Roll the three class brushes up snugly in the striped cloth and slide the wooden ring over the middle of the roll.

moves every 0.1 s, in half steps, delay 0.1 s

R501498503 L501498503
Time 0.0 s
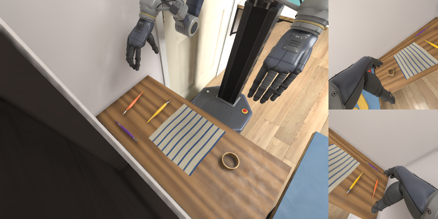C556 R473600376500600500434500425096t515488623i521606624m504606625r487607622l472604602e519604440 L563588325500600500567500574096t515512623i521394624m504394625r487393622l472396602e646579334

B503503499
B512510497
B524520495
B534529493
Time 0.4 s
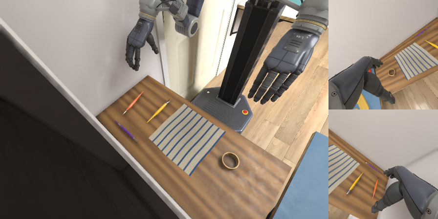C556 R473599374500600499433500426096t515488623i521606624m504606625r487607622l472604602e519604438 L562587323500600499567500574096t515512623i521394624m504394625r487393622l472396602e645579331

B540534491
R502502490 B542535490
B540534491
B535530492
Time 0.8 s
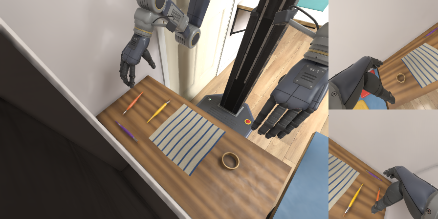C556 R470600351500600501431501427096t515488623i521606624m504606625r487607622l472604602e518604418 L558589298500600501569499572096t515512623i521394624m504394625r487393622l472396602e642579308

B526522494
B515512496
L500496511
hold
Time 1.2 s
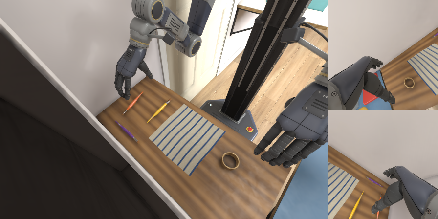C556 R469600340500600501430501429096t515488623i521606624m504606625r487607622l472604602e517604404 L555589285500600501570499571096t515512623i521394624m504394625r487393622l472396602e639579291

hold
hold
hold
hold
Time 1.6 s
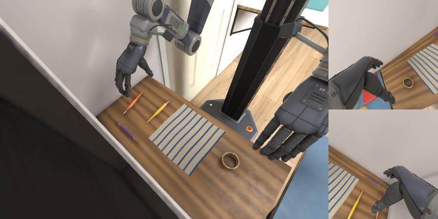C556 R469600343500600500430500429096t515488623i521606624m504606625r487607622l472604602e517604404 L555588288500600500570500571096t515512623i521394624m504394625r487393622l472396602e639579291

hold
hold
hold
hold
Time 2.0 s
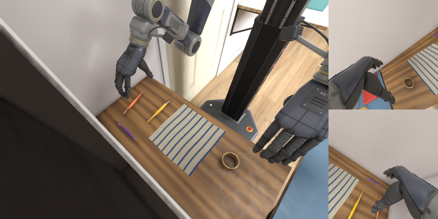C556 R469600342500600500430500428096t515488623i521606624m504606625r487607622l472604602e517604404 L555588287500600500570500571096t515512623i521394624m504394625r487393622l472396602e639579291

hold
R500498500e493502495 L500498500e496502494
Re489508489 Le491504490
Re484514485 Le489508485
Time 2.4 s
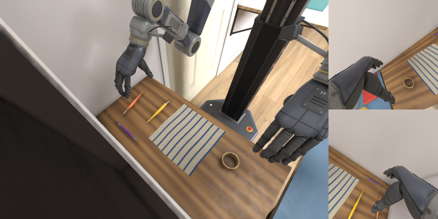C556 R468600342500600500430500429096t515488623i521606624m504606625r487607622l472604602e517604403 L555588287500600500570500571096t515512623i521394624m504394625r487393622l472396602e638579291

Re480516484 Le486508482
Re479518481 Le484510481
Re479518481 Le484510481
Re479516481 Le485510484
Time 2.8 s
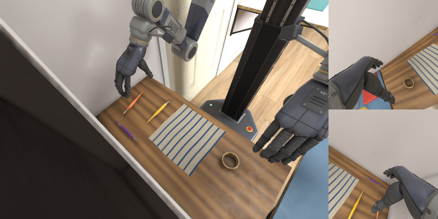C556 R468600342500600500430500429096t515488623i521606624m504606625r487607622l472604602e513608400 L555588287500600500570500571096t515512623i521394624m504394625r487393622l472396602e636581287

R501498503e480514484 Le486510486
Re485512488 Le489508489
R501500503e491508490 L501500503e492506493
Re496504494
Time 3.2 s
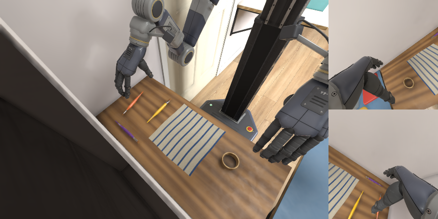C556 R469600342500600500430500428096t515488623i521606624m504606625r487607622l472604602e509612397 L555588287500600500570500571096t515512623i521394624m504394625r487393622l472396602e633583284

hold
hold
R499504502
R492522499501500498500
R483544494501498496500
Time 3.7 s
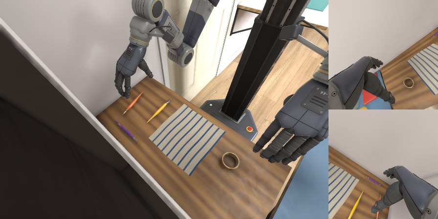C556 R468600342500600500430500428096t515488623i521606624m504606625r487607622l472604602e509612396 L555588287500600500570500571096t515512623i521394624m504394625r487393622l472396602e633584284

R476564491500498496500
R472578489500498496500
R469584486500498494500
R469584486500498494500
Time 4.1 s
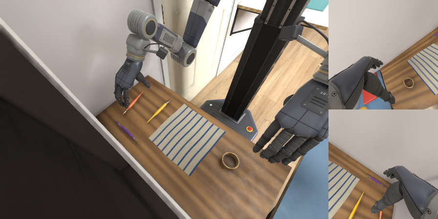C556 R463613339504600501431503427096t515488623i521606624m504606625r487607622l472604602e513616400 L555588287500600500570500571096t515512623i521394624m504394625r487393622l472396602e633584284

R468584488501498496500
R468584488501498496500
R469584486500498496500
R471580487500496496500
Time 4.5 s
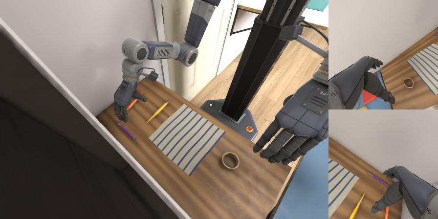C556 R456633336508600503433508426096t515488623i521606624m504606625r487607622l472604602e515618403 L555588287500600500570500571096t515512623i521394624m504394625r487393622l472396602e633584284

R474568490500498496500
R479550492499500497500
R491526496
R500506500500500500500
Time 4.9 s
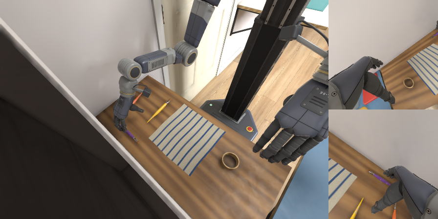C556 R451648333512599503434510425096t515488623i521606624m504606625r487607622l472604602e514618403 L555588287500600500570500571096t515512623i521394624m504394625r487393622l472396602e633584284

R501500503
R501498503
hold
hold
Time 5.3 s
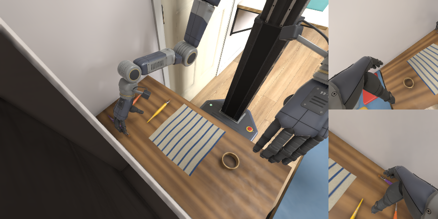C556 R450649333512599503434511425096t515488623i521606624m504606625r487607622l472604602e514618403 L555588287500600500570500571096t515512623i521394624m504394625r487393622l472396602e633584284

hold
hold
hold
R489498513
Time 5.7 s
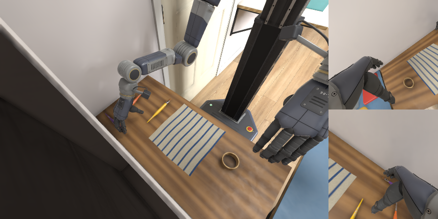C556 R450649333512599503434511425096t515488623i521606624m504606625r487607622l472604602e514618403 L555588287500600500570500571096t515512623i521394624m504394625r487393622l472396602e633584284

R474498522
R462498533
R456500537500502500500
R459498534
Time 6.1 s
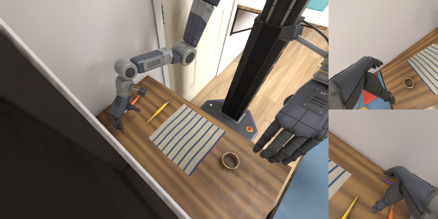C556 R445649337512599503434511425096t515488623i521606624m504606625r487607622l472604602e512617403 L555588287500600500570500571096t515512623i521394624m504394625r487393622l472396602e633584284

R469498525
R484498515 L501498503
hold
hold
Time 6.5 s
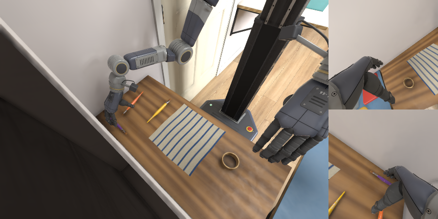C556 R438649342512599503434511426096t515488623i521606624m504606625r487607622l472604602e509615404 L555588287500600500570500571096t515512623i521394624m504394625r487393622l472396602e633584284

hold
R494508504500502500500
R485520507
R479528511499502502500
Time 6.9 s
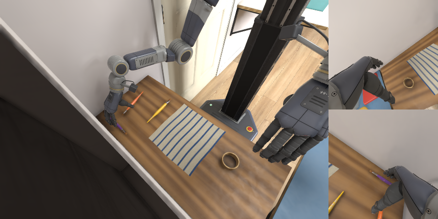C556 R437650343512599503433511426096t515488623i521606624m504606625r487607622l472604602e509615404 L555588287500600500570500571096t515512623i521394624m504394625r487393622l472396602e633584284

R479530511
R486528508500502500500
R496520505
R506510507
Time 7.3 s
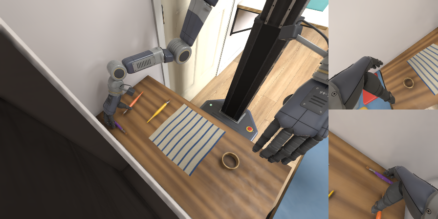C556 R433657344512599503432511427096t515488623i521606624m504606625r487607622l472604602e507615404 L555588287500600500570500571096t515512623i521394624m504394625r487393622l472396602e633584284

R511504511
R515502516
R517502517
R517502517
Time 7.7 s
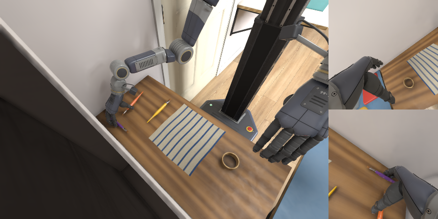C556 R435658346512599503432510427096t515488623i521606624m504608625r487607622l472604602e510616406 L555588287500600500570500571096t515512623i521394624m504394625r487393622l472396602e633584284

R515498516m500497501
R508478512
R502456505
R500450500m500500499
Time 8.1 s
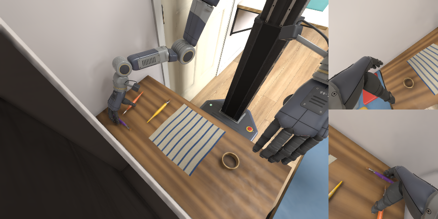C556 R438655349512599503432510427096t515488623i521606624m504605626r487607622l472604602e512618408 L555588287500600500570500571096t515512623i521394624m504394625r487393622l472396602e633584284

R502462501m500501500
R502480501m500501500
R502492501
hold
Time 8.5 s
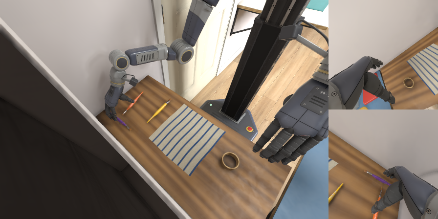C556 R438648349512599503432510427096t515488623i521606624m504606625r487607622l472604602e510617407 L555588287500600500570500571096t515512623i521394624m504394625r487393622l472396602e633584284

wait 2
Ri499500500m500493500r500499500
Ri497500500m500470495r500480501l501492504
Ri495500500m501447475r501448487l503463506
Ri495500500m502449459r502437457l507439486
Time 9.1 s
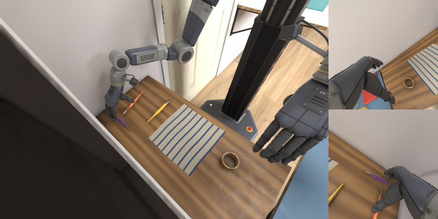C556 R438648349512599503432511427093t515488623i519606624m504586623r487594623l472599605e510617407 L555588287500600500570500571096t515512623i521394624m504394625r487393622l472396602e633584284

Rm502470457r502458447l506447460
Rr502486461l505473456
Rr501499487l501496474
Rm500499496r500500498l500500491
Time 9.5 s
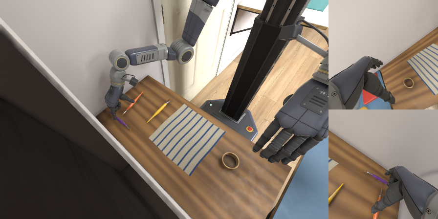C556 R438648349512599503432511427072t515488623i515605624m506544577r490540570l479538567e510617407 L555588287500600500570500571096t515512623i521394624m504394625r487393622l472396602e633584284

Rr500500498
R506500502500494500500t500507502i500487502r500500496l500500496 L501512503e512500502
R518500505497482501500t500512501i500483498 L504536501500504500500e535504509
R530502505497468501500i500485496 L508562501500506500500e546526524
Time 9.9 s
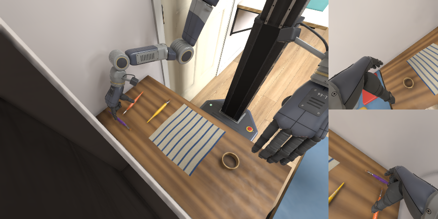C556 R439648349512599503435510425065t515491624i515598625m506543574r490540567l479539561e510617407 L555591287500600500571500571096t515512623i521394624m504394625r487393622l472396602e634584284

R541504505497458501500t500510499i500488487 L510586502500506500500e548554542
R545504506495452502500t500509495i501488485 L510598502500508500500e549566557
R547506507495450502500t500512488i501489488 L508602501499508502500e548562565
R547506507497450503500t500512484i501490495 L507602503499508502500e545554566
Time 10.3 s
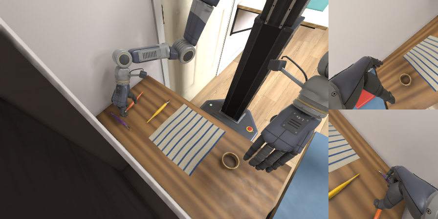C556 R447649350509600504463507407040t516506622i516578610m506543574r490540566l479539560e513619410 L557610287500600500575499567096t515512623i521394624m504394625r487393622l472396602e644593293

R547506507497450501500t500510487i501491499 L508600501500508500500e540546564
R547506507496450500500t501511493i501495500 L508600501500508500500e535536560
R547506505496450500500t501509498i500497500 L508602501500508500500e532528555
R547506507497450501500t500500499i500497499 L508594501498508499500e527520547
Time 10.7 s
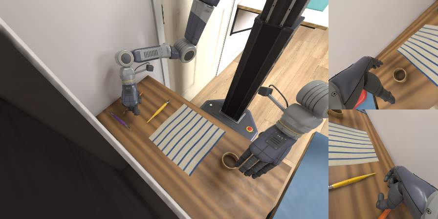C556 R457651351506600504501504400021t516520607i517569608m506543574r490540566l479539560e514620412 L558633287500600500579500562096t515512623i521394624m504394625r487393622l472396602e653604307

R547506507497450503500t500499499i501495498m500500498r500501498l500501498 L508576501498508499500e519510533
R547506507495450502500t500501499i500499500m500501500r500501500l500500499 L506550502e512506519
R547504507496450500500i500501501m500500501r500500501 L504522501
R547506507497450501500t501504500m500500501l500500501
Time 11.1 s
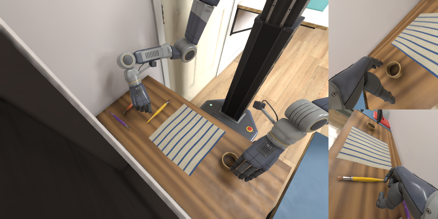C556 R468652353502600502539501408018t516522606i518566607m506544573r490540565l478539559e515620413 L559648287501600500581500558096t515512623i521394624m504394625r487393622l472396602e658607315

R547506507497450501500t500501500i500499500
R543504506497454501500t500503499i500497498m500500498r500500498l501500499
R535504505497462501500t501502500i500501500m499500500r500501500l501500500
R524502505497474501500m500500501
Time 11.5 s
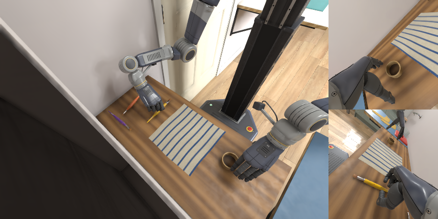C556 R477654354500600501569500428014t517526606i518565607m506543573r490540565l479539559e515620413 L560648287501600500581500558096t515512623i521394624m504394625r487393622l472396602e658607315

R511500504t500500501m500500501r500500501l500500501
R503500503500498500500
hold
hold
R500498500
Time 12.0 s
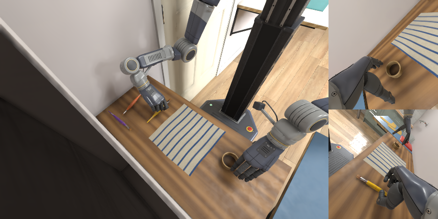C556 R479654354500600500575500434014t517526606i517568608m506543574r490540566l479539560e515621413 L560648287501600500581500558096t515512623i521394624m504394625r487393622l472396602e658607315

hold
L501498503
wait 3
Le494520521
Le482540547
Le473548558
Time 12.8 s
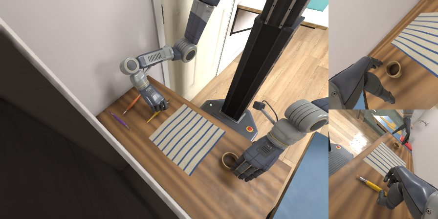C556 R479654354500600500575500434014t517526606i517568608m506543574r490540566l479539560e515621413 L560648287500600500581500558096t515512623i521394624m504394625r487393622l472396602e657608317

Le468546561
L501500503500500500500e464542561
Le460536560
Le456534558
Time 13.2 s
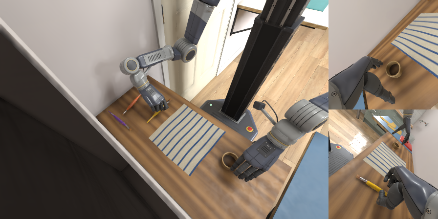C556 R479654354500600500575500434014t517526606i517568608m506543574r490540566l479539560e515621413 L559648287500600500581500558096t515512623i521394624m504394625r487393622l472396602e650618331

Le453530557
Le452524552
hold
Le489504511
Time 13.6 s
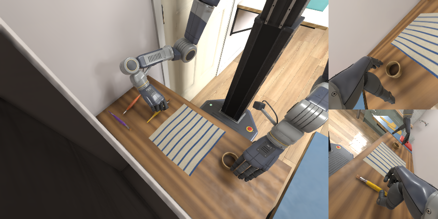C556 R479654354500600500575500434014t517526606i517568608m506543574r490540566l479539560e515621413 L559648287500600500581500558096t515512623i521394624m504394625r487393622l472396602e640625343

hold
hold
R502510501
R499522502
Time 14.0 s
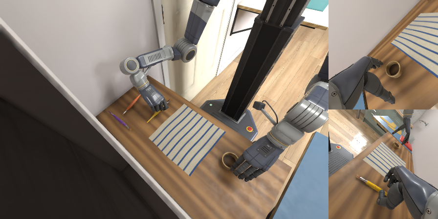C556 R479654354500600500575500434014t517526606i517568608m506543574r490540566l479539560e515621413 L559648287500600500581500558096t515512623i521394624m504394625r487393622l472396602e639625344

R499530502
R501534503
R501530503
R500522500
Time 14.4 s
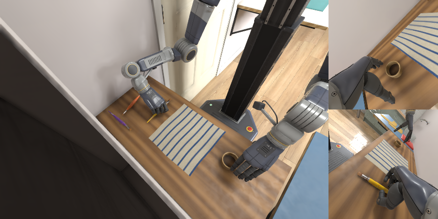C556 R479660354500600500575500434014t517526606i517568608m506543574r490540566l479539560e516621414 L559648287500600500581500558096t515512623i521394624m504394625r487393622l472396602e639625344

R502514501
R502510501
hold
R501504503
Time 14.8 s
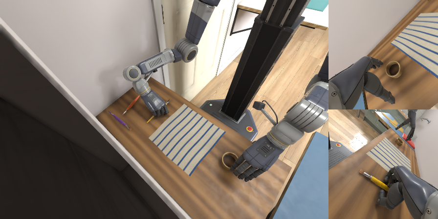C556 R479664354500600500575500433014t517526606i518567607m506543574r490540566l479539560e516621414 L559648287500600500581500558096t515512623i521394624m504394625r487393622l472396602e639625344

hold
Ri499500501
Rt501504500i500497501
Rt500505500i500496501
Ri500496501
Rt500503500i500496501
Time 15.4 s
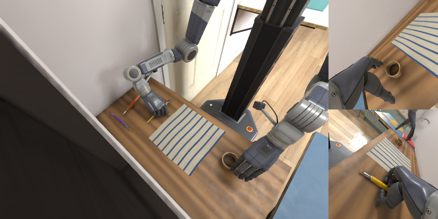C556 R479664354500600500575500434011t517529606i518566607m506543574r490540566l479539560e516621414 L560648287500600500581500558096t515512623i521394624m504394625r487393622l472396602e639625344

Ri500496501
Ri500496501
Rt500502500i500496500
Rt500503500i500496500
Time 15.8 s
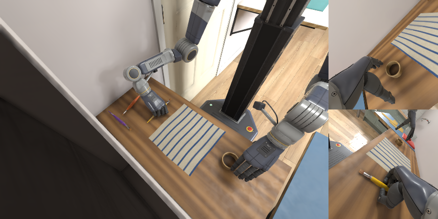C556 R479664354500600500575500434006t517532606i518562607m506543574r490540566l479539560e516621414 L560648287500600500581500558096t515512623i521394624m504394625r487393622l472396602e639625344

Rt500503500i500496501
Rt500499500i500500501
Rt500501499i500498499m500500499r500500499l500500499
Rt501503498i501496498m500500497r500500497l500500497
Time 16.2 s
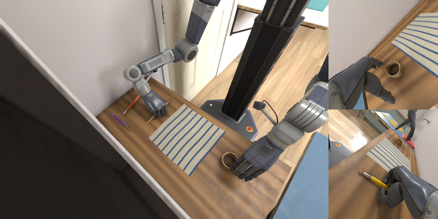C556 R479664354500600500575500434003t517533607i518560608m506543574r490540566l479539560e516621414 L560648287500600500581500558096t515512623i521394624m504394625r487393622l472396602e639625344

R499502504t501505498i501495498l501500497
R501496503t501504498m500500497r500500497
R501484503t501505498i501495499m500500497r500500497l501501498
R502464501m500500497l500500498
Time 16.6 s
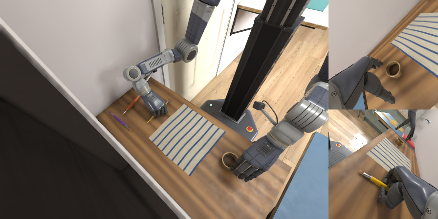C556 R479664354500600500575500433002t518534606i519559607m506543571r490540563l479539557e516621414 L559648287500600500581500558096t515512623i521394624m504394625r487393622l472396602e639625344

R504448495500502500500t500506498m500500497r500500497l500500498
R510452485500516500500i500494498m500500497r500500497l500500498
R516464474500532500500m500500497l500501498
R524480466500546500500i501494497m500500497r500501497l500501498
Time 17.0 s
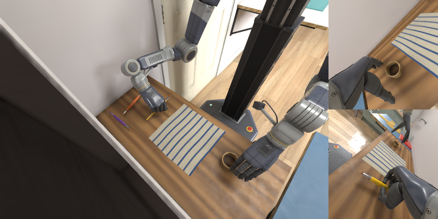C556 R480655352500600500571500430001t517535606i519558608m506543567r491540560l479540554e516621413 L559648287500600500581500558096t515512623i521394624m504394625r487393622l472396602e639625344

R528492459500554500500
R530498456500556500500t501506497m500501498l500501498
R529498453498558499500r499501499
R529500451498558499500
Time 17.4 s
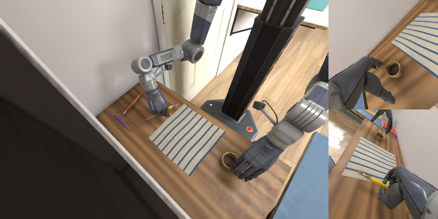C556 R485652343500600501539501408002t517535606i519558608m506544564r491541557l479541552e525624415 L559648287500600500581500558096t515512623i521394624m504394625r487393622l472396602e639625344

R530500454500558500500
R530500454499558502500m500501499r500502499
R530500454499558502500
R530498454498558499500
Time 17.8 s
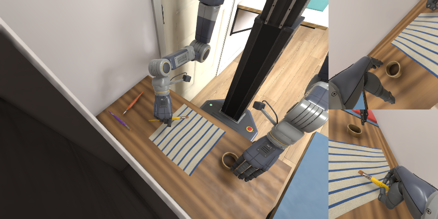C556 R492652333500600500495500400002t517535606i519558608m506545563r490542556l478541551e533626417 L559648287500600500581500558096t515512623i521394624m504394625r487393622l472396602e639625344

R530500454498560499500
R528502455500560500500
R525504456500556500500
R522516464500548500500
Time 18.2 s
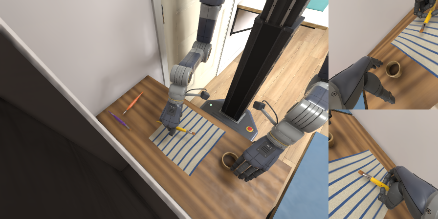C556 R498653322500600500452500412002t517535606i519558608m506545562r490543556l478541551e535626415 L560648287500600500581500558096t515512623i521394624m504394625r487393622l472396602e639625344

R519530473497538501500
R512540485497520501500
R504542495500506500500
R500532500
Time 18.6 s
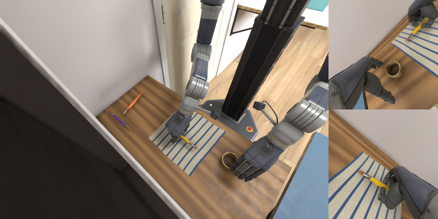C556 R502659315500600500430500428002t517535606i519558608m506545562r490543556l478541551e534626410 L560648287500600500581500558096t515512623i521394624m504394625r487393622l472396602e639625344

R499516502
R501506503
hold
hold
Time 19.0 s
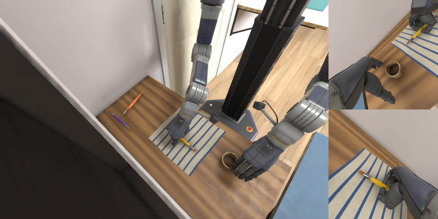C556 R502664315500600500430500429002t517535606i519558608m506545562r490543556l478541551e535626411 L559648287500600500581500558096t515512623i521394624m504394625r487393622l472396602e639625344

hold
hold
hold
R500500504
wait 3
Rt501505498i501495498m500499501r500500501
Rt500499500i500501499m500499505r500499502l500500503
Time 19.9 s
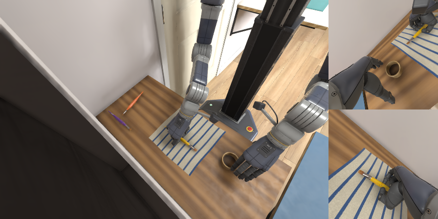C556 R502664315500600500430500429002t517535606i519558608m506545562r490543556l478541551e535626411 L560648287500600500581500558096t515512623i521394624m504394625r487393622l472396602e639625344

Rt500494502i499507500m500499508r500498505l501498507
Rt500492501i499509500m500501508r500498508
Rt500492500i499508500m500500506l500499503
Ri499504500m500499504r500499505l500500502
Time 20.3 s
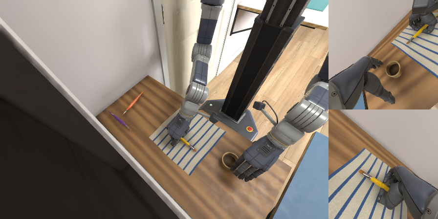C556 R502664316500600500430500429011t518529607i518565607m506545571r490541563l479539557e535626411 L560648287500600500581500558096t515512623i521394624m504394625r487393622l472396602e639625344

Rt499496499m500499503r500500502l500500502
Rt500499500
R499492502t500501500
R499476502i500499500
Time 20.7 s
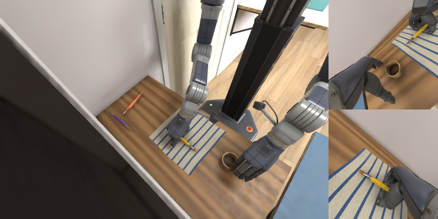C556 R502664316500600500430500429016t517525606i517568607m506544574r490541566l479539559e535626411 L560648287500600500581500558096t515512623i521394624m504394625r487393622l472396602e639625344

R496460505498504499500t500504499i501496499m500500498r500500498l500500499
R489452513500508500500t500501500i500500501m499500500r500500501l501500500
R470460529500520500500i500501500m500500501r500500501
R444480551500538500500m500500501l500500501
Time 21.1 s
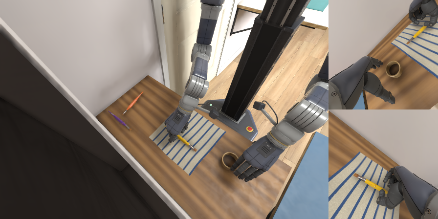C556 R500655317500600500427500432013t517527606i518566608m506544574r490540565l479539559e534626410 L560648287500600500581500558096t515512623i521394624m504394625r487393622l472396602e639625344

R428494567500550500500i500501500
R424498570500554500500
R424500571500554500500
R424500570500552500500
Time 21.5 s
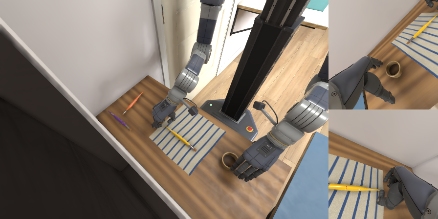C556 R484654331500600500407500464014t517527606i518568608m506544574r490541566l478539560e535626412 L559648287500600500581500558096t515512623i521394624m504394625r487393622l472396602e639625344

R424500570502552501500
R426498570502552501500
R426498570500552500500
R425498568500552500500
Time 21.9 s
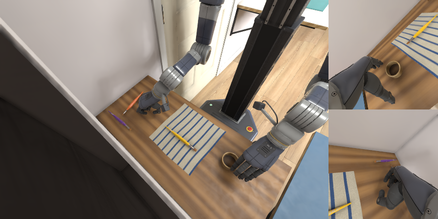C556 R467654347500600500400500504014t517527606i518568608m506544574r490541566l478539560e533626411 L559648287500600500581500558096t515512623i521394624m504394625r487393622l472396602e639625344

R425498568502552501500
R424498570501552503500
R431500564499546502500e463488484
R446500552500538500500e464486486
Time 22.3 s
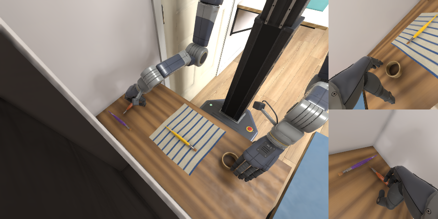C556 R450654362500600500410500543014t517527606i518568608m506544574r490541566l478539560e528624407 L559648287500600500581500558096t515512623i521394624m504394625r487393622l472396602e639625344

R466498534500526500500
R486498514
R499498504
hold
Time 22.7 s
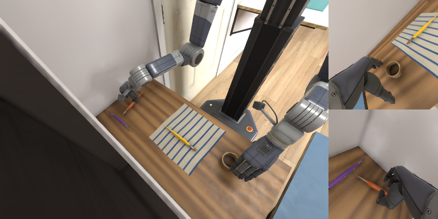C556 R443654367500600500417500556014t517527606i518568608m506544574r490541566l478539560e522621405 L559648287500600500581500558096t515512623i521394624m504394625r487393622l472396602e639625344

hold
hold
R500510500
R499522502
R497532501500498500500
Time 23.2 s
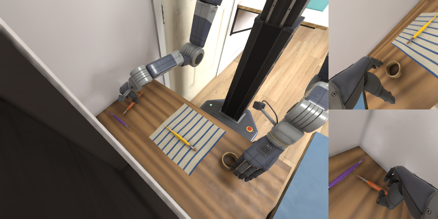C556 R443656367500600500417500556014t517527606i518568608m506544574r490541566l478539560e522621405 L559648287500600500581500558096t515512623i521394624m504394625r487393622l472396602e639625344

R497534501
R499530502
R500522500
R500514500
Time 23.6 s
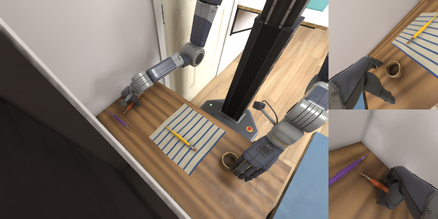C556 R443663367500600500417500555014t517527606i518568608m506544574r490541566l478539560e523622405 L559648287500600500581500558096t515512623i521394624m504394625r487393622l472396602e639625344

R502510501
hold
hold
Rt500504500i500496501
Rt500505500
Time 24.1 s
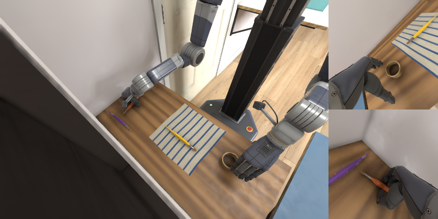C556 R443664367500600500417500556014t517527606i518568607m506544574r490541566l478539560e523622406 L560648287500600500581500558096t515512623i521394624m504394625r487393622l472396602e639625344

Ri500496500
R502504501i500495500
hold
Rt500501500i500496501
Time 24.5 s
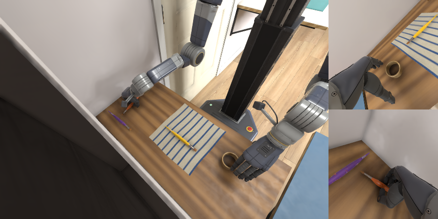C556 R442664367500600500417500556007t517531606i518563607m506543574r490541566l478539560e523622406 L559648287500600500581500558096t515512623i521394624m504394625r487393622l472396602e639625344

Rt500502500i500496501
Ri500496501
Rt500503500i500495500
Rt500500499i500499499
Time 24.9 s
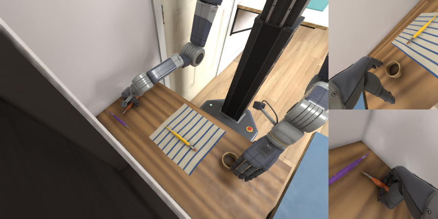C556 R442664367499600500417500556004t517533606i518560608m506543574r490541566l478539560e523622406 L559648287500600500581500558096t515512623i521394624m504394625r487393622l472396602e639625344

Rt501502498i501498498m500500498r500500498l501500498
Rt501505497i501496497m500500497r500500497
R504502501m500500497l501500497
R504494501i500495499m500500497r500500497
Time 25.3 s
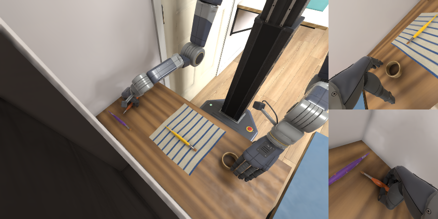C556 R442664367500600500417500556003t518534605i519559606m506544573r490541565l479539558e523622406 L559648287500600500581500558096t515512623i521394624m504394625r487393622l472396602e639625344

R504482501m500500497r500500497l501500497
R503460499t501505499m500500497
R511444494500496500500i501494498m500500497r500500497l500500498
R536450477500480500500t500506498m500500497l500500498
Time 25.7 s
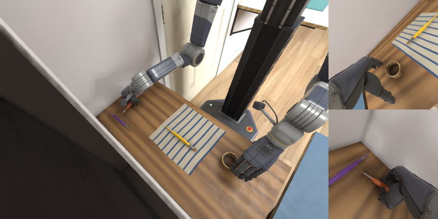C556 R443660367500600500417500555002t518534606i518558607m506544569r491540561l480539555e523622405 L559648287500600500581500558096t515512623i521394624m504394625r487393622l472396602e639625344

R564466462500462500500
R581482451500452500500m500500497r499501497l500501498
R589494446500448500500
R592500443500448500500
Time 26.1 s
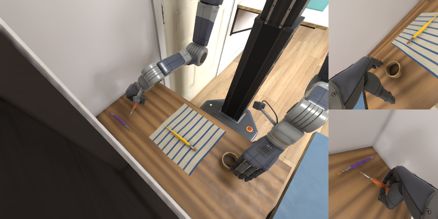C556 R455652359500600500406500533002t517534606i518558608m506544566r490540559l479540553e529624409 L559648287500600500581500558096t515512623i521394624m504394625r487393622l472396602e639625344

R592502443500448500500t501506497i501494497m500501498r500501499l500501499
R592502443500446500500
R592500445500446500500
R592500445501448498500r500501499l500501499
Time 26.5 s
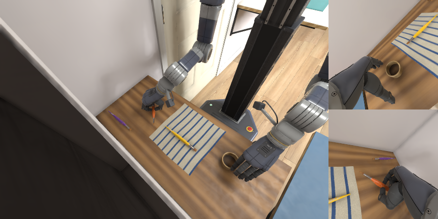C556 R476652347499600500400499492002t517534606i518558608m506544563r490542557l478541552e537627415 L560648287500600500581500558096t515512623i521394624m504394625r487393622l472396602e639625344

R592500445499448497500
R590500442498448499500
R590504444500448500500
R581514450500452500500
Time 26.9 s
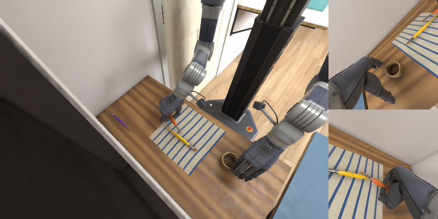C556 R496653334500600500411500453002t517534606i518558608m506545563r490542556l478542551e539627418 L560648287500600500581500558096t515512623i521394624m504394625r487393622l472396602e639625344

R567528459498460499500
R541542477498476499500
R515546493
R504534500
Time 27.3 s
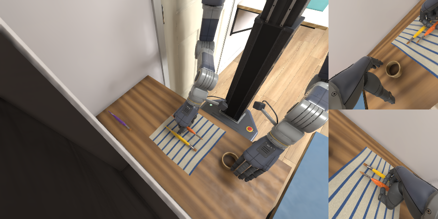C556 R511659325499600500429500430002t517534606i518558608m506545563r490542556l478542551e540627419 L560648287500600500581500558096t515512623i521394624m504394625r487393622l472396602e639625344

R501520503
R499508502
hold
hold
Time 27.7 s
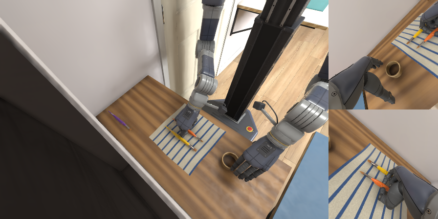C556 R511664325500600500429500430002t517534606i518558608m506545563r490542556l478542551e541627420 L560648287500600500581500558096t515512623i521394624m504394625r487393622l472396602e639625344

Rr500501500
Rt501503498i501497498m500500502r500500501l500499501
Rt500497500i499504500m500499507r500499504l501499502
Rt500493501i499509500m500498508r500498508l501498507
Rt500492501i499509500m500500506r500499505l501498505
Ri499508500m500500502l500499503
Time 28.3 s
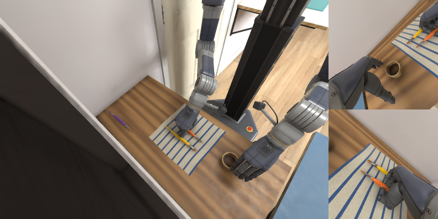C556 R511664325500600500429500430006t518531606i518561607m506543568r490541560l479541553e540627420 L560648287500600500581500558096t515512623i521394624m504394625r487393622l472396602e639625344

Ri499505500m500500504r500500502l500500502
Rl500500502
R501498503i500500501m500500503
R501486503t499501500i500499500r500499502l500499502
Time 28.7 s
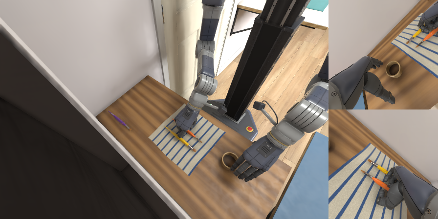C556 R511664325500600500429500430015t518526606i517569607m506543573r490541564l478540558e540627420 L560648287500600500581500558096t515512623i521394624m504394625r487393622l472396602e639625344

R499470502t500504499i501496499m500500498r500499500l501500500
R485456505t499500500i500499500m500501500r500500501l500500501
R467450509500498500500t500499500r500500501
R438466517m500500501l500500501
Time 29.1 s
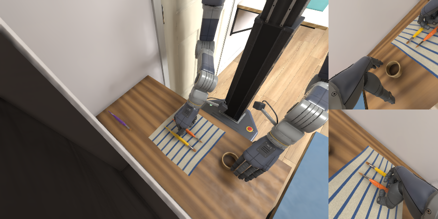C556 R510658325500600500429499430012t517528606i518567607m506543573r490540565l479539559e540627419 L560648287500600500581500558096t515512623i521394624m504394625r487393622l472396602e639625344

R410488523500498500500
R398498527500496500500
R395500528500496500500
R398500527
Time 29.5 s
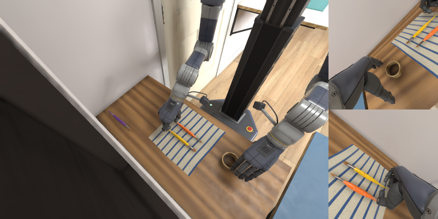C556 R492654329500600500430500428014t517526606i517568608m506543574r490540566l479539560e538627417 L560648287500600500581500558096t515512623i521394624m504394625r487393622l472396602e639625344

R398498527500498500500
R396498527500496500500
R396498527
R398498527499498502500
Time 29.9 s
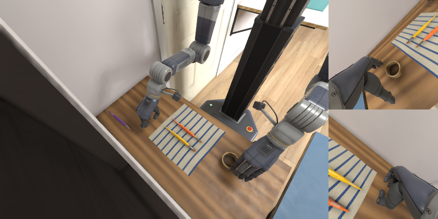C556 R468654335500600500432500426014t517526606i517568608m506543574r490540566l479539560e531625413 L559648287500600500581500558096t515512623i521394624m504394625r487393622l472396602e639625344

R398498527499496502500
R398498527
R400498526500498500500e434472488
R415498521
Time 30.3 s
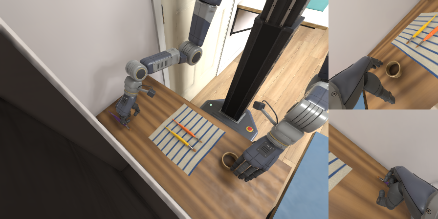C556 R445654340500600500434500425014t517526606i517568608m506543574r490540566l479539560e519621408 L559648287500600500581500558096t515512623i521394624m504394625r487393622l472396602e639625344

R433498519499498502500
R463498512
hold
hold
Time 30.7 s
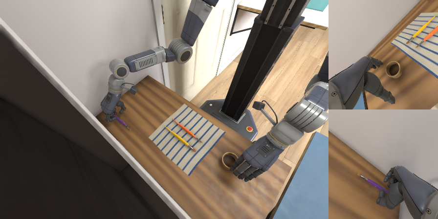C556 R430654344500600500435500424014t517526606i517568608m506543574r490540566l479539560e509616406 L559648287500600500581500558096t515512623i521394624m504394625r487393622l472396602e639625344

hold
hold
hold
R503498499
hold
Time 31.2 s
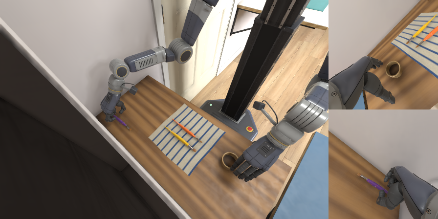C556 R430654344500600500435500424014t517526606i517568608m506543574r490540566l479539560e509616406 L559648287500600500581500558096t515512623i521394624m504394625r487393622l472396602e639625344

R503498499
hold
hold
R500510500
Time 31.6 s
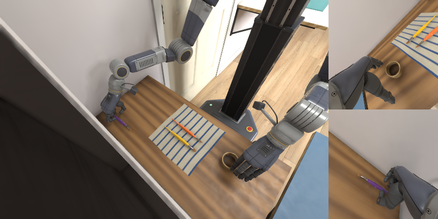C556 R430654343500600500435500424014t517526606i517568608m506543574r490540566l479539560e509616406 L559648287500600500581500558096t515512623i521394624m504394625r487393622l472396602e639625344

R499522497
R498530495
R496532494
R497528497
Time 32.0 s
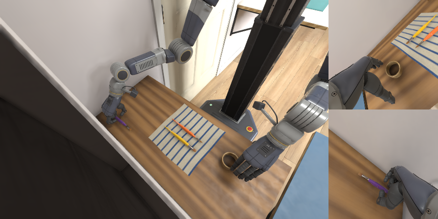C556 R430658342500600500435500424014t517526606i517568608m506543574r490540566l479539560e509616406 L559648287500600500581500558096t515512623i521394624m504394625r487393622l472396602e639625344

R500522500
R501516503
R503512503
hold
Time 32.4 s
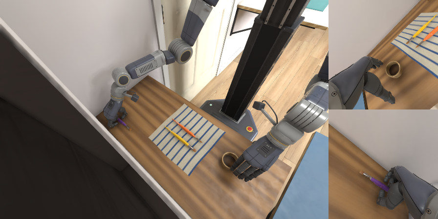C556 R429664342500600500435500424014t517526606i517568608m506543574r490540566l479539560e509616406 L559648287500600500581500558096t515512623i521394624m504394625r487393622l472396602e639625344

Ri500500501
R502504501
hold
Rt500504500i500497501
Ri500496501
Rt500504500
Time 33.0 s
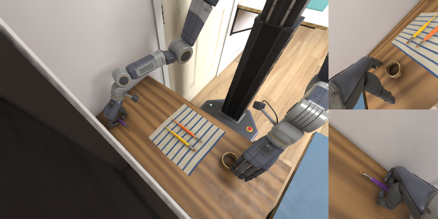C556 R429664342499600499435499424013t517527606i517567607m506543574r490540566l479539560e509616406 L559648287500600500581500558096t515512623i521394624m504394625r487393622l472396602e639625344

Rt500503500i500495500
hold
Rt500502500i500496500
Ri500496501
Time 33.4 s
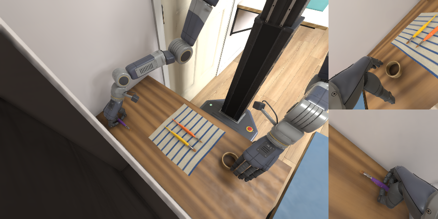C556 R429664342499600499435499424006t517532606i518562607m506543574r490540566l479539560e509616406 L559648287500600500581500558096t515512623i521394624m504394625r487393622l472396602e639625344

Rt500502501i500496501
Rt500503500i500496500
Rt500500499i500499499
Rt501503498i501497498m500500498r500500498l500500498
Rt501505497i501495497m500500497r500500497l501500497
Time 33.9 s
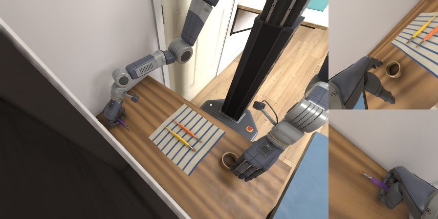C556 R429664342499600499435499424003t517533606i518559607m506543574r490540566l479539560e509616406 L559648287500600500581500558096t515512623i521394624m504394625r487393622l472396602e639625344

R503502503m500500497
R503496503t501505498m500500497r500500497l501501497
R505484504m500500497r500500497
R506460502i501495498m500500497l500500498
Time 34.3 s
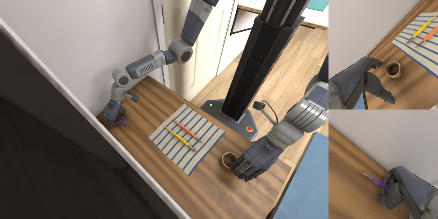C556 R429664342500600500435500424002t518534606i518558607m506543570r490540562l479540556e509616406 L559648287500600500581500558096t515512623i521394624m504394625r487393622l472396602e639625344

R513444501t500505498i501494498m500500497r500500497l500500498
R540450496
R574466492500502500500m500500497r500500497l500501498
R594482489
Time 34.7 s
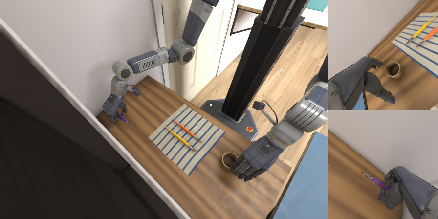C556 R435654341500600500435500424002t517534606i518558607m507543567r491540559l479540554e511617406 L559648287500600500581500558096t515512623i521394624m504394625r487393622l472396602e639625344

R603494488501502498500
R607500489501502498500m500501498r499501499l500501498
R607500489500502500500
R605500489500504500500
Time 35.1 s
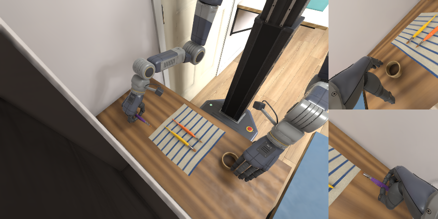C556 R458652339500600500433500426002t517534606i518558607m507544564r490541557l479541552e525624411 L560648287500600500581500558096t515512623i521394624m504394625r487393622l472396602e639625344

R605500489m500501499r500501499
R605500489501502498500
R605500489501502498500
R605500489500502500500r500502499
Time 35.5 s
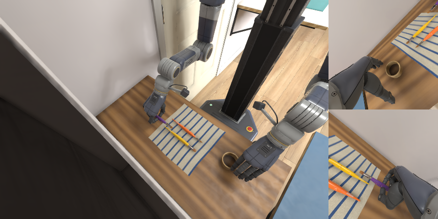C556 R482652336500600500431500427003t517534606i518558607m507545563r490541556l478542551e536627418 L560648287500600500581500558096t515512623i521394624m504394625r487393622l472396602e639625344

R605500489500502500500
R606500491501504498500
R604504490
R593516491500502500500
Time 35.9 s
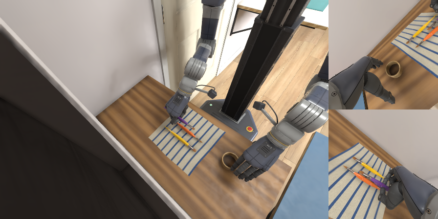C556 R505653334500600500430500429003t517534606i518558607m507545563r490543556l478542551e542628424 L560648287500600500581500558096t515512623i521394624m504394625r487393622l472396602e639625344

R578530491
R546542496
R517546500
R504534501
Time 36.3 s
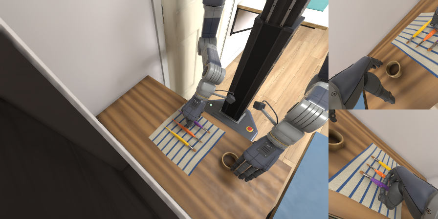C556 R519660332499600500429500429003t517534606i518558607m507545563r490543556l478542551e544628427 L560648287500600500581500558096t515512623i521394624m504394625r487393622l472396602e639625344

R501520503
hold
hold
hold
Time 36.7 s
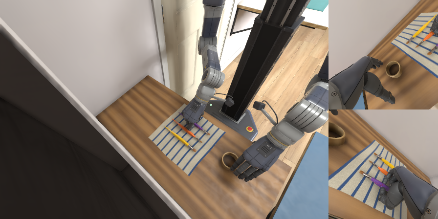C556 R519664332500600500429500429003t517534606i518558607m507545563r490543556l478542551e545628429 L560648287500600500581500558096t515512623i521394624m504394625r487393622l472396602e639625344

R500500500
hold
Ri501495498m500500501r500500501l500500501
Rt500500501i500501499m500499505r500500503l501499503
Rt500494502i499507500m500498510r500498507l501498507
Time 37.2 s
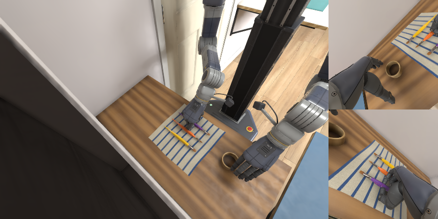C556 R519664332500600500429500429003t517534606i518558607m507545563r490543556l478542551e545628428 L560648287500600500581500558096t515512623i521394624m504394625r487393622l472396602e639625344

Rt500492501i499509501m500500508r500497508l500499505
Rt500492501i499508501m500500506r500498506l500499503
Rt500494500m500500503r500499503l500500502
Rt500496499r500500502
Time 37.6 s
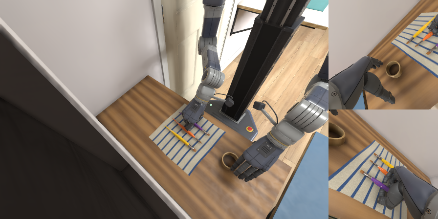C556 R519664332500600500429500429012t517528607i518565608m507544572r490540564l478540557e545628428 L560648287500600500581500558096t515512623i521394624m504394625r487393622l472396602e639625344

Rl500500502
R501492503t500499500
R501476503t500502500
R504462501498498499500
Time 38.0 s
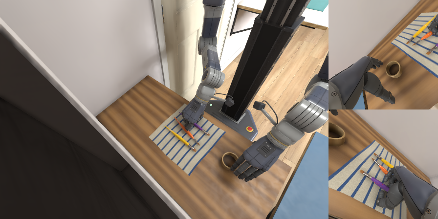C556 R519663332500600500429500429017t517524606i517568608m507544574r490540566l478540559e545628428 L560648287500600500581500558096t515512623i521394624m504394625r487393622l472396602e639625344

R507456503498494499500t500502500
R507464503501478498500
R506480502501456496500i500499500
R503492503500444496500
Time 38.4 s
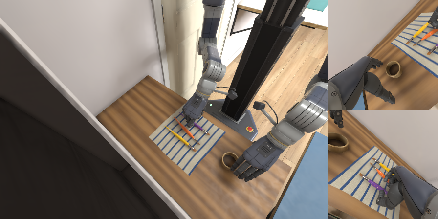C556 R521655333501600500435500424015t517526606i517568608m507544574r490540566l478540559e544628428 L560648287500600500581500558096t515512623i521394624m504394625r487393622l472396602e639625344

R503494503498440495500
R503494503498440495500
R503496503499440497500
R506496502499440497500
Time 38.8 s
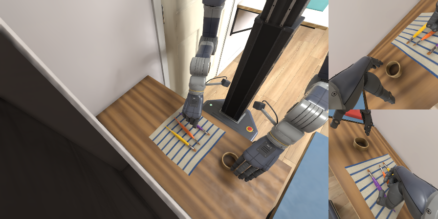C556 R521654333504600500474501403014t517526606i517567608m507544574r490540566l478540559e546628428 L560648287500600500581500558096t515512623i521394624m504394625r487393622l472396602e639625344

R507496503500438496500
R506496502500438496500
R506496502498440495500
R506496502498440495500
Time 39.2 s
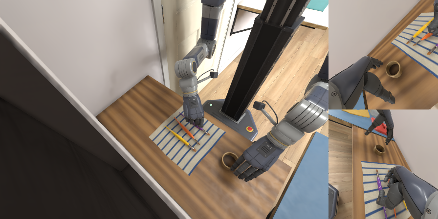C556 R523653333506600502521501402014t517526606i517567608m507544574r490540566l478540559e541628422 L560648287500600500581500558096t515512623i521394624m504394625r487393622l472396602e639625344

R507496503500440496500
R507496503500446496500
R506498502500454496500
R503498503501470498500
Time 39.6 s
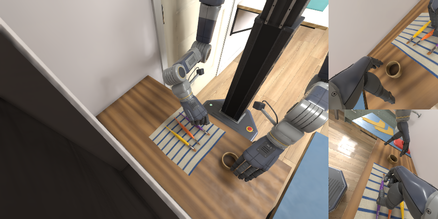C556 R524652333508600505561499421014t517526606i517567608m507544574r490540566l478540559e533626414 L559648287500600500581500558096t515512623i521394624m504394625r487393622l472396602e639625344

R501498503500488500500
hold
hold
hold
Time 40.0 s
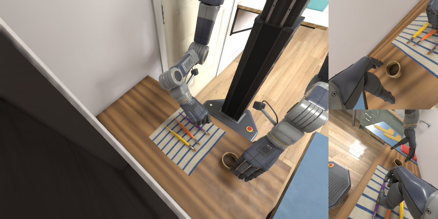C556 R524652334509599506572498430014t517526606i517567608m507544574r490540566l478540559e530625411 L560648287500600500581500558096t515512623i521394624m504394625r487393622l472396602e639625344

hold
R499500502
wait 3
L501498503
L497496503499500502500
L489490502499500504500
L480482503497502507500
L474478507496502509500
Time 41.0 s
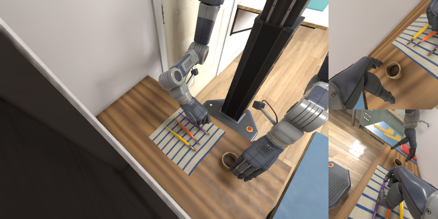C556 R524652334509599506571498430014t517526606i517567608m507544574r490540566l478540559e530625411 L558647287499600499581501558096t515512623i521394624m504394625r487393622l472396602e638625345

L467474509498500512500
L462468511497498514500
L458464514496500516500
L457464518497500518500e469506518
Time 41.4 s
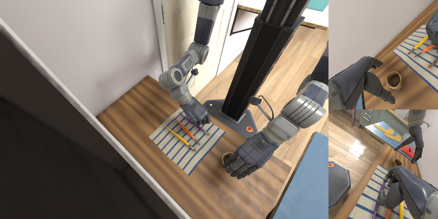C556 R524652334509599506571498430014t517526606i517567608m507544574r490540566l478540559e530625411 L550641288490599497581510558096t515512623i521394624m504394625r487393622l472396602e633627346

L457464524499498519500e463506529
L461466530500498517500e466504534
L466470534502498516500
L471476538504496517500e475500544
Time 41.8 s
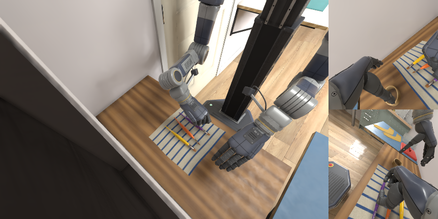C556 R524652334509599506571498430014t517526606i517567608m507544574r490540566l478540559e530625411 L540633293477597496578521558096t515512623i521394624m504394625r487393622l472396602e625628352

L477484543505496515500e477496555
L485494550508498512500e489492558
L494502549510496508500e498490555
L502510550509496504500e507488554
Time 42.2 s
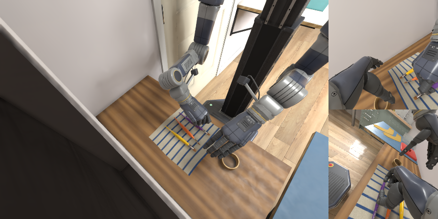C556 R524652334509599506571498430014t517526606i517567608m507544574r490540566l478540559e530625411 L534630302467594500574526562096t515512623i521394624m504394625r487393622l472396602e621627363

L513520550509496499500e516486553
L524526550508496497500e527484553
L533532549507498492500e535480548
L540536545506498489500e541478539
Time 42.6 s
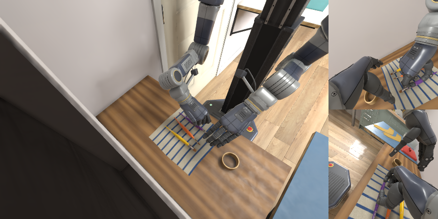C556 R524652334509599506571498430014t517526606i517567608m507544574r490540566l478540559e530625411 L537634313466594505572522566096t515512623i521394624m504394625r487393622l472396602e625624376

L547536539505498487500e547478535
L551536534501500485500e549478527
L553536529499502485500e550478519
L555534523499502485500e551478513
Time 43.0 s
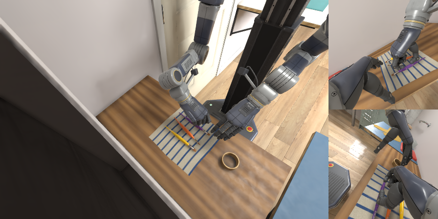C556 R524652334509599506571498430014t517526606i517567608m507544574r490540566l478540559e530625411 L547642322475596508573513567096t515512623i521394624m504394625r487393622l472396602e635618385

L555528519498502484500e548478510
L553522514496502483500e544480504
L547518507495502485500e539482500
L541516505496504488500e533484498
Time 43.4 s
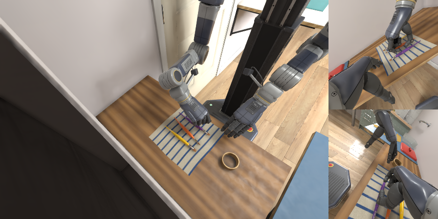C556 R524652334509599506571498430014t517526606i517567608m507544574r490540566l478540559e530625411 L559649326487599507575506566096t515512623i521394624m504394625r487393622l472396602e646613387

L533512502495504490500e529488498
L525508501497502492500e520492497
L516504502498500495500e513494499
L510502502e507498498
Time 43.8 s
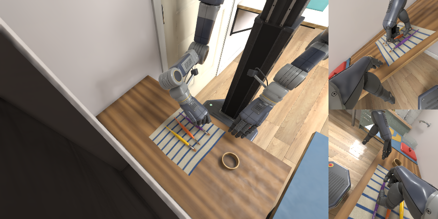C556 R524652334509599506571498430014t517526606i517567608m507544574r490540566l478540559e530625411 L567652326494600504577502564096t515512623i521394624m504394625r487393622l472396602e652610387

hold
hold
hold
hold
Rt499493501i499507500 L486500525
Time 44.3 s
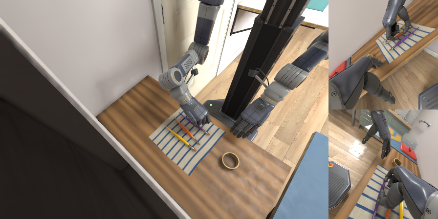C556 R524652334509599506571498430014t517526606i517567608m507544574r490540566l478540559e530625411 L568652326495600503577501564096t515512623i521394624m504394625r487393622l472396602e653610387

R501500503t498487505i498515505 L470500551498502499500
R501502503t498483512i498521516 L457500567
R501502503t499478516i499524516 L448502574
R502502501t499475512i500523508 L443502572
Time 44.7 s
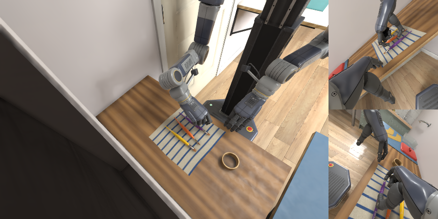C556 R524653334509599506571498430033t516515612i515582616m507544574r490540566l478540559e531625411 L562652335496600502577502564096t515512623i521394624m504394625r487393622l472396602e653609388

R502502501t500480504 L442504563e468516499
R502502501 L444510545e464522493
R503502503t500496499 L449518528e463526484
R504502501 L458524510e467526481
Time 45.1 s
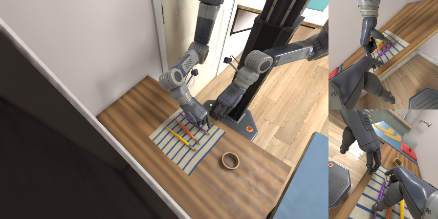C556 R524653334509599506571498430070t516489623i515605624m507544574r490540566l478540559e531625411 L549654349496600502577502564096t515512623i521394624m504394625r487393622l472396602e646613387

R502502501 L469528497
R504502501 L482524495
L496516500
L503510503
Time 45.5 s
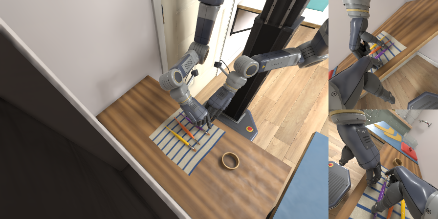C556 R525654334509599506571498430072t515488623i515605624m507544574r490540566l478540559e531625412 L542659349496600502577502564096t515512623i521394624m504394625r487393622l472396602e640617383

hold
L502508501503502499500
hold
R500500500
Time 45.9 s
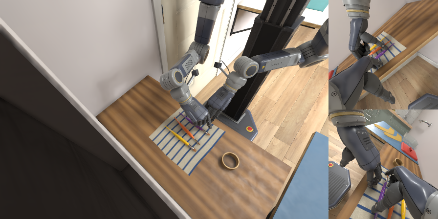C556 R525654334509599506571498430071t515488623i515605624m507544574r490540566l478540559e531625412 L541660349494600501577504563096t515512623i521394624m504394625r487393622l472396602e641617383

hold
Lm501500501
hold
Lm501499502
R499500502
R499506502 L503506503
R499514502500498500500 L503506503
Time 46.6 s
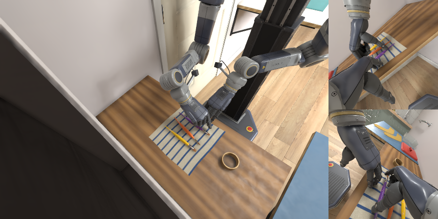C556 R525654334509599506571498430071t515488623i515605624m507544574r490540566l478540559e531625412 L541659349494600501577504563096t515512623i521394624m504394626r487393622l472396602e641617384

R499516502
R499514502 L504506501503500497500
R499512502 Lm501501500
R498510499 Lm500501500
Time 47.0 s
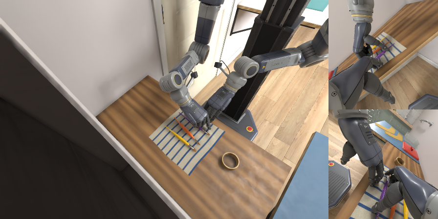C556 R524657334509599506572498431071t515488623i515605624m507544574r490540566l478540559e531626412 L541659349494600501577504563096t515512623i521394624m504393626r487393622l472396602e641617384

R492506493
R485502484 Lm500502500
R477500476
R472498472
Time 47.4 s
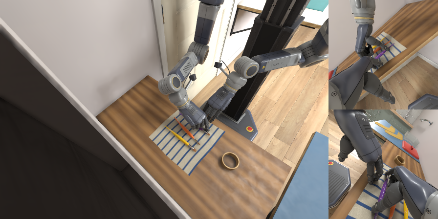C556 R522659333509599506572498431072t515488623i515605624m507544574r490540566l478540559e530625411 L541659349494600501577504563096t515512623i521394624m504392625r487393622l472396602e641617383

R471498470
R471498470 Lm500503501
R472498472
R475498476
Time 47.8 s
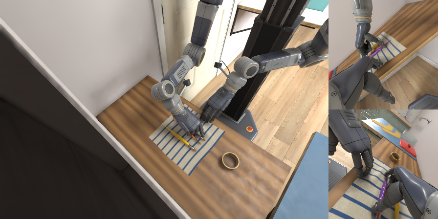C556 R516659326509599506572498431072t515488623i515605624m507544574r490540566l478540559e524622404 L541659349494600502577504563096t515512623i521394624m504393625r487393622l472396602e641617383

R480498480
R488496487 L505502504
R497488497 L505492504m500503501
R502478505 L506480500
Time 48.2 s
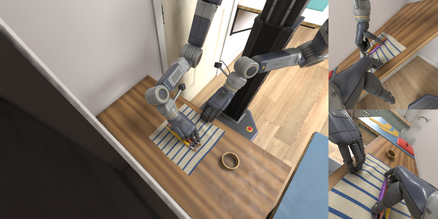C556 R511659321509599506572498431072t515488623i515605624m507544574r490540566l478540559e520619400 L541659349494600502577503563096t515512623i521394624m504393625r487393622l472396602e641617384

R497468507 L512468492m500501500
R493462508 L518462486m500499500
R492466505 L516468485
R492474505 L513476488m500498500
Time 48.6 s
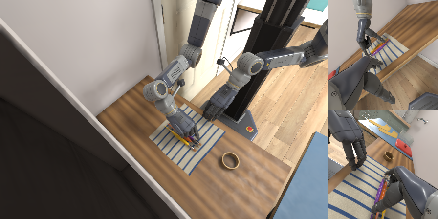C556 R510652322509599506572498431072t515488623i515605624m507544574r490540566l478540559e520619400 L544653347495600503577502563096t515512623i521394624m504395626r487393622l472396602e641617384

L508486495
R499496502
hold
hold
hold
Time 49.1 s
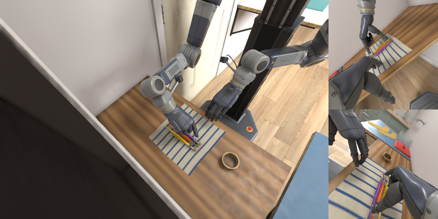C556 R509649323509599506572498431072t515488623i515605624m507544574r490540566l478540559e519618399 L545650346495600503577502563096t515512623i521394624m504394626r487393622l472396602e642617384

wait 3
Rm500500501
Ri502501500m499500510r500499503l501499501
Ri504501500m498508530r499500521l502495511
Ri505501500m498536546r497523548l500507536
Ri504500500m498559539r497553551l495538547
Rm499552519r498565531l491566530
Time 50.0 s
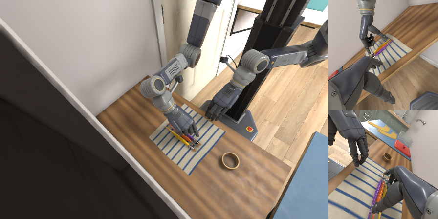C556 R509649323509599506572498431076t515488623i519606624m505552606r489541591l480535574e519618399 L545650346495600503577502563096t515512623i521394624m504394626r487393622l472396602e641617384

Rm500529503r500541508l493552509
Rm500511499r500520498l498527495
Rr500507499l500511495
Rt500506501i501500500m500497500r500499499l500494502 L500500500t500498501i500502501m500503500r500503500l500502501
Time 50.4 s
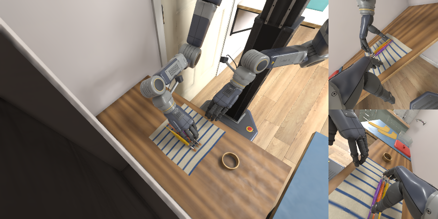C556 R509649323509599506572498431096t515488623i521602625m504604625r487602622l472598606e519618399 L545650346495600503577502563096t515512623i521394624m504394626r487393622l472396602e641617384

R489500500500514500500t500516501i500492500m500487500r500488500l500493503 L490500481t500490501i500510501m500511499r500511500l500508504
R474502501499534502500t500516501i500491500l500494503 L477500459t500488501i500511501m500512499r500512500l500508504
R457502501501552503500t500514500i500492499m500488500r500488500l501493502 L464500437t500487501i500512500m500511500r500512500
R446504501500566504500t500513500i500492499m500488500r500488500l501489502 L455502421501502498500i500511500m500513501r500512500l501506503
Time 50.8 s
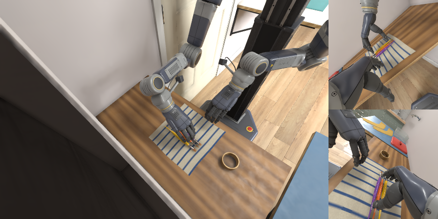C556 R506649322509599505563498422078t515501624i521594626m504595625r487595622l472594607e520619401 L543650341495600503577502563087t515505624i521404626m504403625r488403622l472402606e638620380

R442506499500570504500t500507500i500490499m500488500r500488500l500491501 L452502413i500512500m500512500r500512500l501512503
R442504499500572504500t500502500i500494500m500498500r500496500 L452500413500502500500t500497498i500511500m500511500r500511500
R442502499500572504500t500506500i500499500m500501500r500497500l500499500 L451500415t500492499i500504500m500505500r500505500l500508501
R442504499500570504500t500501500i500498500m500498500r500498500l500498500 L450500412t500490500i500503500m500503500r500503500l500504500
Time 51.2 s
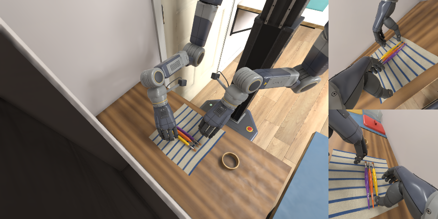C556 R493650322508600501515500401057t515512624i521584625m504583625r487582622l472584609e525623406 L532651323497600503578501562063t515496625i521418626m504417625r488417622l473414609e626627356

R442504499500570504500i500498500m500498500 L450500412498502499500t500498500i500503500m500502500
R444504500500572504500t500504500i500495500m500496500 L451498415t500499500i500501500m500501500l500501500
R452504501500562504500t499500500i500499500m501500500 L451498415t500499500i500501500
R461502500500548504500t500504500i500498500m500499500 L451500415499502502500t500493500i500503500m500502500e461466417
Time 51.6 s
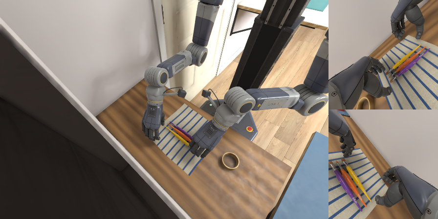C556 R480652321505600498461500408053t515514624i521582625m504582625r487580622l472582609e528624407 L521651303498600503579500561054t515489625i521421626m504421625r488420622l473418609e616625331

R478500500501530503500t500499500m500498500 L458500426t500499500i500500499m499500500
R494498500t500499500 L467498440t500499500i500499500
R502498501 L482498468m500499500
L495498492500500500500
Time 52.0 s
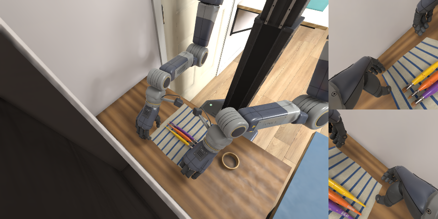C556 R474652321503600498440500420050t515516624i521580625m504580625r487580622l472582609e528624406 L511652286498600503580500560050t515486625i521422625m504421625r488420622l473418609e609618316

hold
hold
hold
L502500501
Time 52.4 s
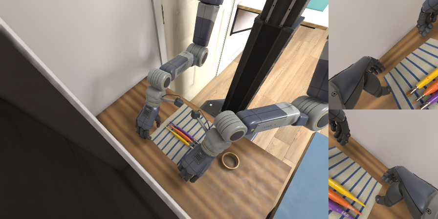C556 R474652321503600498440500420050t515515624i521580625m504580625r487580622l472582609e528624406 L510652285498600503580500560051t515486625i521421626m504421625r488420622l473418609e608617315

hold
L504500501
hold
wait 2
R503510503t500505500i500495500m500495500r500495500l500494500 L501510503t500495500i500505500m500505500r500505500l500504500
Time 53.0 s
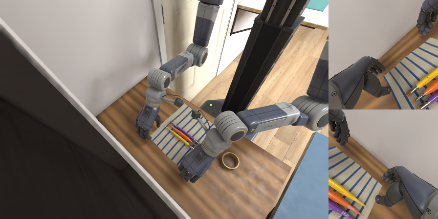C556 R474652321503600498440500420050t515515624i521580625m504580625r487580622l472582609e528624406 L511652285498600503580500560051t515486625i521421626m504421625r488420622l473418609e608618315

R505522504 L502520505498502499500
R505526504i500495500m500495500r500495500 L502526507t500495500i500505500m500505500r500505500l500504500
R506526502500498500500i500499500m500499500r500497500 L502526505500502500500i500502500m500501500l500503500
R504522501t500506499i500497499m500499499 L501522503t500493499i500504499m500502499
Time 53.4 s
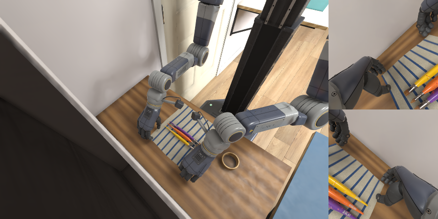C556 R475656322503600498440500420041t515519624i521575625m504575625r487576622l472576609e529624407 L511656285498600502580500560041t515482625i521425626m504425625r488425622l473422609e609619316

R501514503t500501500i500499500m500499500 L502514501t500498500i500502500m500501500
Rt500504500i500497500m500498500 L501506503i500499500
Rt500500501i500500501m500500501r500495500l500495500 Lt500502500i500498500
Rt500498500r500500499l500500501 Li500499500
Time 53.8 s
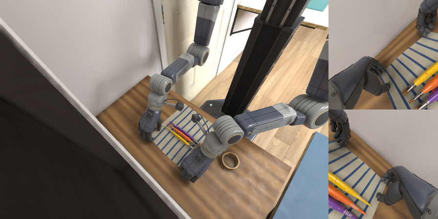C556 R475659322503600498441500419036t515522624i521573625m504573625r487574622l472576609e530624408 L511659286498600502581500559036t515478624i521428625m504427625r488426622l473424609e609619317

R502502501r500501500l500501500 Lt500502500
Rt500504500i500495500m500496500r500496500l500495500 Lt500497500i500503500m500504500r500504500l500504500
R502502501500500500500t500504500i500494500m500495500r500496500l500496500 Lt500496500i500505500r500505500
Rt500504500i500494500r500495500l500495500 Lt500496500m500504500r500505500l500504500
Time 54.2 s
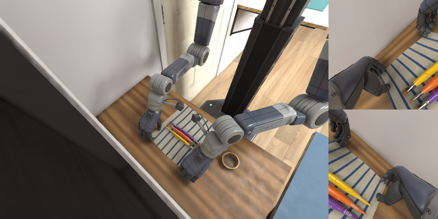C556 R475659322503600498441500419036t515521624i521572626m504573625r487572622l472574609e530624408 L511659286498600502581501559036t515479624i521427625m504428625r488427622l473425609e609619317

Rt500504500i500494500m500495500r500495500l500495500 L502502501t500496500i500504500m500504500r500505500l500505500
Rt500504500i500494500m500496500l500495500 Lt500496500i500505500m500504500r500505500l500505500
Rt500504500i500493499m500496500r500495500l501494500 Lt500496500m500504500r500505500l500505500
Rt500504500i500493499m500495500r500495500l501494500 Lt500496500i500505500m500504500r500505500l500505500
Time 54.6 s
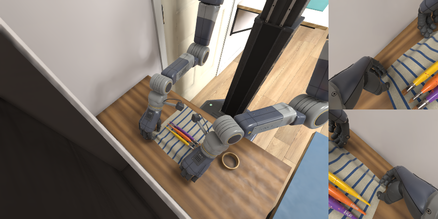C556 R475659322503600498441500419023t515527624i521565626m504566625r487565622l472567609e530624408 L511659286498600502581500559027t515475624i521433625m504433625r488434622l472431609e609619317

Rt500504500i500494500r500495500l500494500 Lt500496500i500505500m500504500r500505500l500505500
Rt500504500i500496500m500496500r500495500l500494500 Lt500496500i500505500m500504500r500505500l500505500
Rt500505500i500495500m500496500r500495500l500494500 Lt500495500i500505500m500504501r500505500l500505500
Rt500505500i500494500m500496500r500495500l500494500 Lt500495500i500505500m500504501r500505500l500506500
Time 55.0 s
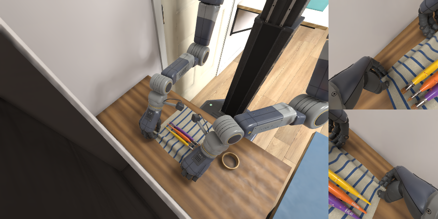C556 R475659322503600498441500419013t515531624i521557626m504561625r487559622l472559609e530624408 L511659286498600503581500559017t515471624i521439625m504438625r488440622l472437609e609619317

Rt500505500m500496500r500495500l500494500 Lt500495500i500505500m500504500r500505500l500506500
Rt500505500i500494500m500496501r500495500l500494500 Lt500495500i500506500m500505500r500505500l500506500
Rt500505500i500494499m500496500r500495500 Lt500495500i500506500m500505500r500505500l500506500
Rt500506500m500495500r500494500 Lt500495500i500506499m500505500r500506500l500506500
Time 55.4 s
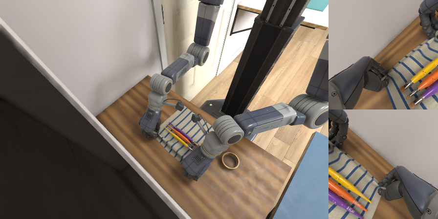C556 R475659322503600498441500419003t515536625i521552626m504556625r487553622l472552610e530624408 L511659286498600502581500559006t515465625i521444626m504444625r488446622l472444609e609619317

Rt500506500m500495500 Lt500495500i500506499m500505500r500506500l501505500
Rt500502499m500495500l500499500 Lt500494500i500505499m500504500
Rm500495500 Lt500493500m500505500
Rt500510497i499494498m500499499 Lt500492497i499506498m500501499
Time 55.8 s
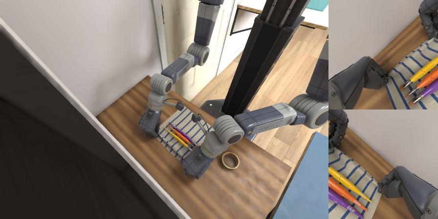C556 R475659322503600498441500419000t515538626i522551626m504551626r487548622l472549610e530624408 L511659286498600502581500559000t515462625i522448626m504449625r488453622l472451610e609619317

Rt501522493i499489496m500497498 Lt501480492i498512495m500505497
Rt503532487i498484493m500495496 Lt503470486i497518492m500508495
Rt503532485i498483492 Lt504467485i498519491
Rt503532485i497482492m501493496 Lm501508496
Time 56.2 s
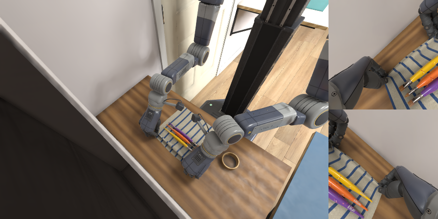C556 R475659322503600498441500419000t515540625i522551626m504550625r487547622l472549610e530624408 L511659286498600503581500559000t515460625i522448626m504451625r488453622l473451610e609619317

hold
Li498520491
hold
hold
hold
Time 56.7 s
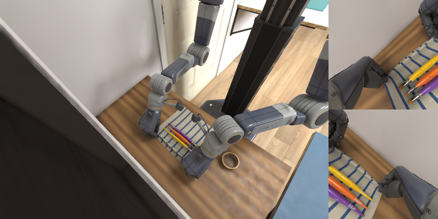C556 R475659322503600498441500419000t515540625i521552626m504550625r487547622l472549610e530624408 L511659286498600503581500559000t514459625i521448626m504451625r488453622l473451610e609619317

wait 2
R507488509 L508488507
R515472516 L518472515
R525462524 L529462526
R536464535 L538464536
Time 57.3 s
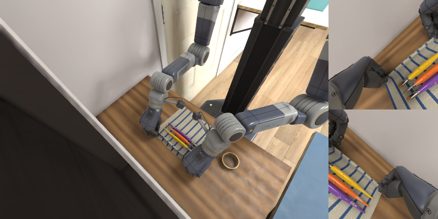C556 R476657323503600498441500419000t515541625i521552626m504550625r487547622l472549610e531625409 L512656287498600503581500559000t514459625i521447626m504451625r488453622l473451610e610620318

R542480542 L544480542
R541500544 L545498545
R535514537 L537514538
R526518527 L529520526
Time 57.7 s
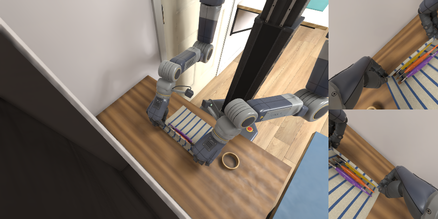C556 R485652332503600498441500419000t515541625i521552626m504550625r487547622l472549610e537627416 L521652296498600502581500559000t514459625i521447626m504451625r488453622l473451610e616624328

R517518517 L519520518
R512514513 L513516511
R508506507 L508508507
hold
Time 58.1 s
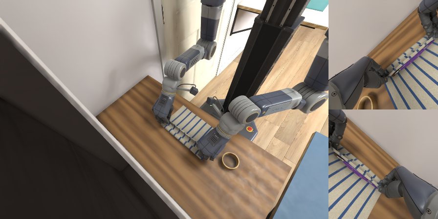C556 R489656336503600498441500419000t515541625i521552626m504550625r487547622l472549610e542628422 L526656300498600503581500559000t514459625i521448626m504451625r488453622l473451610e620626336

hold
hold
R502500505t503527488i498484493m501495497r500502500l500502500 L505500504t504474488i498517493m501505497r500498500l499498500
R504500506t501510495i500499499m500505499r500508500l499509501 L506500507t502490495i499504497m500495499r499489501l498490501
R507498509t500491499i499512500m500515500r499518500l499520501 L508498507t501510499i499489500m500484501r500485500l498483501
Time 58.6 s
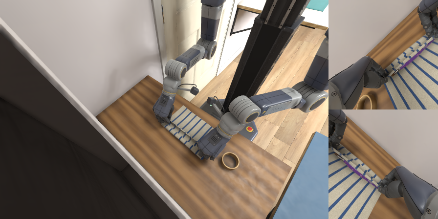C556 R490656337503600498441500419000t515541625i522552626m504550625r487548622l472549610e542628422 L526656301498600503581500559000t515459625i522448626m504450625r488453622l473451610e620627337

R511498511t499483500i499516500r500523501l500521500 L512498509t500517500i499484500m500486500r500483500l500482500
R513494511t500479501i498520500m500515501r500515500l501514499 L514494514t501521501i500482499m500485501r501490499
R516486515t500488500i499509499m500508500 L515486516t500512500i500491499m500492500r500491500l501494499
R523480519500496500500t500497500m500504500l501501499 L520480520500504500500t500503500m500496500r500495500l501496499
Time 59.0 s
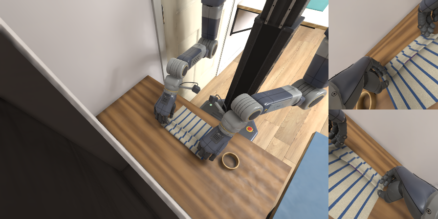C556 R492656338503600498441500419024t515528624i521567626m504565625r487570622l472570610e544628424 L528656303498600503581500559024t515473624i521433626m504435625r488435622l472432610e622627341

R529480524500488500500i500498499 L524480526500512500500i500501500
R538486529500468500500 L530486533500530500500
R545492532500450500500 L535492537500550500500
R548496531500442500500 L536494540500558500500
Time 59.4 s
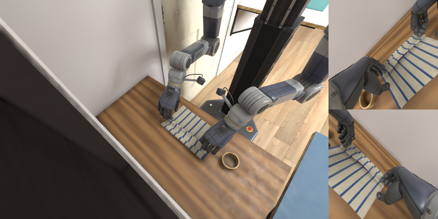C556 R498652344503600498451500413030t515524624i521570625m504570625r487570622l472571609e548628429 L533652308498600503587500549030t515476624i521431625m504431625r487430622l472428609e624628350

R546498530500442500500 L534496539500558500500
R541498526500450500500 L528498532500552500500
R531498520500462500500 L523500524500540500500
R517500511501480498500 L514500514500522500500
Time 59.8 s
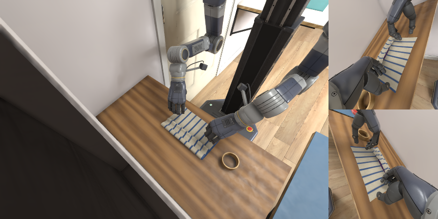C556 R508651350503600499491499400030t515524624i521570625m504570625r487570622l472571609e552627432 L540651316499600503600501509030t515476624i521431625m504431625r487430622l472428609e624627358

R507500505501494498500
hold
hold
R499510504 L503512499
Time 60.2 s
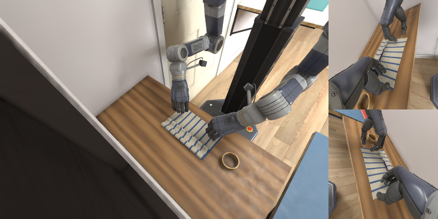C556 R510652352504600500500500400030t515524624i521570625m504570625r487570622l472571609e552627432 L542651318499600503600501499030t515476624i521431625m504431625r487430622l472428609e624627359

R498522506 L504522500
R500528506 L504528500
R500528506 L503530499
R499524504 L503524499
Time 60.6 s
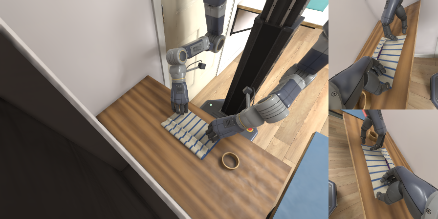C556 R509656352504600500500500400030t515524624i521570625m504570625r487570622l472571609e553627433 L542656318500600503600500499030t515476624i521431625m504431625r487430622l472428609e624627361

R499516502 L503514499
R502506501 L502506501
hold
hold
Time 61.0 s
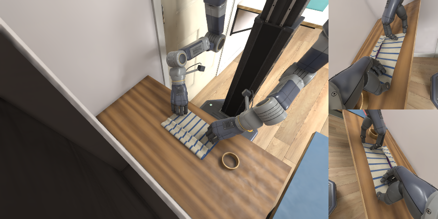C556 R509659353504600500500500400030t515525624i521570625m504569625r487570622l472571609e554627434 L543659318499600503600501500030t515475624i521431625m504431625r487430622l472428609e624627362

R501502498t500504500i500497500m500497500r500495500l500496500 L500504500t500496500i500503500m500503500r500505500l500504500
R501502496i500496500m500496500l500495500 L497504501t500495500i500504500m500504500r500506500l500505500
R502502494t500505500m500496500r500495500l500495500 L496504500i500504500m500504500r500506500l500505500
Rt500505500i500496500m500496500r500494500l500495500 L496504500t500495500i500504500m500504500r500506500l500505500
R501502496i500496500m500496500l500495500 L496504500i500504500m500504500r500506500l500505500
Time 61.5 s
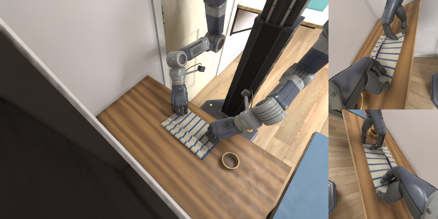C556 R509659352504600500500500400024t515527624i521566625m504566625r487565622l472567609e553627433 L542659317500600503600500500024t515473624i521434625m504434625r487436622l472433609e624627361

R501502496t500505500i500496500m500496500r500494500l500495500 L495504502500500500500t500496500i500504500m500504500r500506500l500505500
R501502496t500505500i500496500m500496500r500494500l500495500 Lt500495500i500504500m500504500r500506500l500505500
R501502496t500505500i500496500m500496500r500494500l500495500 L497504503t500495500i500504500m500504500r500506500l500505500
R501502496t500505500i500496500m500496500r500494500l500495500 L495504502t500494500i500504500m500504500r500506500l500505500
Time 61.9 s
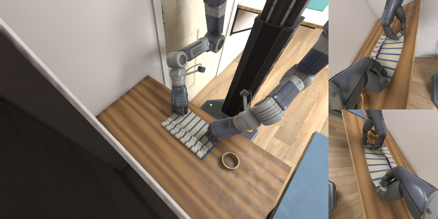C556 R509659351504600500500500400015t515532625i521561625m504561625r487558622l472561609e553627433 L541659317500600503600500500016t515470625i521439625m504439625r487443622l472439609e624627360

R502502494t500506500i500496500m500496500r500494500l500495500 L495504502t500494500i500505500m500505500r500506499l500505500
R500502494t500506500i500496500m500495500r500494500l500495500 L495504502t500493499i500505500m500505500r500506499l501505500
Rt500506499i500495500m500495500r500494500l501495500 L496504500t500493499i500505500m500505500l501505500
R501502498t500506499i500495500m500495500l501495500 L497504501t500494500i500505500m500505500l500505500
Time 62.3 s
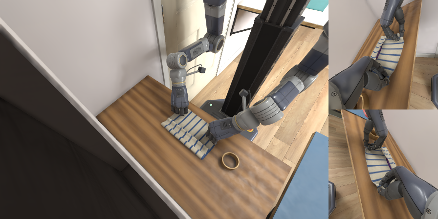C556 R509659350504600500500500400004t515537625i521557625m504556625r487551622l472554609e552627432 L540659318500600503600500500005t515464625i521445625m504444625r487451621l472445609e624627359

Rt500506500i500495500m500495500 Lt500495500i500505500m500505500l500504500
R502502501i500494499m500495500 Lt500495500i500506499m500505500l500503500
Rt500502500i500493499m500495500l500499500 Lm500505500
Rt501509497m500497499 Lt501487496i499509497m500503499
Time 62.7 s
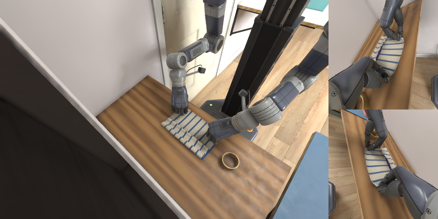C556 R509659350504600499500499400000t515540626i521554626m504552626r487547622l473550609e552627432 L540659317500600503600500500000t515460625i521448626m504450626r487453621l472450609e624627359

Rt502521492i499488495m501494497 Lt503476490i498514494m500506496
R501504503502500501500t503533486i498484493m501492495 Lt504467485i497519492m501508495
Rt504535484i498483492m501492495 Lt504468485
R500498500500504500500t504534485 L500500500502496501500
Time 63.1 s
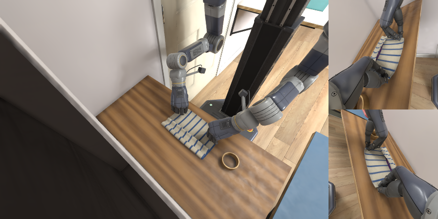C556 R509659350503600500500500400000t514539626i521551626m504550626r487547622l473549609e552627432 L540659317500600503600500500000t514458625i522448626m503450625r487453621l472451609e624627359

R493484497498516495500 L495486496506486502500
R486464491495528492500 L491468490509472504500
R480450486494538489500 L487454482511460506500
R476446480492546486500 L481448476512454507500
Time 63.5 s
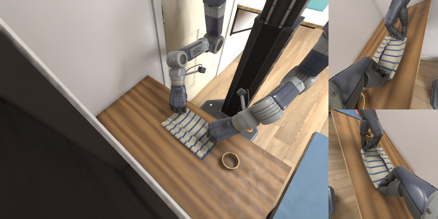C556 R508655348507600498488498401000t514541626i522550625m505550626r487547622l473549609e552627432 L538656316498600507599501511000t515457625i523450626m504450625r487453621l472451609e624627358

R468452473490550486500 L475454469514452508500
R462464466490550486500m500491496 L470466465514452508500
R459474463491550484500 L466474461514452509500e498500444
R457482462493548485500 L464482460515452510500e495496440
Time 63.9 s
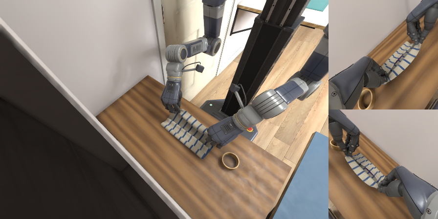C556 R501645342515598487453496412000t514540626i522550625m505550625r487547622l473549609e547628428 L533646310488598515589504546000t515457625i523449626m504450625r487453621l472451609e623628350

R459494463492546486500t505534485 L466492461516452508500
R459504463492542488500i497484493 L465502463514456508500
R459516463495534492500 L464514460511464506500
R460526464496524494500 L462524460507474505500
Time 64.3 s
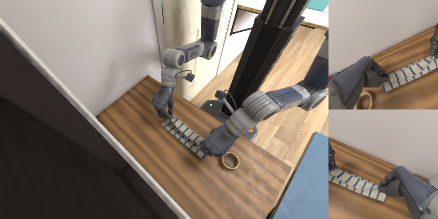C556 R491644333520595476425498434000t514541626i522550625m504550626r487547622l473549609e541628421 L524644301476595520567502574000t515456624i524449626m504450625r487453621l472451609e621627337

R465534468497512497500 L466532466503486503500
R473536475 L474534473
R483534483 L483532483
R489532489 L490530492
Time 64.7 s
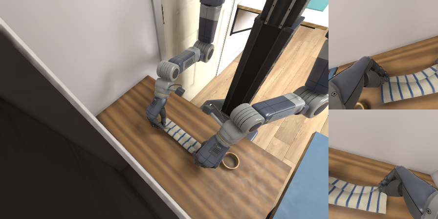C556 R483651325520594472418500442000t514541626i522550626m504550626r487547622l473549609e537627416 L516651293472594520558500582000t515456624i524449626m504450625r487453621l472451609e618625330

R493526495 L494526493
R496518499 L497518497
R498508499 L498508499
hold
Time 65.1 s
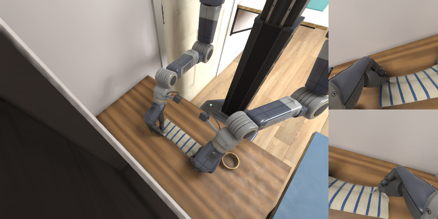C556 R481657323520594472418500442000t514541626i522550626m504550626r487547622l473549609e537627415 L514657291472594519558501582000t515456624i524449626m504450625r487453621l472451609e617625329

L502498501
hold
hold
R502500501
L501498503
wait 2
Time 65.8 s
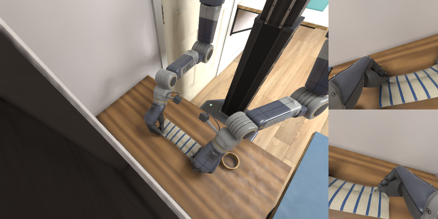C556 R481657323519594472418500442000t514541626i522550626m504550626r487547622l473549609e537627415 L514657291472594519558501582000t515456624i524449626m504450625r487453621l472451609e617625329

R497498501503498503500 L499498497498502495500
R494500500509494505500t503525490i498491496m500498498r500506501l498505502 L498500495495506492500t503481491i497509496m500501498r499494502l498494502
R491502496512492509500t501496499i499513502m499517501r499518502l496520503 L497502492491508490500t501510501i498487502m499480502r498475504l495478503
R488502498514490509500t501471500i499534501m500535501r500539500l499537500 L498502489490510488500t500537501i499464501m499463501r499460501l499460500
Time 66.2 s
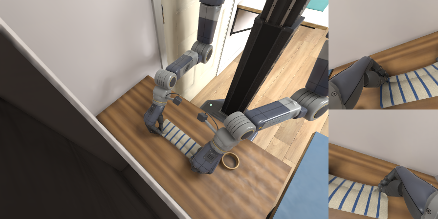C556 R480657323518596476420500440000t513541626i522550626m504551626r487550623l471552611e535627414 L514657290476595518560500580000t515454624i524448626m504448625r487449622l471448610e616624327

R482500495514492509500t503463499i500537500m500538499r500536499l501530499 L498500484490508488500t501543502i499465500m500463500r501466499l502464497
R478502496512494509500t501466499i499527498m501525499r502521498l503521497 L494502481492506488500t500536499i498476498r500475497l504478495
R472500494510498508500t500484498i500514497m500510498r501510498l503510497 L494500476493504491500t500517498i499487497m501489498r502487498l503491497
R471498493508500507500l502506498 L493500474492500493500r501494499l501495498
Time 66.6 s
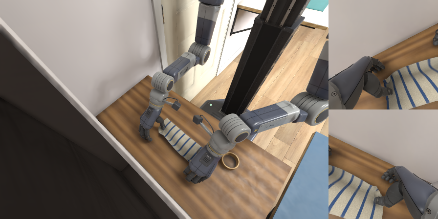C556 R475658322512598487424500435067t515506625i521587626m504590626r487587622l471588610e532625410 L513658285486598512565500576070t515496625i521413626m504409626r486410622l472410609e613621321

R471492493508500507500 L492498471492500493500t500502500
R477484493506500507500 L494494472494500493500
R498468493504498506500 L499474480e489484472
R527456495503498503500 L511456494500500500500
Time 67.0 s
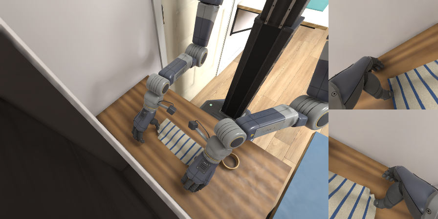C556 R469656320507599492424500436072t515503624i521591625m504590625r487591621l473592608e528623406 L512657279491599507565500576079t515500624i521407625m504406625r488406622l473407608e609618316

R564466494505496504500 L547458505511502511500
R595486493507494505500 L581472518522506521500
R608494492506492507500 L596482524526506527500
R605494493506492507500 L600486525525506529500
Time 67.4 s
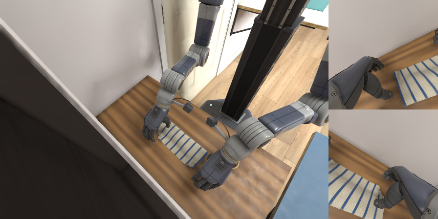C556 R485650318503600496426500433072t515503624i521591625m504590625r487591621l473592608e531624406 L523649281481597518567499575078t515500625i521407625m504406625r488406622l473407608e617621321

R588498493505494504500 L600488525525506529500
R564498494506494502500 L593490525524506526500
R535498498 L579492524522506521500
R511500500500500500500 L561494519517506517500
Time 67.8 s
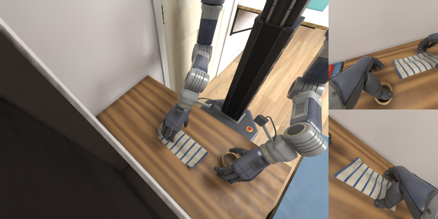C556 R502650317500600500430500429072t515503624i521591625m504590625r487591621l473592608e535625408 L544646287463586535569501572078t515500625i521407625m504406625r488406622l473407608e624628345

L534496511509504510500
hold
L502500501
hold
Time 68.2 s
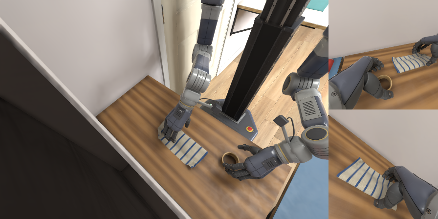C556 R502650317500600500429500429072t515503624i521591625m504590625r487591621l473592608e535626409 L549645289458581541571501570078t515500625i521407625m504406625r488406622l473407608e623628352

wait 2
Li500499501
Lt500503500i500496501m500498501r500508500l500499500
Lt500507500i501493501m501494501r500533491l502518503
Lt500510499i502493500m501490500r502551467l506546491
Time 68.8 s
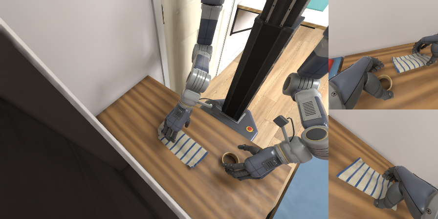C556 R502650317500600500429500429072t515503624i521591625m504590625r487591621l473592608e535626408 L549645289458581541571501570083t515502625i521404626m504405626r488411622l473407608e623628351

Lt500509498i502492498m502490499r503543452l507554465
Lr502520457l503532453
hold
Lt500501500m500499500r500500492l500498484
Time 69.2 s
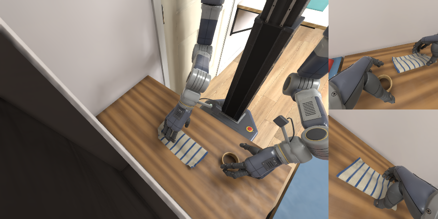C556 R502650317500600500429500429072t515503624i521591625m504590625r487591621l473592608e535626409 L549646289458581541571501570096t515512623i523397625m506394625r490460572l479463570e623628351

Lr500499497l500500494
Lr500500498l501501497
Ll501500498
hold
Rt500497501i498503501m500490498r500496500
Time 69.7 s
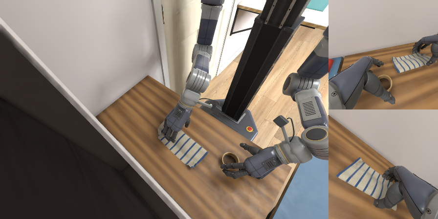C556 R502650317500600500429500429072t515503624i521591625m504590625r487591621l473592608e535626409 L549646289458581541571501570096t515512623i523397625m506394625r490460566l479461560e623628351

Rt500492500i496509500m501470486r500477494l501486503
Rt500488499i495512499m502459467r501455474l505459494
Rt500488498i496511498m502466456r502457455l507447470
Rm502483466r500476456l504464452
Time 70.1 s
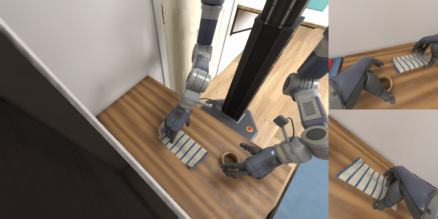C556 R502650317500600500429500429069t515494624i517602625m505553601r490555606l476562608e535626409 L549646289458581541571501570096t515512623i523397625m506394625r490460566l479461560e623628351

Rr501492475l501489462
Rm500499494r501499489l500501480
Rl501501495
hold
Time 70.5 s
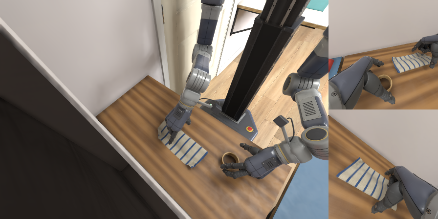C556 R502650317500600500429500429072t515488623i515606624m506543575r490540569l479539562e535626409 L549646289458581541571501570096t515512623i523397625m506394625r490460566l479461560e623628351

Rr500500498l500500498
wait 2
R501502503t500514502i499492502 L501510503t500492501i500507500m500509500
R501508503t500517500i499488502 L501522503t500489501i500510500m500513500
R500514504500498500500t500516496i500488501 L499530502t500492501
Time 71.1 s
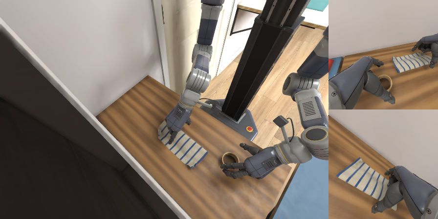C556 R502650317500600500429500429068t515491623i515604624m506543575r490540566l478539560e535626409 L549646289458581541571501570096t515510624i523398626m506396625r490460566l479461560e623628352

R500516504t500511490i500488495 L499530502t500495500
R500518504t500504494i500489490 L501528503t500494500i500501500m500503500
R500518504t500503494i500494492 L502526501t500498500i501500500m500500501
R500516504t500502498i500499498 L502520501
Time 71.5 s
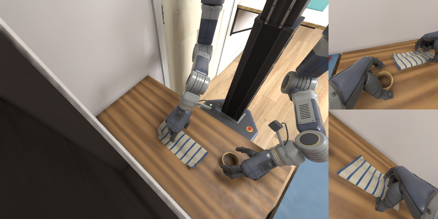C556 R502654318500600500430500429040t515509616i515586621m506543575r490540566l478539560e536626410 L549653289458581541571501570078t515500624i523407625m506407625r490460566l479461560e622628354

R499516502t500506498i500497502m500500498r500500499l501501499 L501514503m500499500
R499514502t499500500i500499498m500500499r500501500l501501500 L501508503
R501512503t500499499
R501512503m500500501
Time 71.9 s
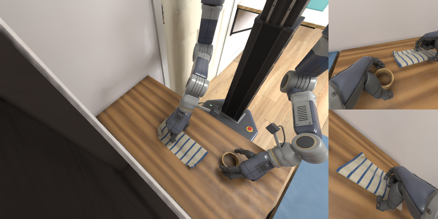C556 R502658318500600500430500429035t515513614i515582618m506543573r490540566l479539559e536626411 L550657289458581541571501570078t515500624i524407625m506407625r490460566l479461560e622628355

R502512501
R500512500
R499512502
R501510503r500499500
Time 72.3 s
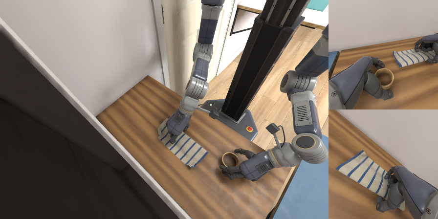C556 R502660318500600500430500429038t515511614i515583615m506543574r490541566l479540560e537626412 L550657289458581541571501570078t515500624i524407625m506406625r490460566l479461560e622628355

R501506503
hold
hold
R501504503t500502497i500497495 Lt500496500i500504500m500503500
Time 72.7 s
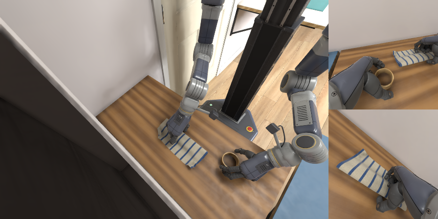C556 R502662318500600500430500429037t515511613i515583615m506543574r490540566l479540560e537626412 L550657289458581541571501570078t515500624i524407625m506406625r490460566l479461560e622628355

R501508503t501505494i501495493 Lt500495500i500506500m500505500
R502508501t501505494 Lt500495500m500505500
R500506500t501504496i501496497 Lt500495500i500506500m500505500
Rt501505498i501496499 Lt500495500i500506500m500505500
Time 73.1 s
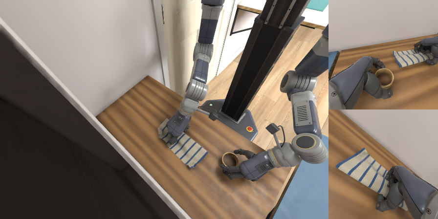C556 R502663318500600500430500429030t516516608i516578608m506543574r490540566l479540560e537627413 L549657289458581541571501570068t515495624i524413625m506411625r490460566l479461560e622628355

R501500503t501505499 Lt500495500i500505500m500505500
R501500503t501505500i501495500 Lt500495500i500505500m500505500
Ri500495500 Lt500501500i499500500m500505500
R501502503t500503500i500495500 Lt500496500i499502500m500502500
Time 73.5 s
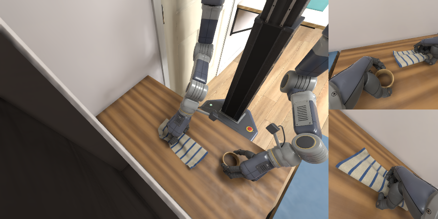C556 R502664318500600500430500429024t517520607i517574608m506543574r490540566l479540560e537627413 L550657289458581541571501570060t515492624i524418625m506416625r490460566l479461560e622628355

Rt499498500i500495500 Lt500487499i499505499m500504499r500499498l500499498
Ri500495500 Lt501478498i499509499m500507498r500500497l500500497
Ri501495500 Lt501478498i499510499m500509498r500500497l501500497
Ri501494500 Lt501478497i499512499m500511498r500500497l501500497
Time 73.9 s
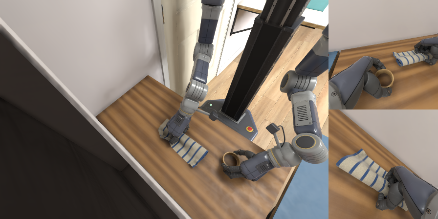C556 R502664318500600500430500429023t516518607i517570608m506544574r490540566l479540560e537627413 L550657289458581541571501570058t515490624i523419625m506417625r490460564l479461557e622628355

Lr500500497
Rt500504499i500497498r500500499 Lr500500497l500500498
Rt501509498i501493497m500500498r500500497l500500498 Lr500500497l500500498
Rt501513497i502490495m500500497
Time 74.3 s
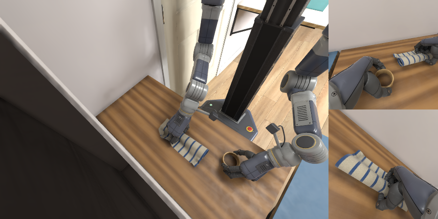C556 R502664318500600500430500429022t516519607i517567608m506544573r490540566l479540560e537627413 L550657289458581541571501570057t515490624i524419625m506417625r490460560l479461555e622628355

Rt501513496i502489495m500500497r500500497l500500497 Lr500499497l500499498
Rt501512497i502491496m500500497r500500497
Ri501492497m500500497r500500497l501501498
Rt500511496i501491497m500500497r500500497l501501498 Lr500499499l500499499
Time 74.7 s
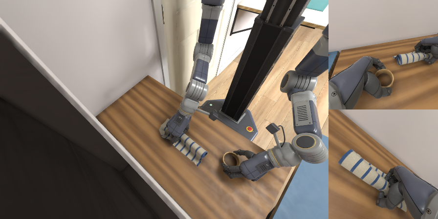C556 R502663318500600500430500429015t518524606i518563606m506544568r490540562l479540557e537627413 L550657289458581541571501570057t515490624i524419625m506417625r490459557l478460552e622628355

Rt500511496m500500497r500500497l501501498
Ri502488496m500500497l500500498
Rm500501497r500501497l500500498 Lr499499499l500499499
Rt500509497l500500498
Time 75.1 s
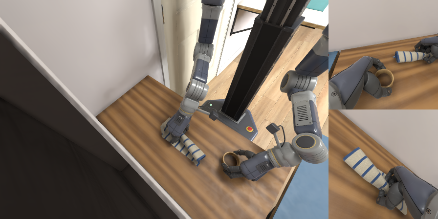C556 R502663318500600499430499429012t518527606i518564607m506544564r490540559l479541554e537627413 L550657289458581541571501570057t515490624i524419625m506417625r490458557l478459551e622628355

Rl500501498
Rt500509497i502487495r500501499
Rl500501499
Rr500501499
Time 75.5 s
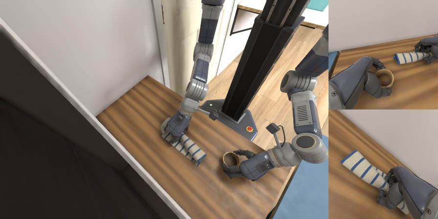C556 R502663318500600499430499429012t518528606i518564608m506545563r490541557l478541552e537627413 L550657289458581541571501570057t515490624i524419625m506417625r490458556l478458551e622628355

Rr499501499
Rr499501499
Rr500502499
hold
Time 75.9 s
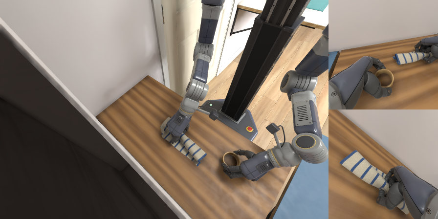C556 R502663318500600499430499429012t518528606i518564608m506545563r490542556l478542551e537627413 L550657289458581541571501570057t515490624i524419625m506417625r490458556l478458551e622628355

hold
hold
hold
hold
hold
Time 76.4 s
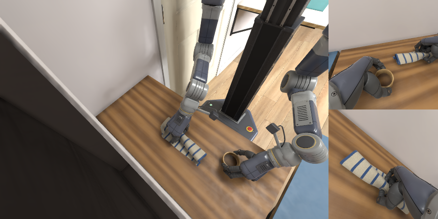C556 R502663318500600499430499429012t518528606i518564608m506545563r490543556l478542551e537627413 L550657289458581541571501570057t515490624i524419625m506417625r490458556l478458551e622628355

hold
hold
hold
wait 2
Rt500509497
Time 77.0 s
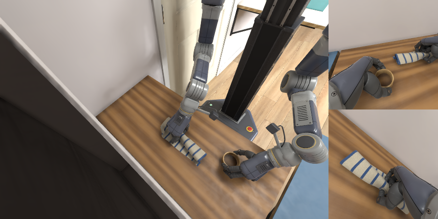C556 R502663318500600499430499429012t518528606i518564608m506545563r490543556l478542551e537627413 L550657289458581541571501570057t515490624i524419625m506417625r490458556l478458551e622628355

hold
hold
hold
hold
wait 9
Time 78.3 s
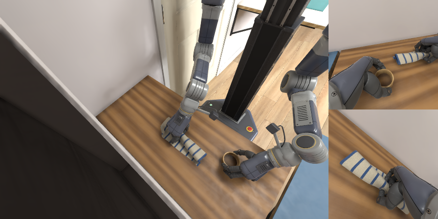C556 R502663318500600499430499429012t518528606i518564608m506545563r490543556l478542551e537627413 L550657289458581541571501570057t515490624i524419625m506417625r490458556l478458551e622628355

hold
hold
hold
hold
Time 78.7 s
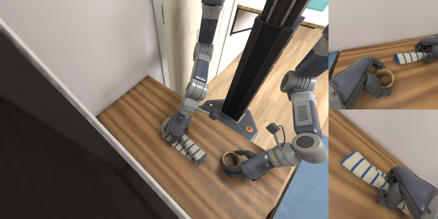C556 R502663318500600499430499429012t518528606i518564608m506545563r490543556l478542551e537627413 L550657289458581541571501570057t515490624i524419625m506417625r490458556l478458551e622628355

hold
hold
Rt500509497
hold
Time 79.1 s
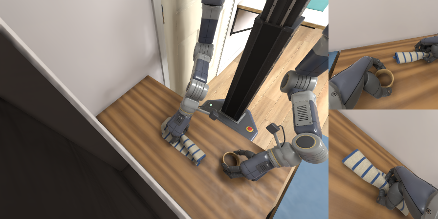C556 R502663318499600499430499429011t518528606i518564608m506545563r490543556l478542551e537627413 L550657289458581541571501570057t515490624i524419625m506417625r490458556l478458551e622628355

hold
hold
hold
hold
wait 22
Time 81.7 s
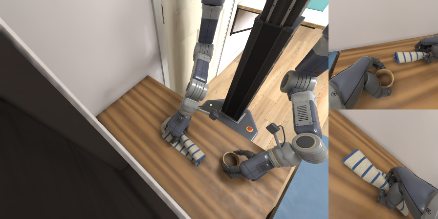C556 R502663318499600499430499429011t518529606i518564608m506545562r490543556l478542551e537627413 L550657289458581541571501570057t515490624i524419625m506417625r490458556l478458551e622628355

hold
R500506504 L500492500
R500498504 L500480500
R500488504t500509497i502487495 L499464502
R502480505t501509497i502490497 L499452502
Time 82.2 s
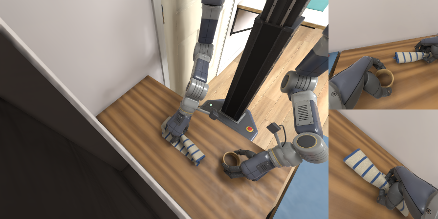C556 R502661318499600499430499429008t518530605i518560606m506545562r490543556l478542551e537627412 L550655289458581541571501570057t515490624i524419625m506417625r490458556l478458551e622628354

R502472501t501509497 L501452503
R502472501t501507497i501494498 L501458503
Rt500504498i500495499l500500499 L501476503
R499494502m500500501r499500501l501500500
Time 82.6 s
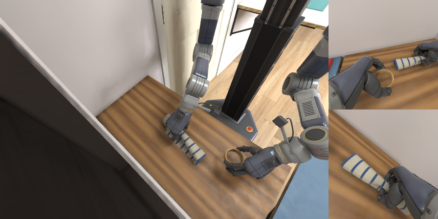C556 R502657318500600500430500429004t519532606i519558607m506545562r490543556l478542551e536626411 L549645289458581541571501571057t515490624i524419625m506417625r490458556l478458551e623628352

Rt499504498i501493497
Ri501493497
hold
Rr500500499
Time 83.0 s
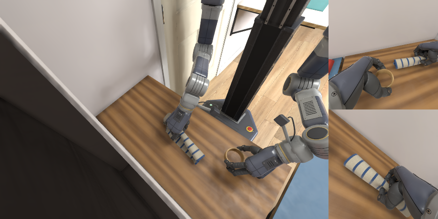C556 R502656318500600500430500429004t518533607i518558608m506545563r490543557l479542551e536626411 L549644289458581541571501570057t515490624i524419625m506417625r490458556l478458551e623628351

Rm500500499l500500499
Rt500505498
R501496503 L499496502502500501500
R501484503 L499482502506502507500
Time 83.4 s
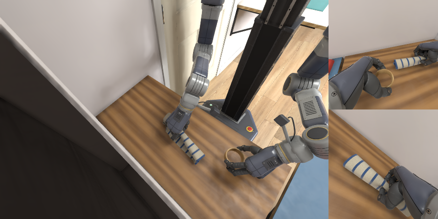C556 R502656318500600500430500429004t518533607i518558609m506545563r490543556l478542551e536626411 L549644289458581541571501570057t515490624i524419625m506417625r490458556l478458551e623628351

R502468501497500501500 L499466502511504515500
R503452503488502510500 L497450503516504521500
R505444508478504519500i502493497 L494442504519506524500
R508440514467508526500 L494438504522506527500
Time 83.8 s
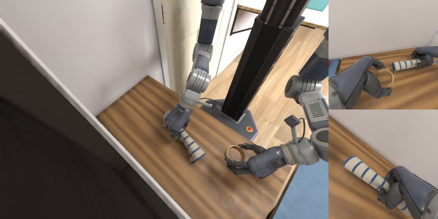C556 R502650318497600496429495429004t518533607i518557609m506545562r490543556l478542550e537626412 L549637289452573548572502569057t515490624i524419625m506417625r490458556l478458551e624628348

R508440514458510531500 L494438504522506527500e514496469
R510440514452510535500t500507496i501491495 L494438504522508527500
R510440512452510535500t500508496i501490495 L494438504522506527500
R510442512454510536500t500509495i501489494 L492438505522506527500
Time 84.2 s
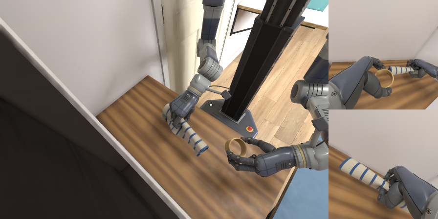C556 R503636320473591468430459442004t518533607i520557609m506545562r490543556l478542550e544628426 L547623290442553562575507566057t515490624i524419625m506417625r490458556l478458551e626627341

R509446510457510533500t500510494i501488493 L492444505520506525500
R507468505473504520500t501512494i502487492 L497466503511504515500
Rt501510496i502491495 L499488502
R499498502t501510495i502491495
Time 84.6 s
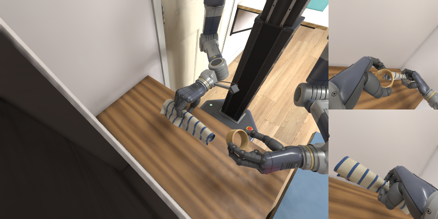C556 R504625320453570446439430462001t518534606i519554607m506545562r490543556l478542550e547627435 L545611291437534570576511564057t515490624i524419625m506417625r490458556l478458551e627626338

R499498502499502502500t501510495i502491495
Rt501511495
R501500503t501511495i500490495
hold
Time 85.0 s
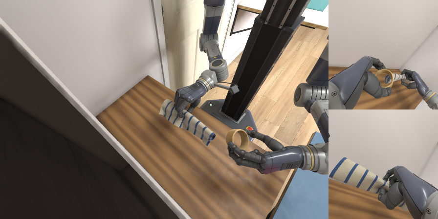C556 R504625320452569446440429463000t518534607i520553607m506545562r490543556l478542550e547627435 L545611291437534570576511564057t515490624i524419625m506417625r490458556l478458551e627626338

hold
Rt502512494i502490494
Rt501512494
Rt501509496i502493496
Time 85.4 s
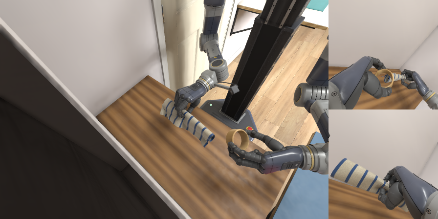C556 R504625320452569446440429462000t517534607i519552608m506545562r490543556l478542550e547627435 L545611291437534570576511564057t515490624i524419625m506417625r490458556l478458551e627626338

Rt501507497i501495497
hold
hold
Ri501494497
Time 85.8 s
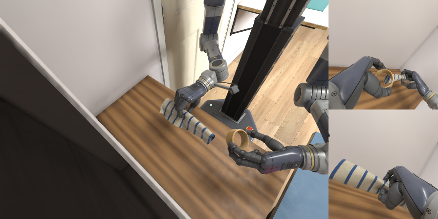C556 R504625320452569446440429462000t517534607i519553608m506545562r490543556l478542550e547627435 L545611291437534570576511564057t515490624i524419625m506417625r490458556l478458551e627626338

hold
hold
hold
hold
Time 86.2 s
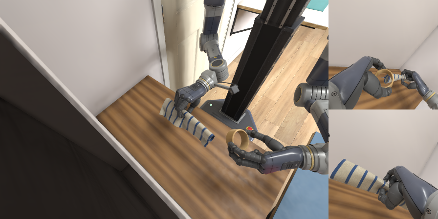C556 R504625320452569446440429462000t517534607i520552608m506545562r490543556l478542550e547627435 L545611291437534570576511564057t515490624i524419625m506417625r490458556l478458551e627626338

hold
hold
R501488503499500497500 L498492499512500509500
R500476504497500497500 L494486498524500516500
R500464504495500496500 L491482496533500519500
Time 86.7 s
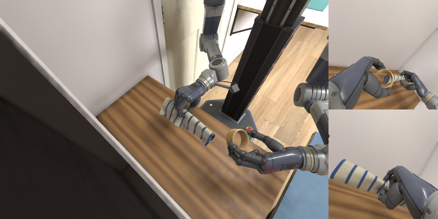C556 R504623321453570446439430463000t517534607i520552608m506545562r490543556l478542550e547627435 L544610291436526572576510564057t515490624i524419625m506417625r490458556l478458551e626626338

R499458504495500496500 L489480496538502523500
R499456504495500496500 L489478496542502525500
R500456504493500495500 L487476495542500525500
R500456504494500493500 L486476497542500525500
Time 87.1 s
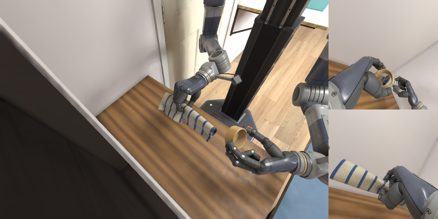C556 R504614321455569443437431466000t517534607i520552608m506545562r490543556l478542550e546627433 L542604290435493575575504566057t515490624i524419625m506417625r490458556l478458551e625627338

R500456504496500494500 L488478498541502526500
R500456504495500496500 L488478498541502526500
R500456504495500496500 L485476499542500525500
R500458504493500495500 L485476499542500525500
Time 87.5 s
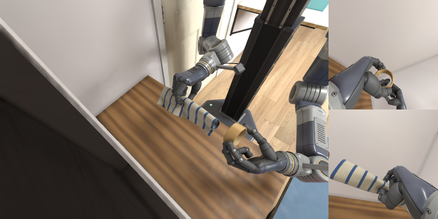C556 R504604321458569440434432468000t517534607i520552608m506545562r490543556l478542550e545628429 L539598288441457568576498565057t515490624i524419625m506417625r490458556l478458551e624627340

R500458504493500495500 L487476499542500525500
R500464504495500496500 L487480499535500520500
R500472504497500497500 L491486501526502516500
R499484502 L495492502515502510500
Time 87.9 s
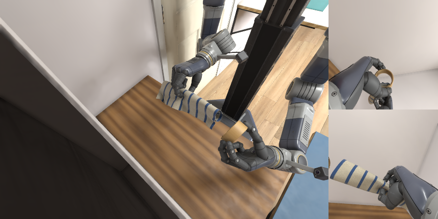C556 R504596322461568438432433471000t517534607i520552608m506545562r490543556l478542550e543628424 L536592287451430552577492563057t515490624i524419625m506417625r490458556l478458551e622628344

R499494502 L499496504506500502500
hold
hold
hold
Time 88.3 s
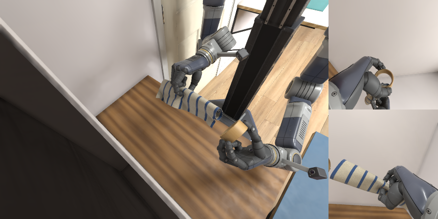C556 R504595322461568438431433471000t517534607i520552608m506545562r490543556l478542550e542628423 L536591287453426548578491563057t515490624i524419625m506417625r489458556l478458551e622628345

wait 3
L496500511
L488502519
L484506526
R501498503 L480506529
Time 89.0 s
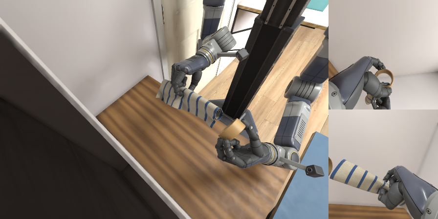C556 R504595322461568438431433471000t517534607i520552608m506545562r490543556l478542550e542628423 L535592289453426548577491563057t515490624i524419625m506417625r490458556l478458551e622628346

L481506527
L485502522
L489494517496500499500
L492484514494500498500
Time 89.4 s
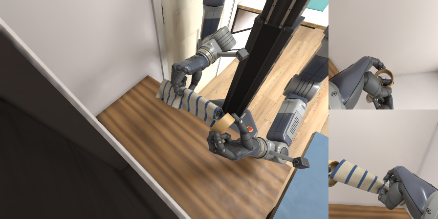C556 R504595322461568438431433471000t517534607i520552608m506545562r490543556l478542550e542628423 L530593294453426548578491562057t515490624i524419625m506417625r490458556l478458551e622628348

L496478511493500497500
L498478510493498497500
L499480508494498498500
L500484506496500499500
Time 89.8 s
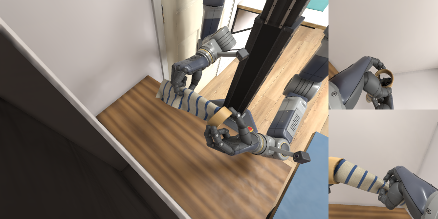C556 R504595322461568438431433471000t517534607i520552608m506545562r490543556l478542550e542628423 L529589296451430552577493563057t515490624i524419625m506417625r490458556l478458551e622628348

L500490504
hold
hold
hold
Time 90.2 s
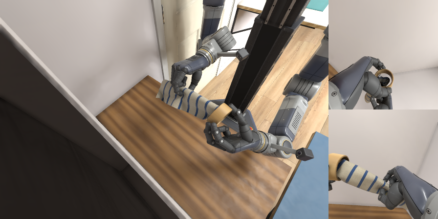C556 R504595322461568438431433471000t517534607i520552608m506545562r490543556l478542550e542628423 L529587297451431553577494563057t515490624i524419625m506417625r489458556l478458551e622628348

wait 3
L498498506488500491500
L497496507476500484500
L494496511468500482500
L490500515468500483500
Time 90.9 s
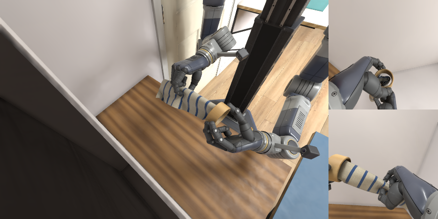C556 R504595322461568438431433471000t517534607i520552608m506545562r490543556l478542550e542628423 L528587298446442560576495564057t515490624i524419625m506417625r489458556l478458551e622628347

L486502520475500488500
L479502526482502495500e504498484
L476504529487502501500e503498486
L476508529490502503500e500500489
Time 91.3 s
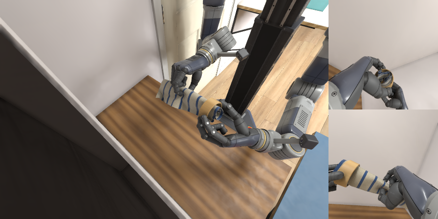C556 R504595322461568438431433471000t517534607i520552608m506545562r490543556l478542550e542628423 L524589303443457570577501564057t515490624i524419625m506417625r489458556l478458551e622627343

L473508531492502505500
L472508530492502505500
L471508532490502505500
L472506530488502504500
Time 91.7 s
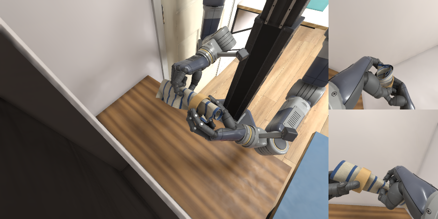C556 R504595322461568438431433471000t517534607i520552608m506545562r490543556l478542550e542628423 L517591310445460574578508562057t515490624i524419625m506417625r489458556l478458551e622627341

L477506528488502504500
L481506523490502503500
L485504516493500502500
L491502512495500502500
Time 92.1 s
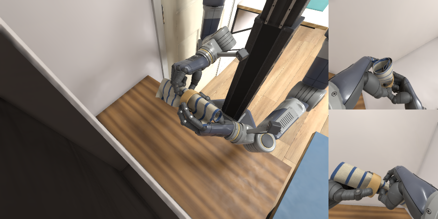C556 R504595322461568438431433471000t517534607i520552608m506545562r490543556l478542550e542628423 L512593315447465578578515560057t515490624i524419625m506417625r489458556l478458551e620627338

hold
hold
hold
hold
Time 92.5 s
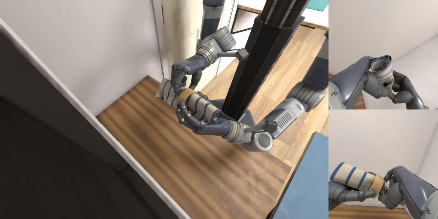C556 R504595322461568438431433471000t517534607i520552608m506545562r490543556l478542550e542628423 L511593316448466578578517560057t515490624i524419625m506417625r489458556l478458551e620627337

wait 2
Li499511499r500499500
Lt500490500i500505500m500505500
Lt500501500i500499500m500499500r500501500
Lt500502500i500498500m500498500r500501500
Lt500502500i500497500m500497500
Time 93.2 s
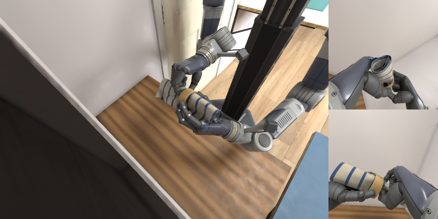C556 R504595322461568438431433471000t517534607i520552608m506545562r490543556l478542550e542628423 L511593316448466578578517560059t515491624i524419625m506417625r490457556l478458551e620627337

Lt500503500i500496500m500496500
Lt500508500i500491500m500492500r500501502l500501502
Lt500507500i500491500r500501503l500501503
Lr500501507l501502506
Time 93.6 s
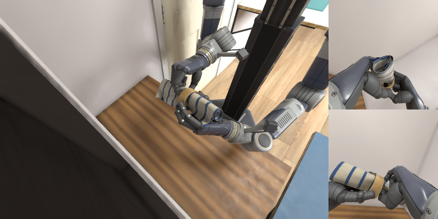C556 R504595322461568438431433471000t517534607i520552608m506545562r490543556l478542550e542628423 L511593316448466578578517560068t515496624i524413625m506411625r490459556l478458551e620627337

Lt500501500l501501504
Lm500499500r500500504
L505502498r500500502l500500502
L510504491r500500502
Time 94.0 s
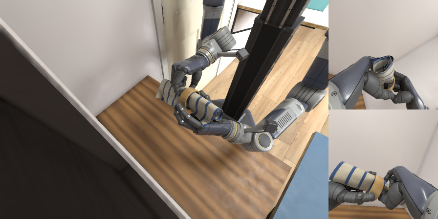C556 R504595322461568438431433471000t517534607i520552608m506545562r490543556l478542550e542628423 L511593316448466578578517560078t515500624i524407625m506407625r490460563l478460556e620627337

L513508482r500500502l500500502
L519510473r500500502
L524512466498500499500
L528512461495500496500l501501501
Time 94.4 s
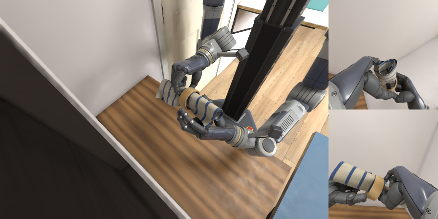C556 R504595322461568438431433471000t517534607i520552608m506545562r490543556l478542550e542628423 L514595312448466578578517560078t515500624i524407625m506407625r490460565l478460558e620627337

L537512448489500489500
L547512432483500483500
R502512501505498498500 L553512424478502479500e516484446
R500532500514496492500 L553512422478502479500e520478437
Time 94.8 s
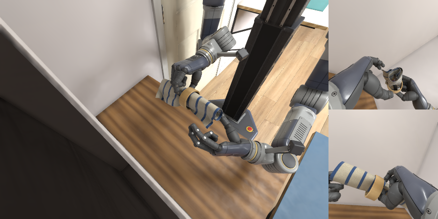C556 R504595322461568438431433471000t517534607i520552608m506545562r490543556l478542550e542628423 L522598300445476580579515559078t515500624i524407625m506407625r490460566l479461559e621626332

R498554499523494490500 L547510432479500481500e517478444
R499570497530492488500 L537508448482500485500e515480456
R499580497535490486500 L525504469489500489500
R499582497536490484500t501509496i501493496 L511500489
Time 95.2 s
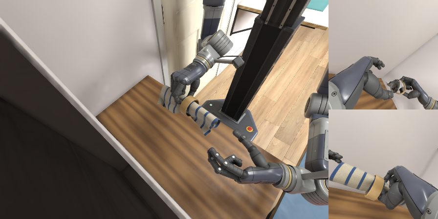C556 R504607321469580448429444457000t517534607i520552608m506545562r490543556l478542550e542628423 L532602284443497582582512556078t515500624i524407625m506407625r490460566l479461559e625621320

R499580497535490486500t501510495i501492495
R497580497535490486500t502511494
R497582497534490485500t501512494i500491494
R500582496534490485500t502513493i500490493 L499498502
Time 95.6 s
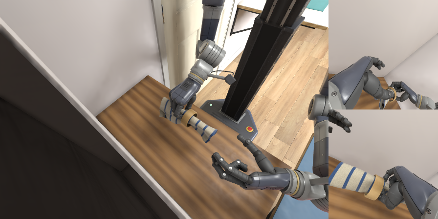C556 R504626321482594471428467439000t517534607i521552608m506545562r490543556l478542550e541627419 L534602283443499582582511556078t515500624i524407625m506407625r490460566l479461559e626620319

R498576495528492487500i500489493
R496566494521496491500
R494556493510498495500
R491550495
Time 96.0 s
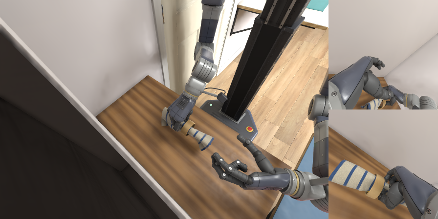C556 R504644320492599491429488430000t517535607i520551608m506545562r490543556l478542550e538627415 L534602282443499582582512556078t515500624i524407625m506407625r490460566l479461559e626620319

R491542495
R492530493
R490522492
R490518492
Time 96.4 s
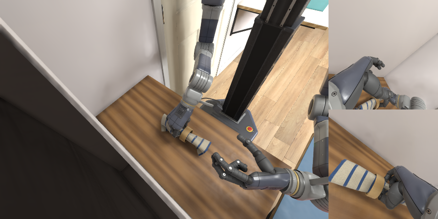C556 R502653318493599493430490430000t517535607i520551608m506545562r490543556l478542550e538627415 L534602283443499582582512556078t515500624i524407625m506407625r490460566l479461559e626620319

R491514495
R495510496
R496504499
hold
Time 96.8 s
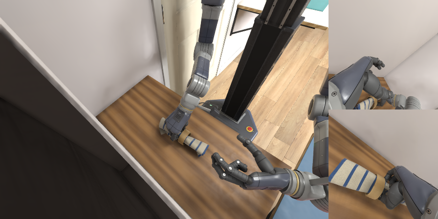C556 R500657316493599493430490430000t517535607i520551608m506545562r490543556l478542550e538627414 L534602283443499582582512556078t515500624i524407625m506407625r490460566l479461559e626620319

hold
hold
hold
hold
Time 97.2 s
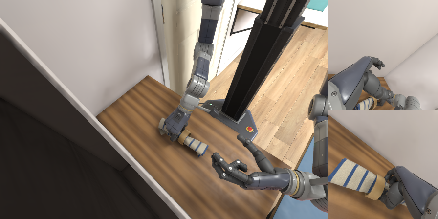C556 R499657316493599492430489430000t517535607i520551608m506545562r490543556l478542550e538627414 L534602283443499582582512556078t515500624i524407625m506407625r490460566l479461559e626620319

hold
R503500503500494500500
R503500503503490499500
R504500506503486497500
R503500508503482497500
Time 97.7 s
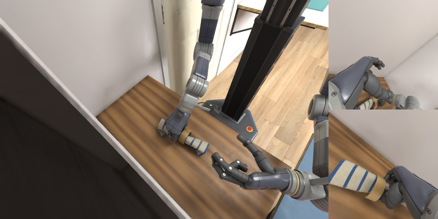C556 R500657316493600493433491426000t517535607i520551608m506545562r490543556l478542550e538627414 L534602283443499582582512556078t515500624i524407625m506407625r490460566l479461559e626620319

R503502508503482497500
R506502507503482497500
R506500507501486498500
R504500506501490498500
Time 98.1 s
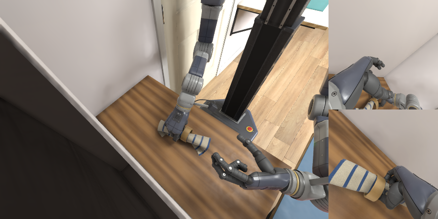C556 R501658317496600495444494417000t517535607i520551608m506545562r490543556l478542550e538627415 L534602283443499582582512556078t515500624i524407625m506407625r490460566l479461559e626620319

R502500505501494498500
hold
hold
Rt501513494
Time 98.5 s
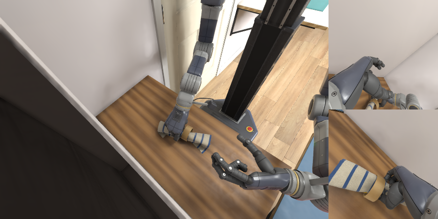C556 R502658318497600495447495415000t518535606i520551608m506545562r490543556l478542550e538627416 L534602283443499582582512556078t515500624i524407625m506407625r490460566l479461559e626620319

hold
hold
hold
Rt501511494i501491494m500499501l500500501
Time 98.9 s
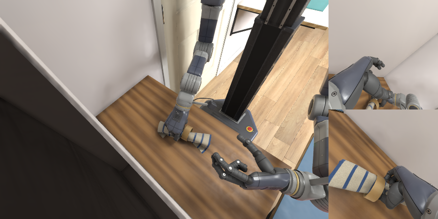C556 R502658318497600495447495415000t517536607i520551608m506545562r490543556l478542550e538627416 L534602283443499582582512556078t515500624i524407625m506407625r490460566l479461559e626620319

Rt500501501i499503500m500499505r500499502
Rt498487503i496521503m500497508r500498506l501499504
Rt497479503i496528503m500499507r500498509l501497508
Rt498479501i496525501m500500507r500498507
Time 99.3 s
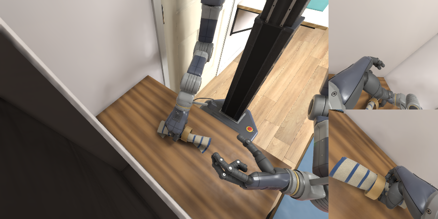C556 R502658318497600495447495415009t516529609i518563610m506543568r490541559l478541553e538627416 L534602283443499582582512556078t515500624i524407625m506407625r490460566l479461559e626620319

Ri498512500m500501506r500499505
Rt500496500m500500504
hold
R499496502
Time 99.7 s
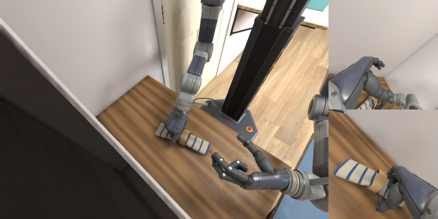C556 R502658318497600495447495415034t515513610i515581610m506544574r490540566l478539559e538627416 L534602283443499582582512556078t515500624i524407625m506407625r490460566l479461559e626620319

R499492504
R498484506
R496474505
R495462509
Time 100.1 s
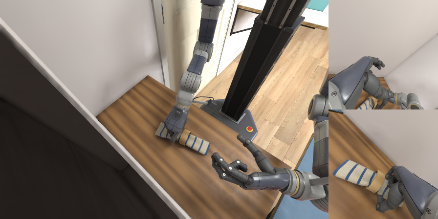C556 R501656318498600495447495415034t515513610i515581611m506543574r490540566l478539559e538627416 L534602283443499582582512556078t515500624i524407625m506407625r490460566l479461559e626620319

R492452514
R490442526
R487438546
R484442565
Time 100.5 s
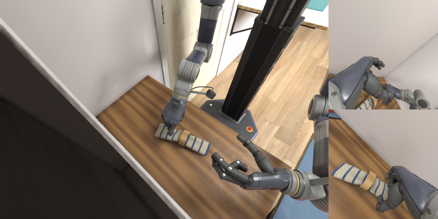C556 R499644323497600495447494415034t515513610i515581611m506543574r490540566l478539559e537627415 L534602282443499582582512556078t515500624i524407625m506407625r490460566l479461559e626620319

R483446577
R485452578
R488462566
R491474546
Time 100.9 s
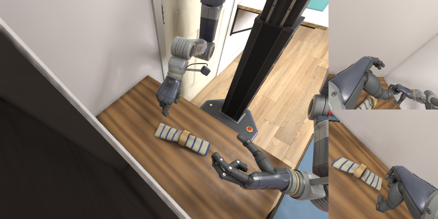C556 R495633339497600495447494416034t515513610i515581611m506543574r490540566l478539559e539627419 L534602283443499582582512556078t515500624i524407625m506407625r490460566l479461559e626620319

R495488524
hold
hold
hold
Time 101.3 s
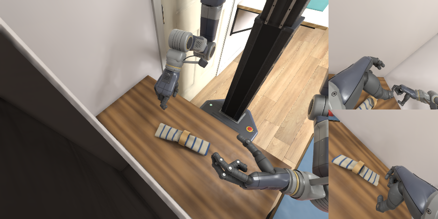C556 R494631343497600495447495415034t515513610i515581611m506543574r490540566l478539559e540628421 L534602283443499582582512556078t515500624i524407625m506407625r490460566l479461559e626620319

hold
hold
hold
hold
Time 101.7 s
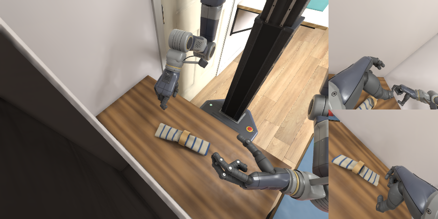C556 R494631343497600495447495415034t515513610i515581611m506543574r490540566l478539559e540628420 L534602283443499582582512556078t515500624i524407625m506407625r490460566l479461559e626620319

hold
hold
hold
hold
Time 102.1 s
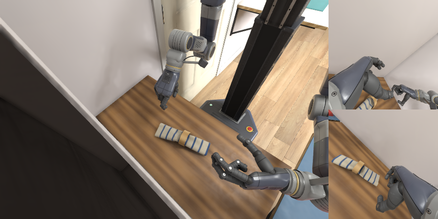C556 R494631343497600495447495415034t515513610i515581611m506543574r490540566l478539559e540628420 L534602283443499582582512556078t515500624i524407625m506407625r490460566l479461559e626620319

done
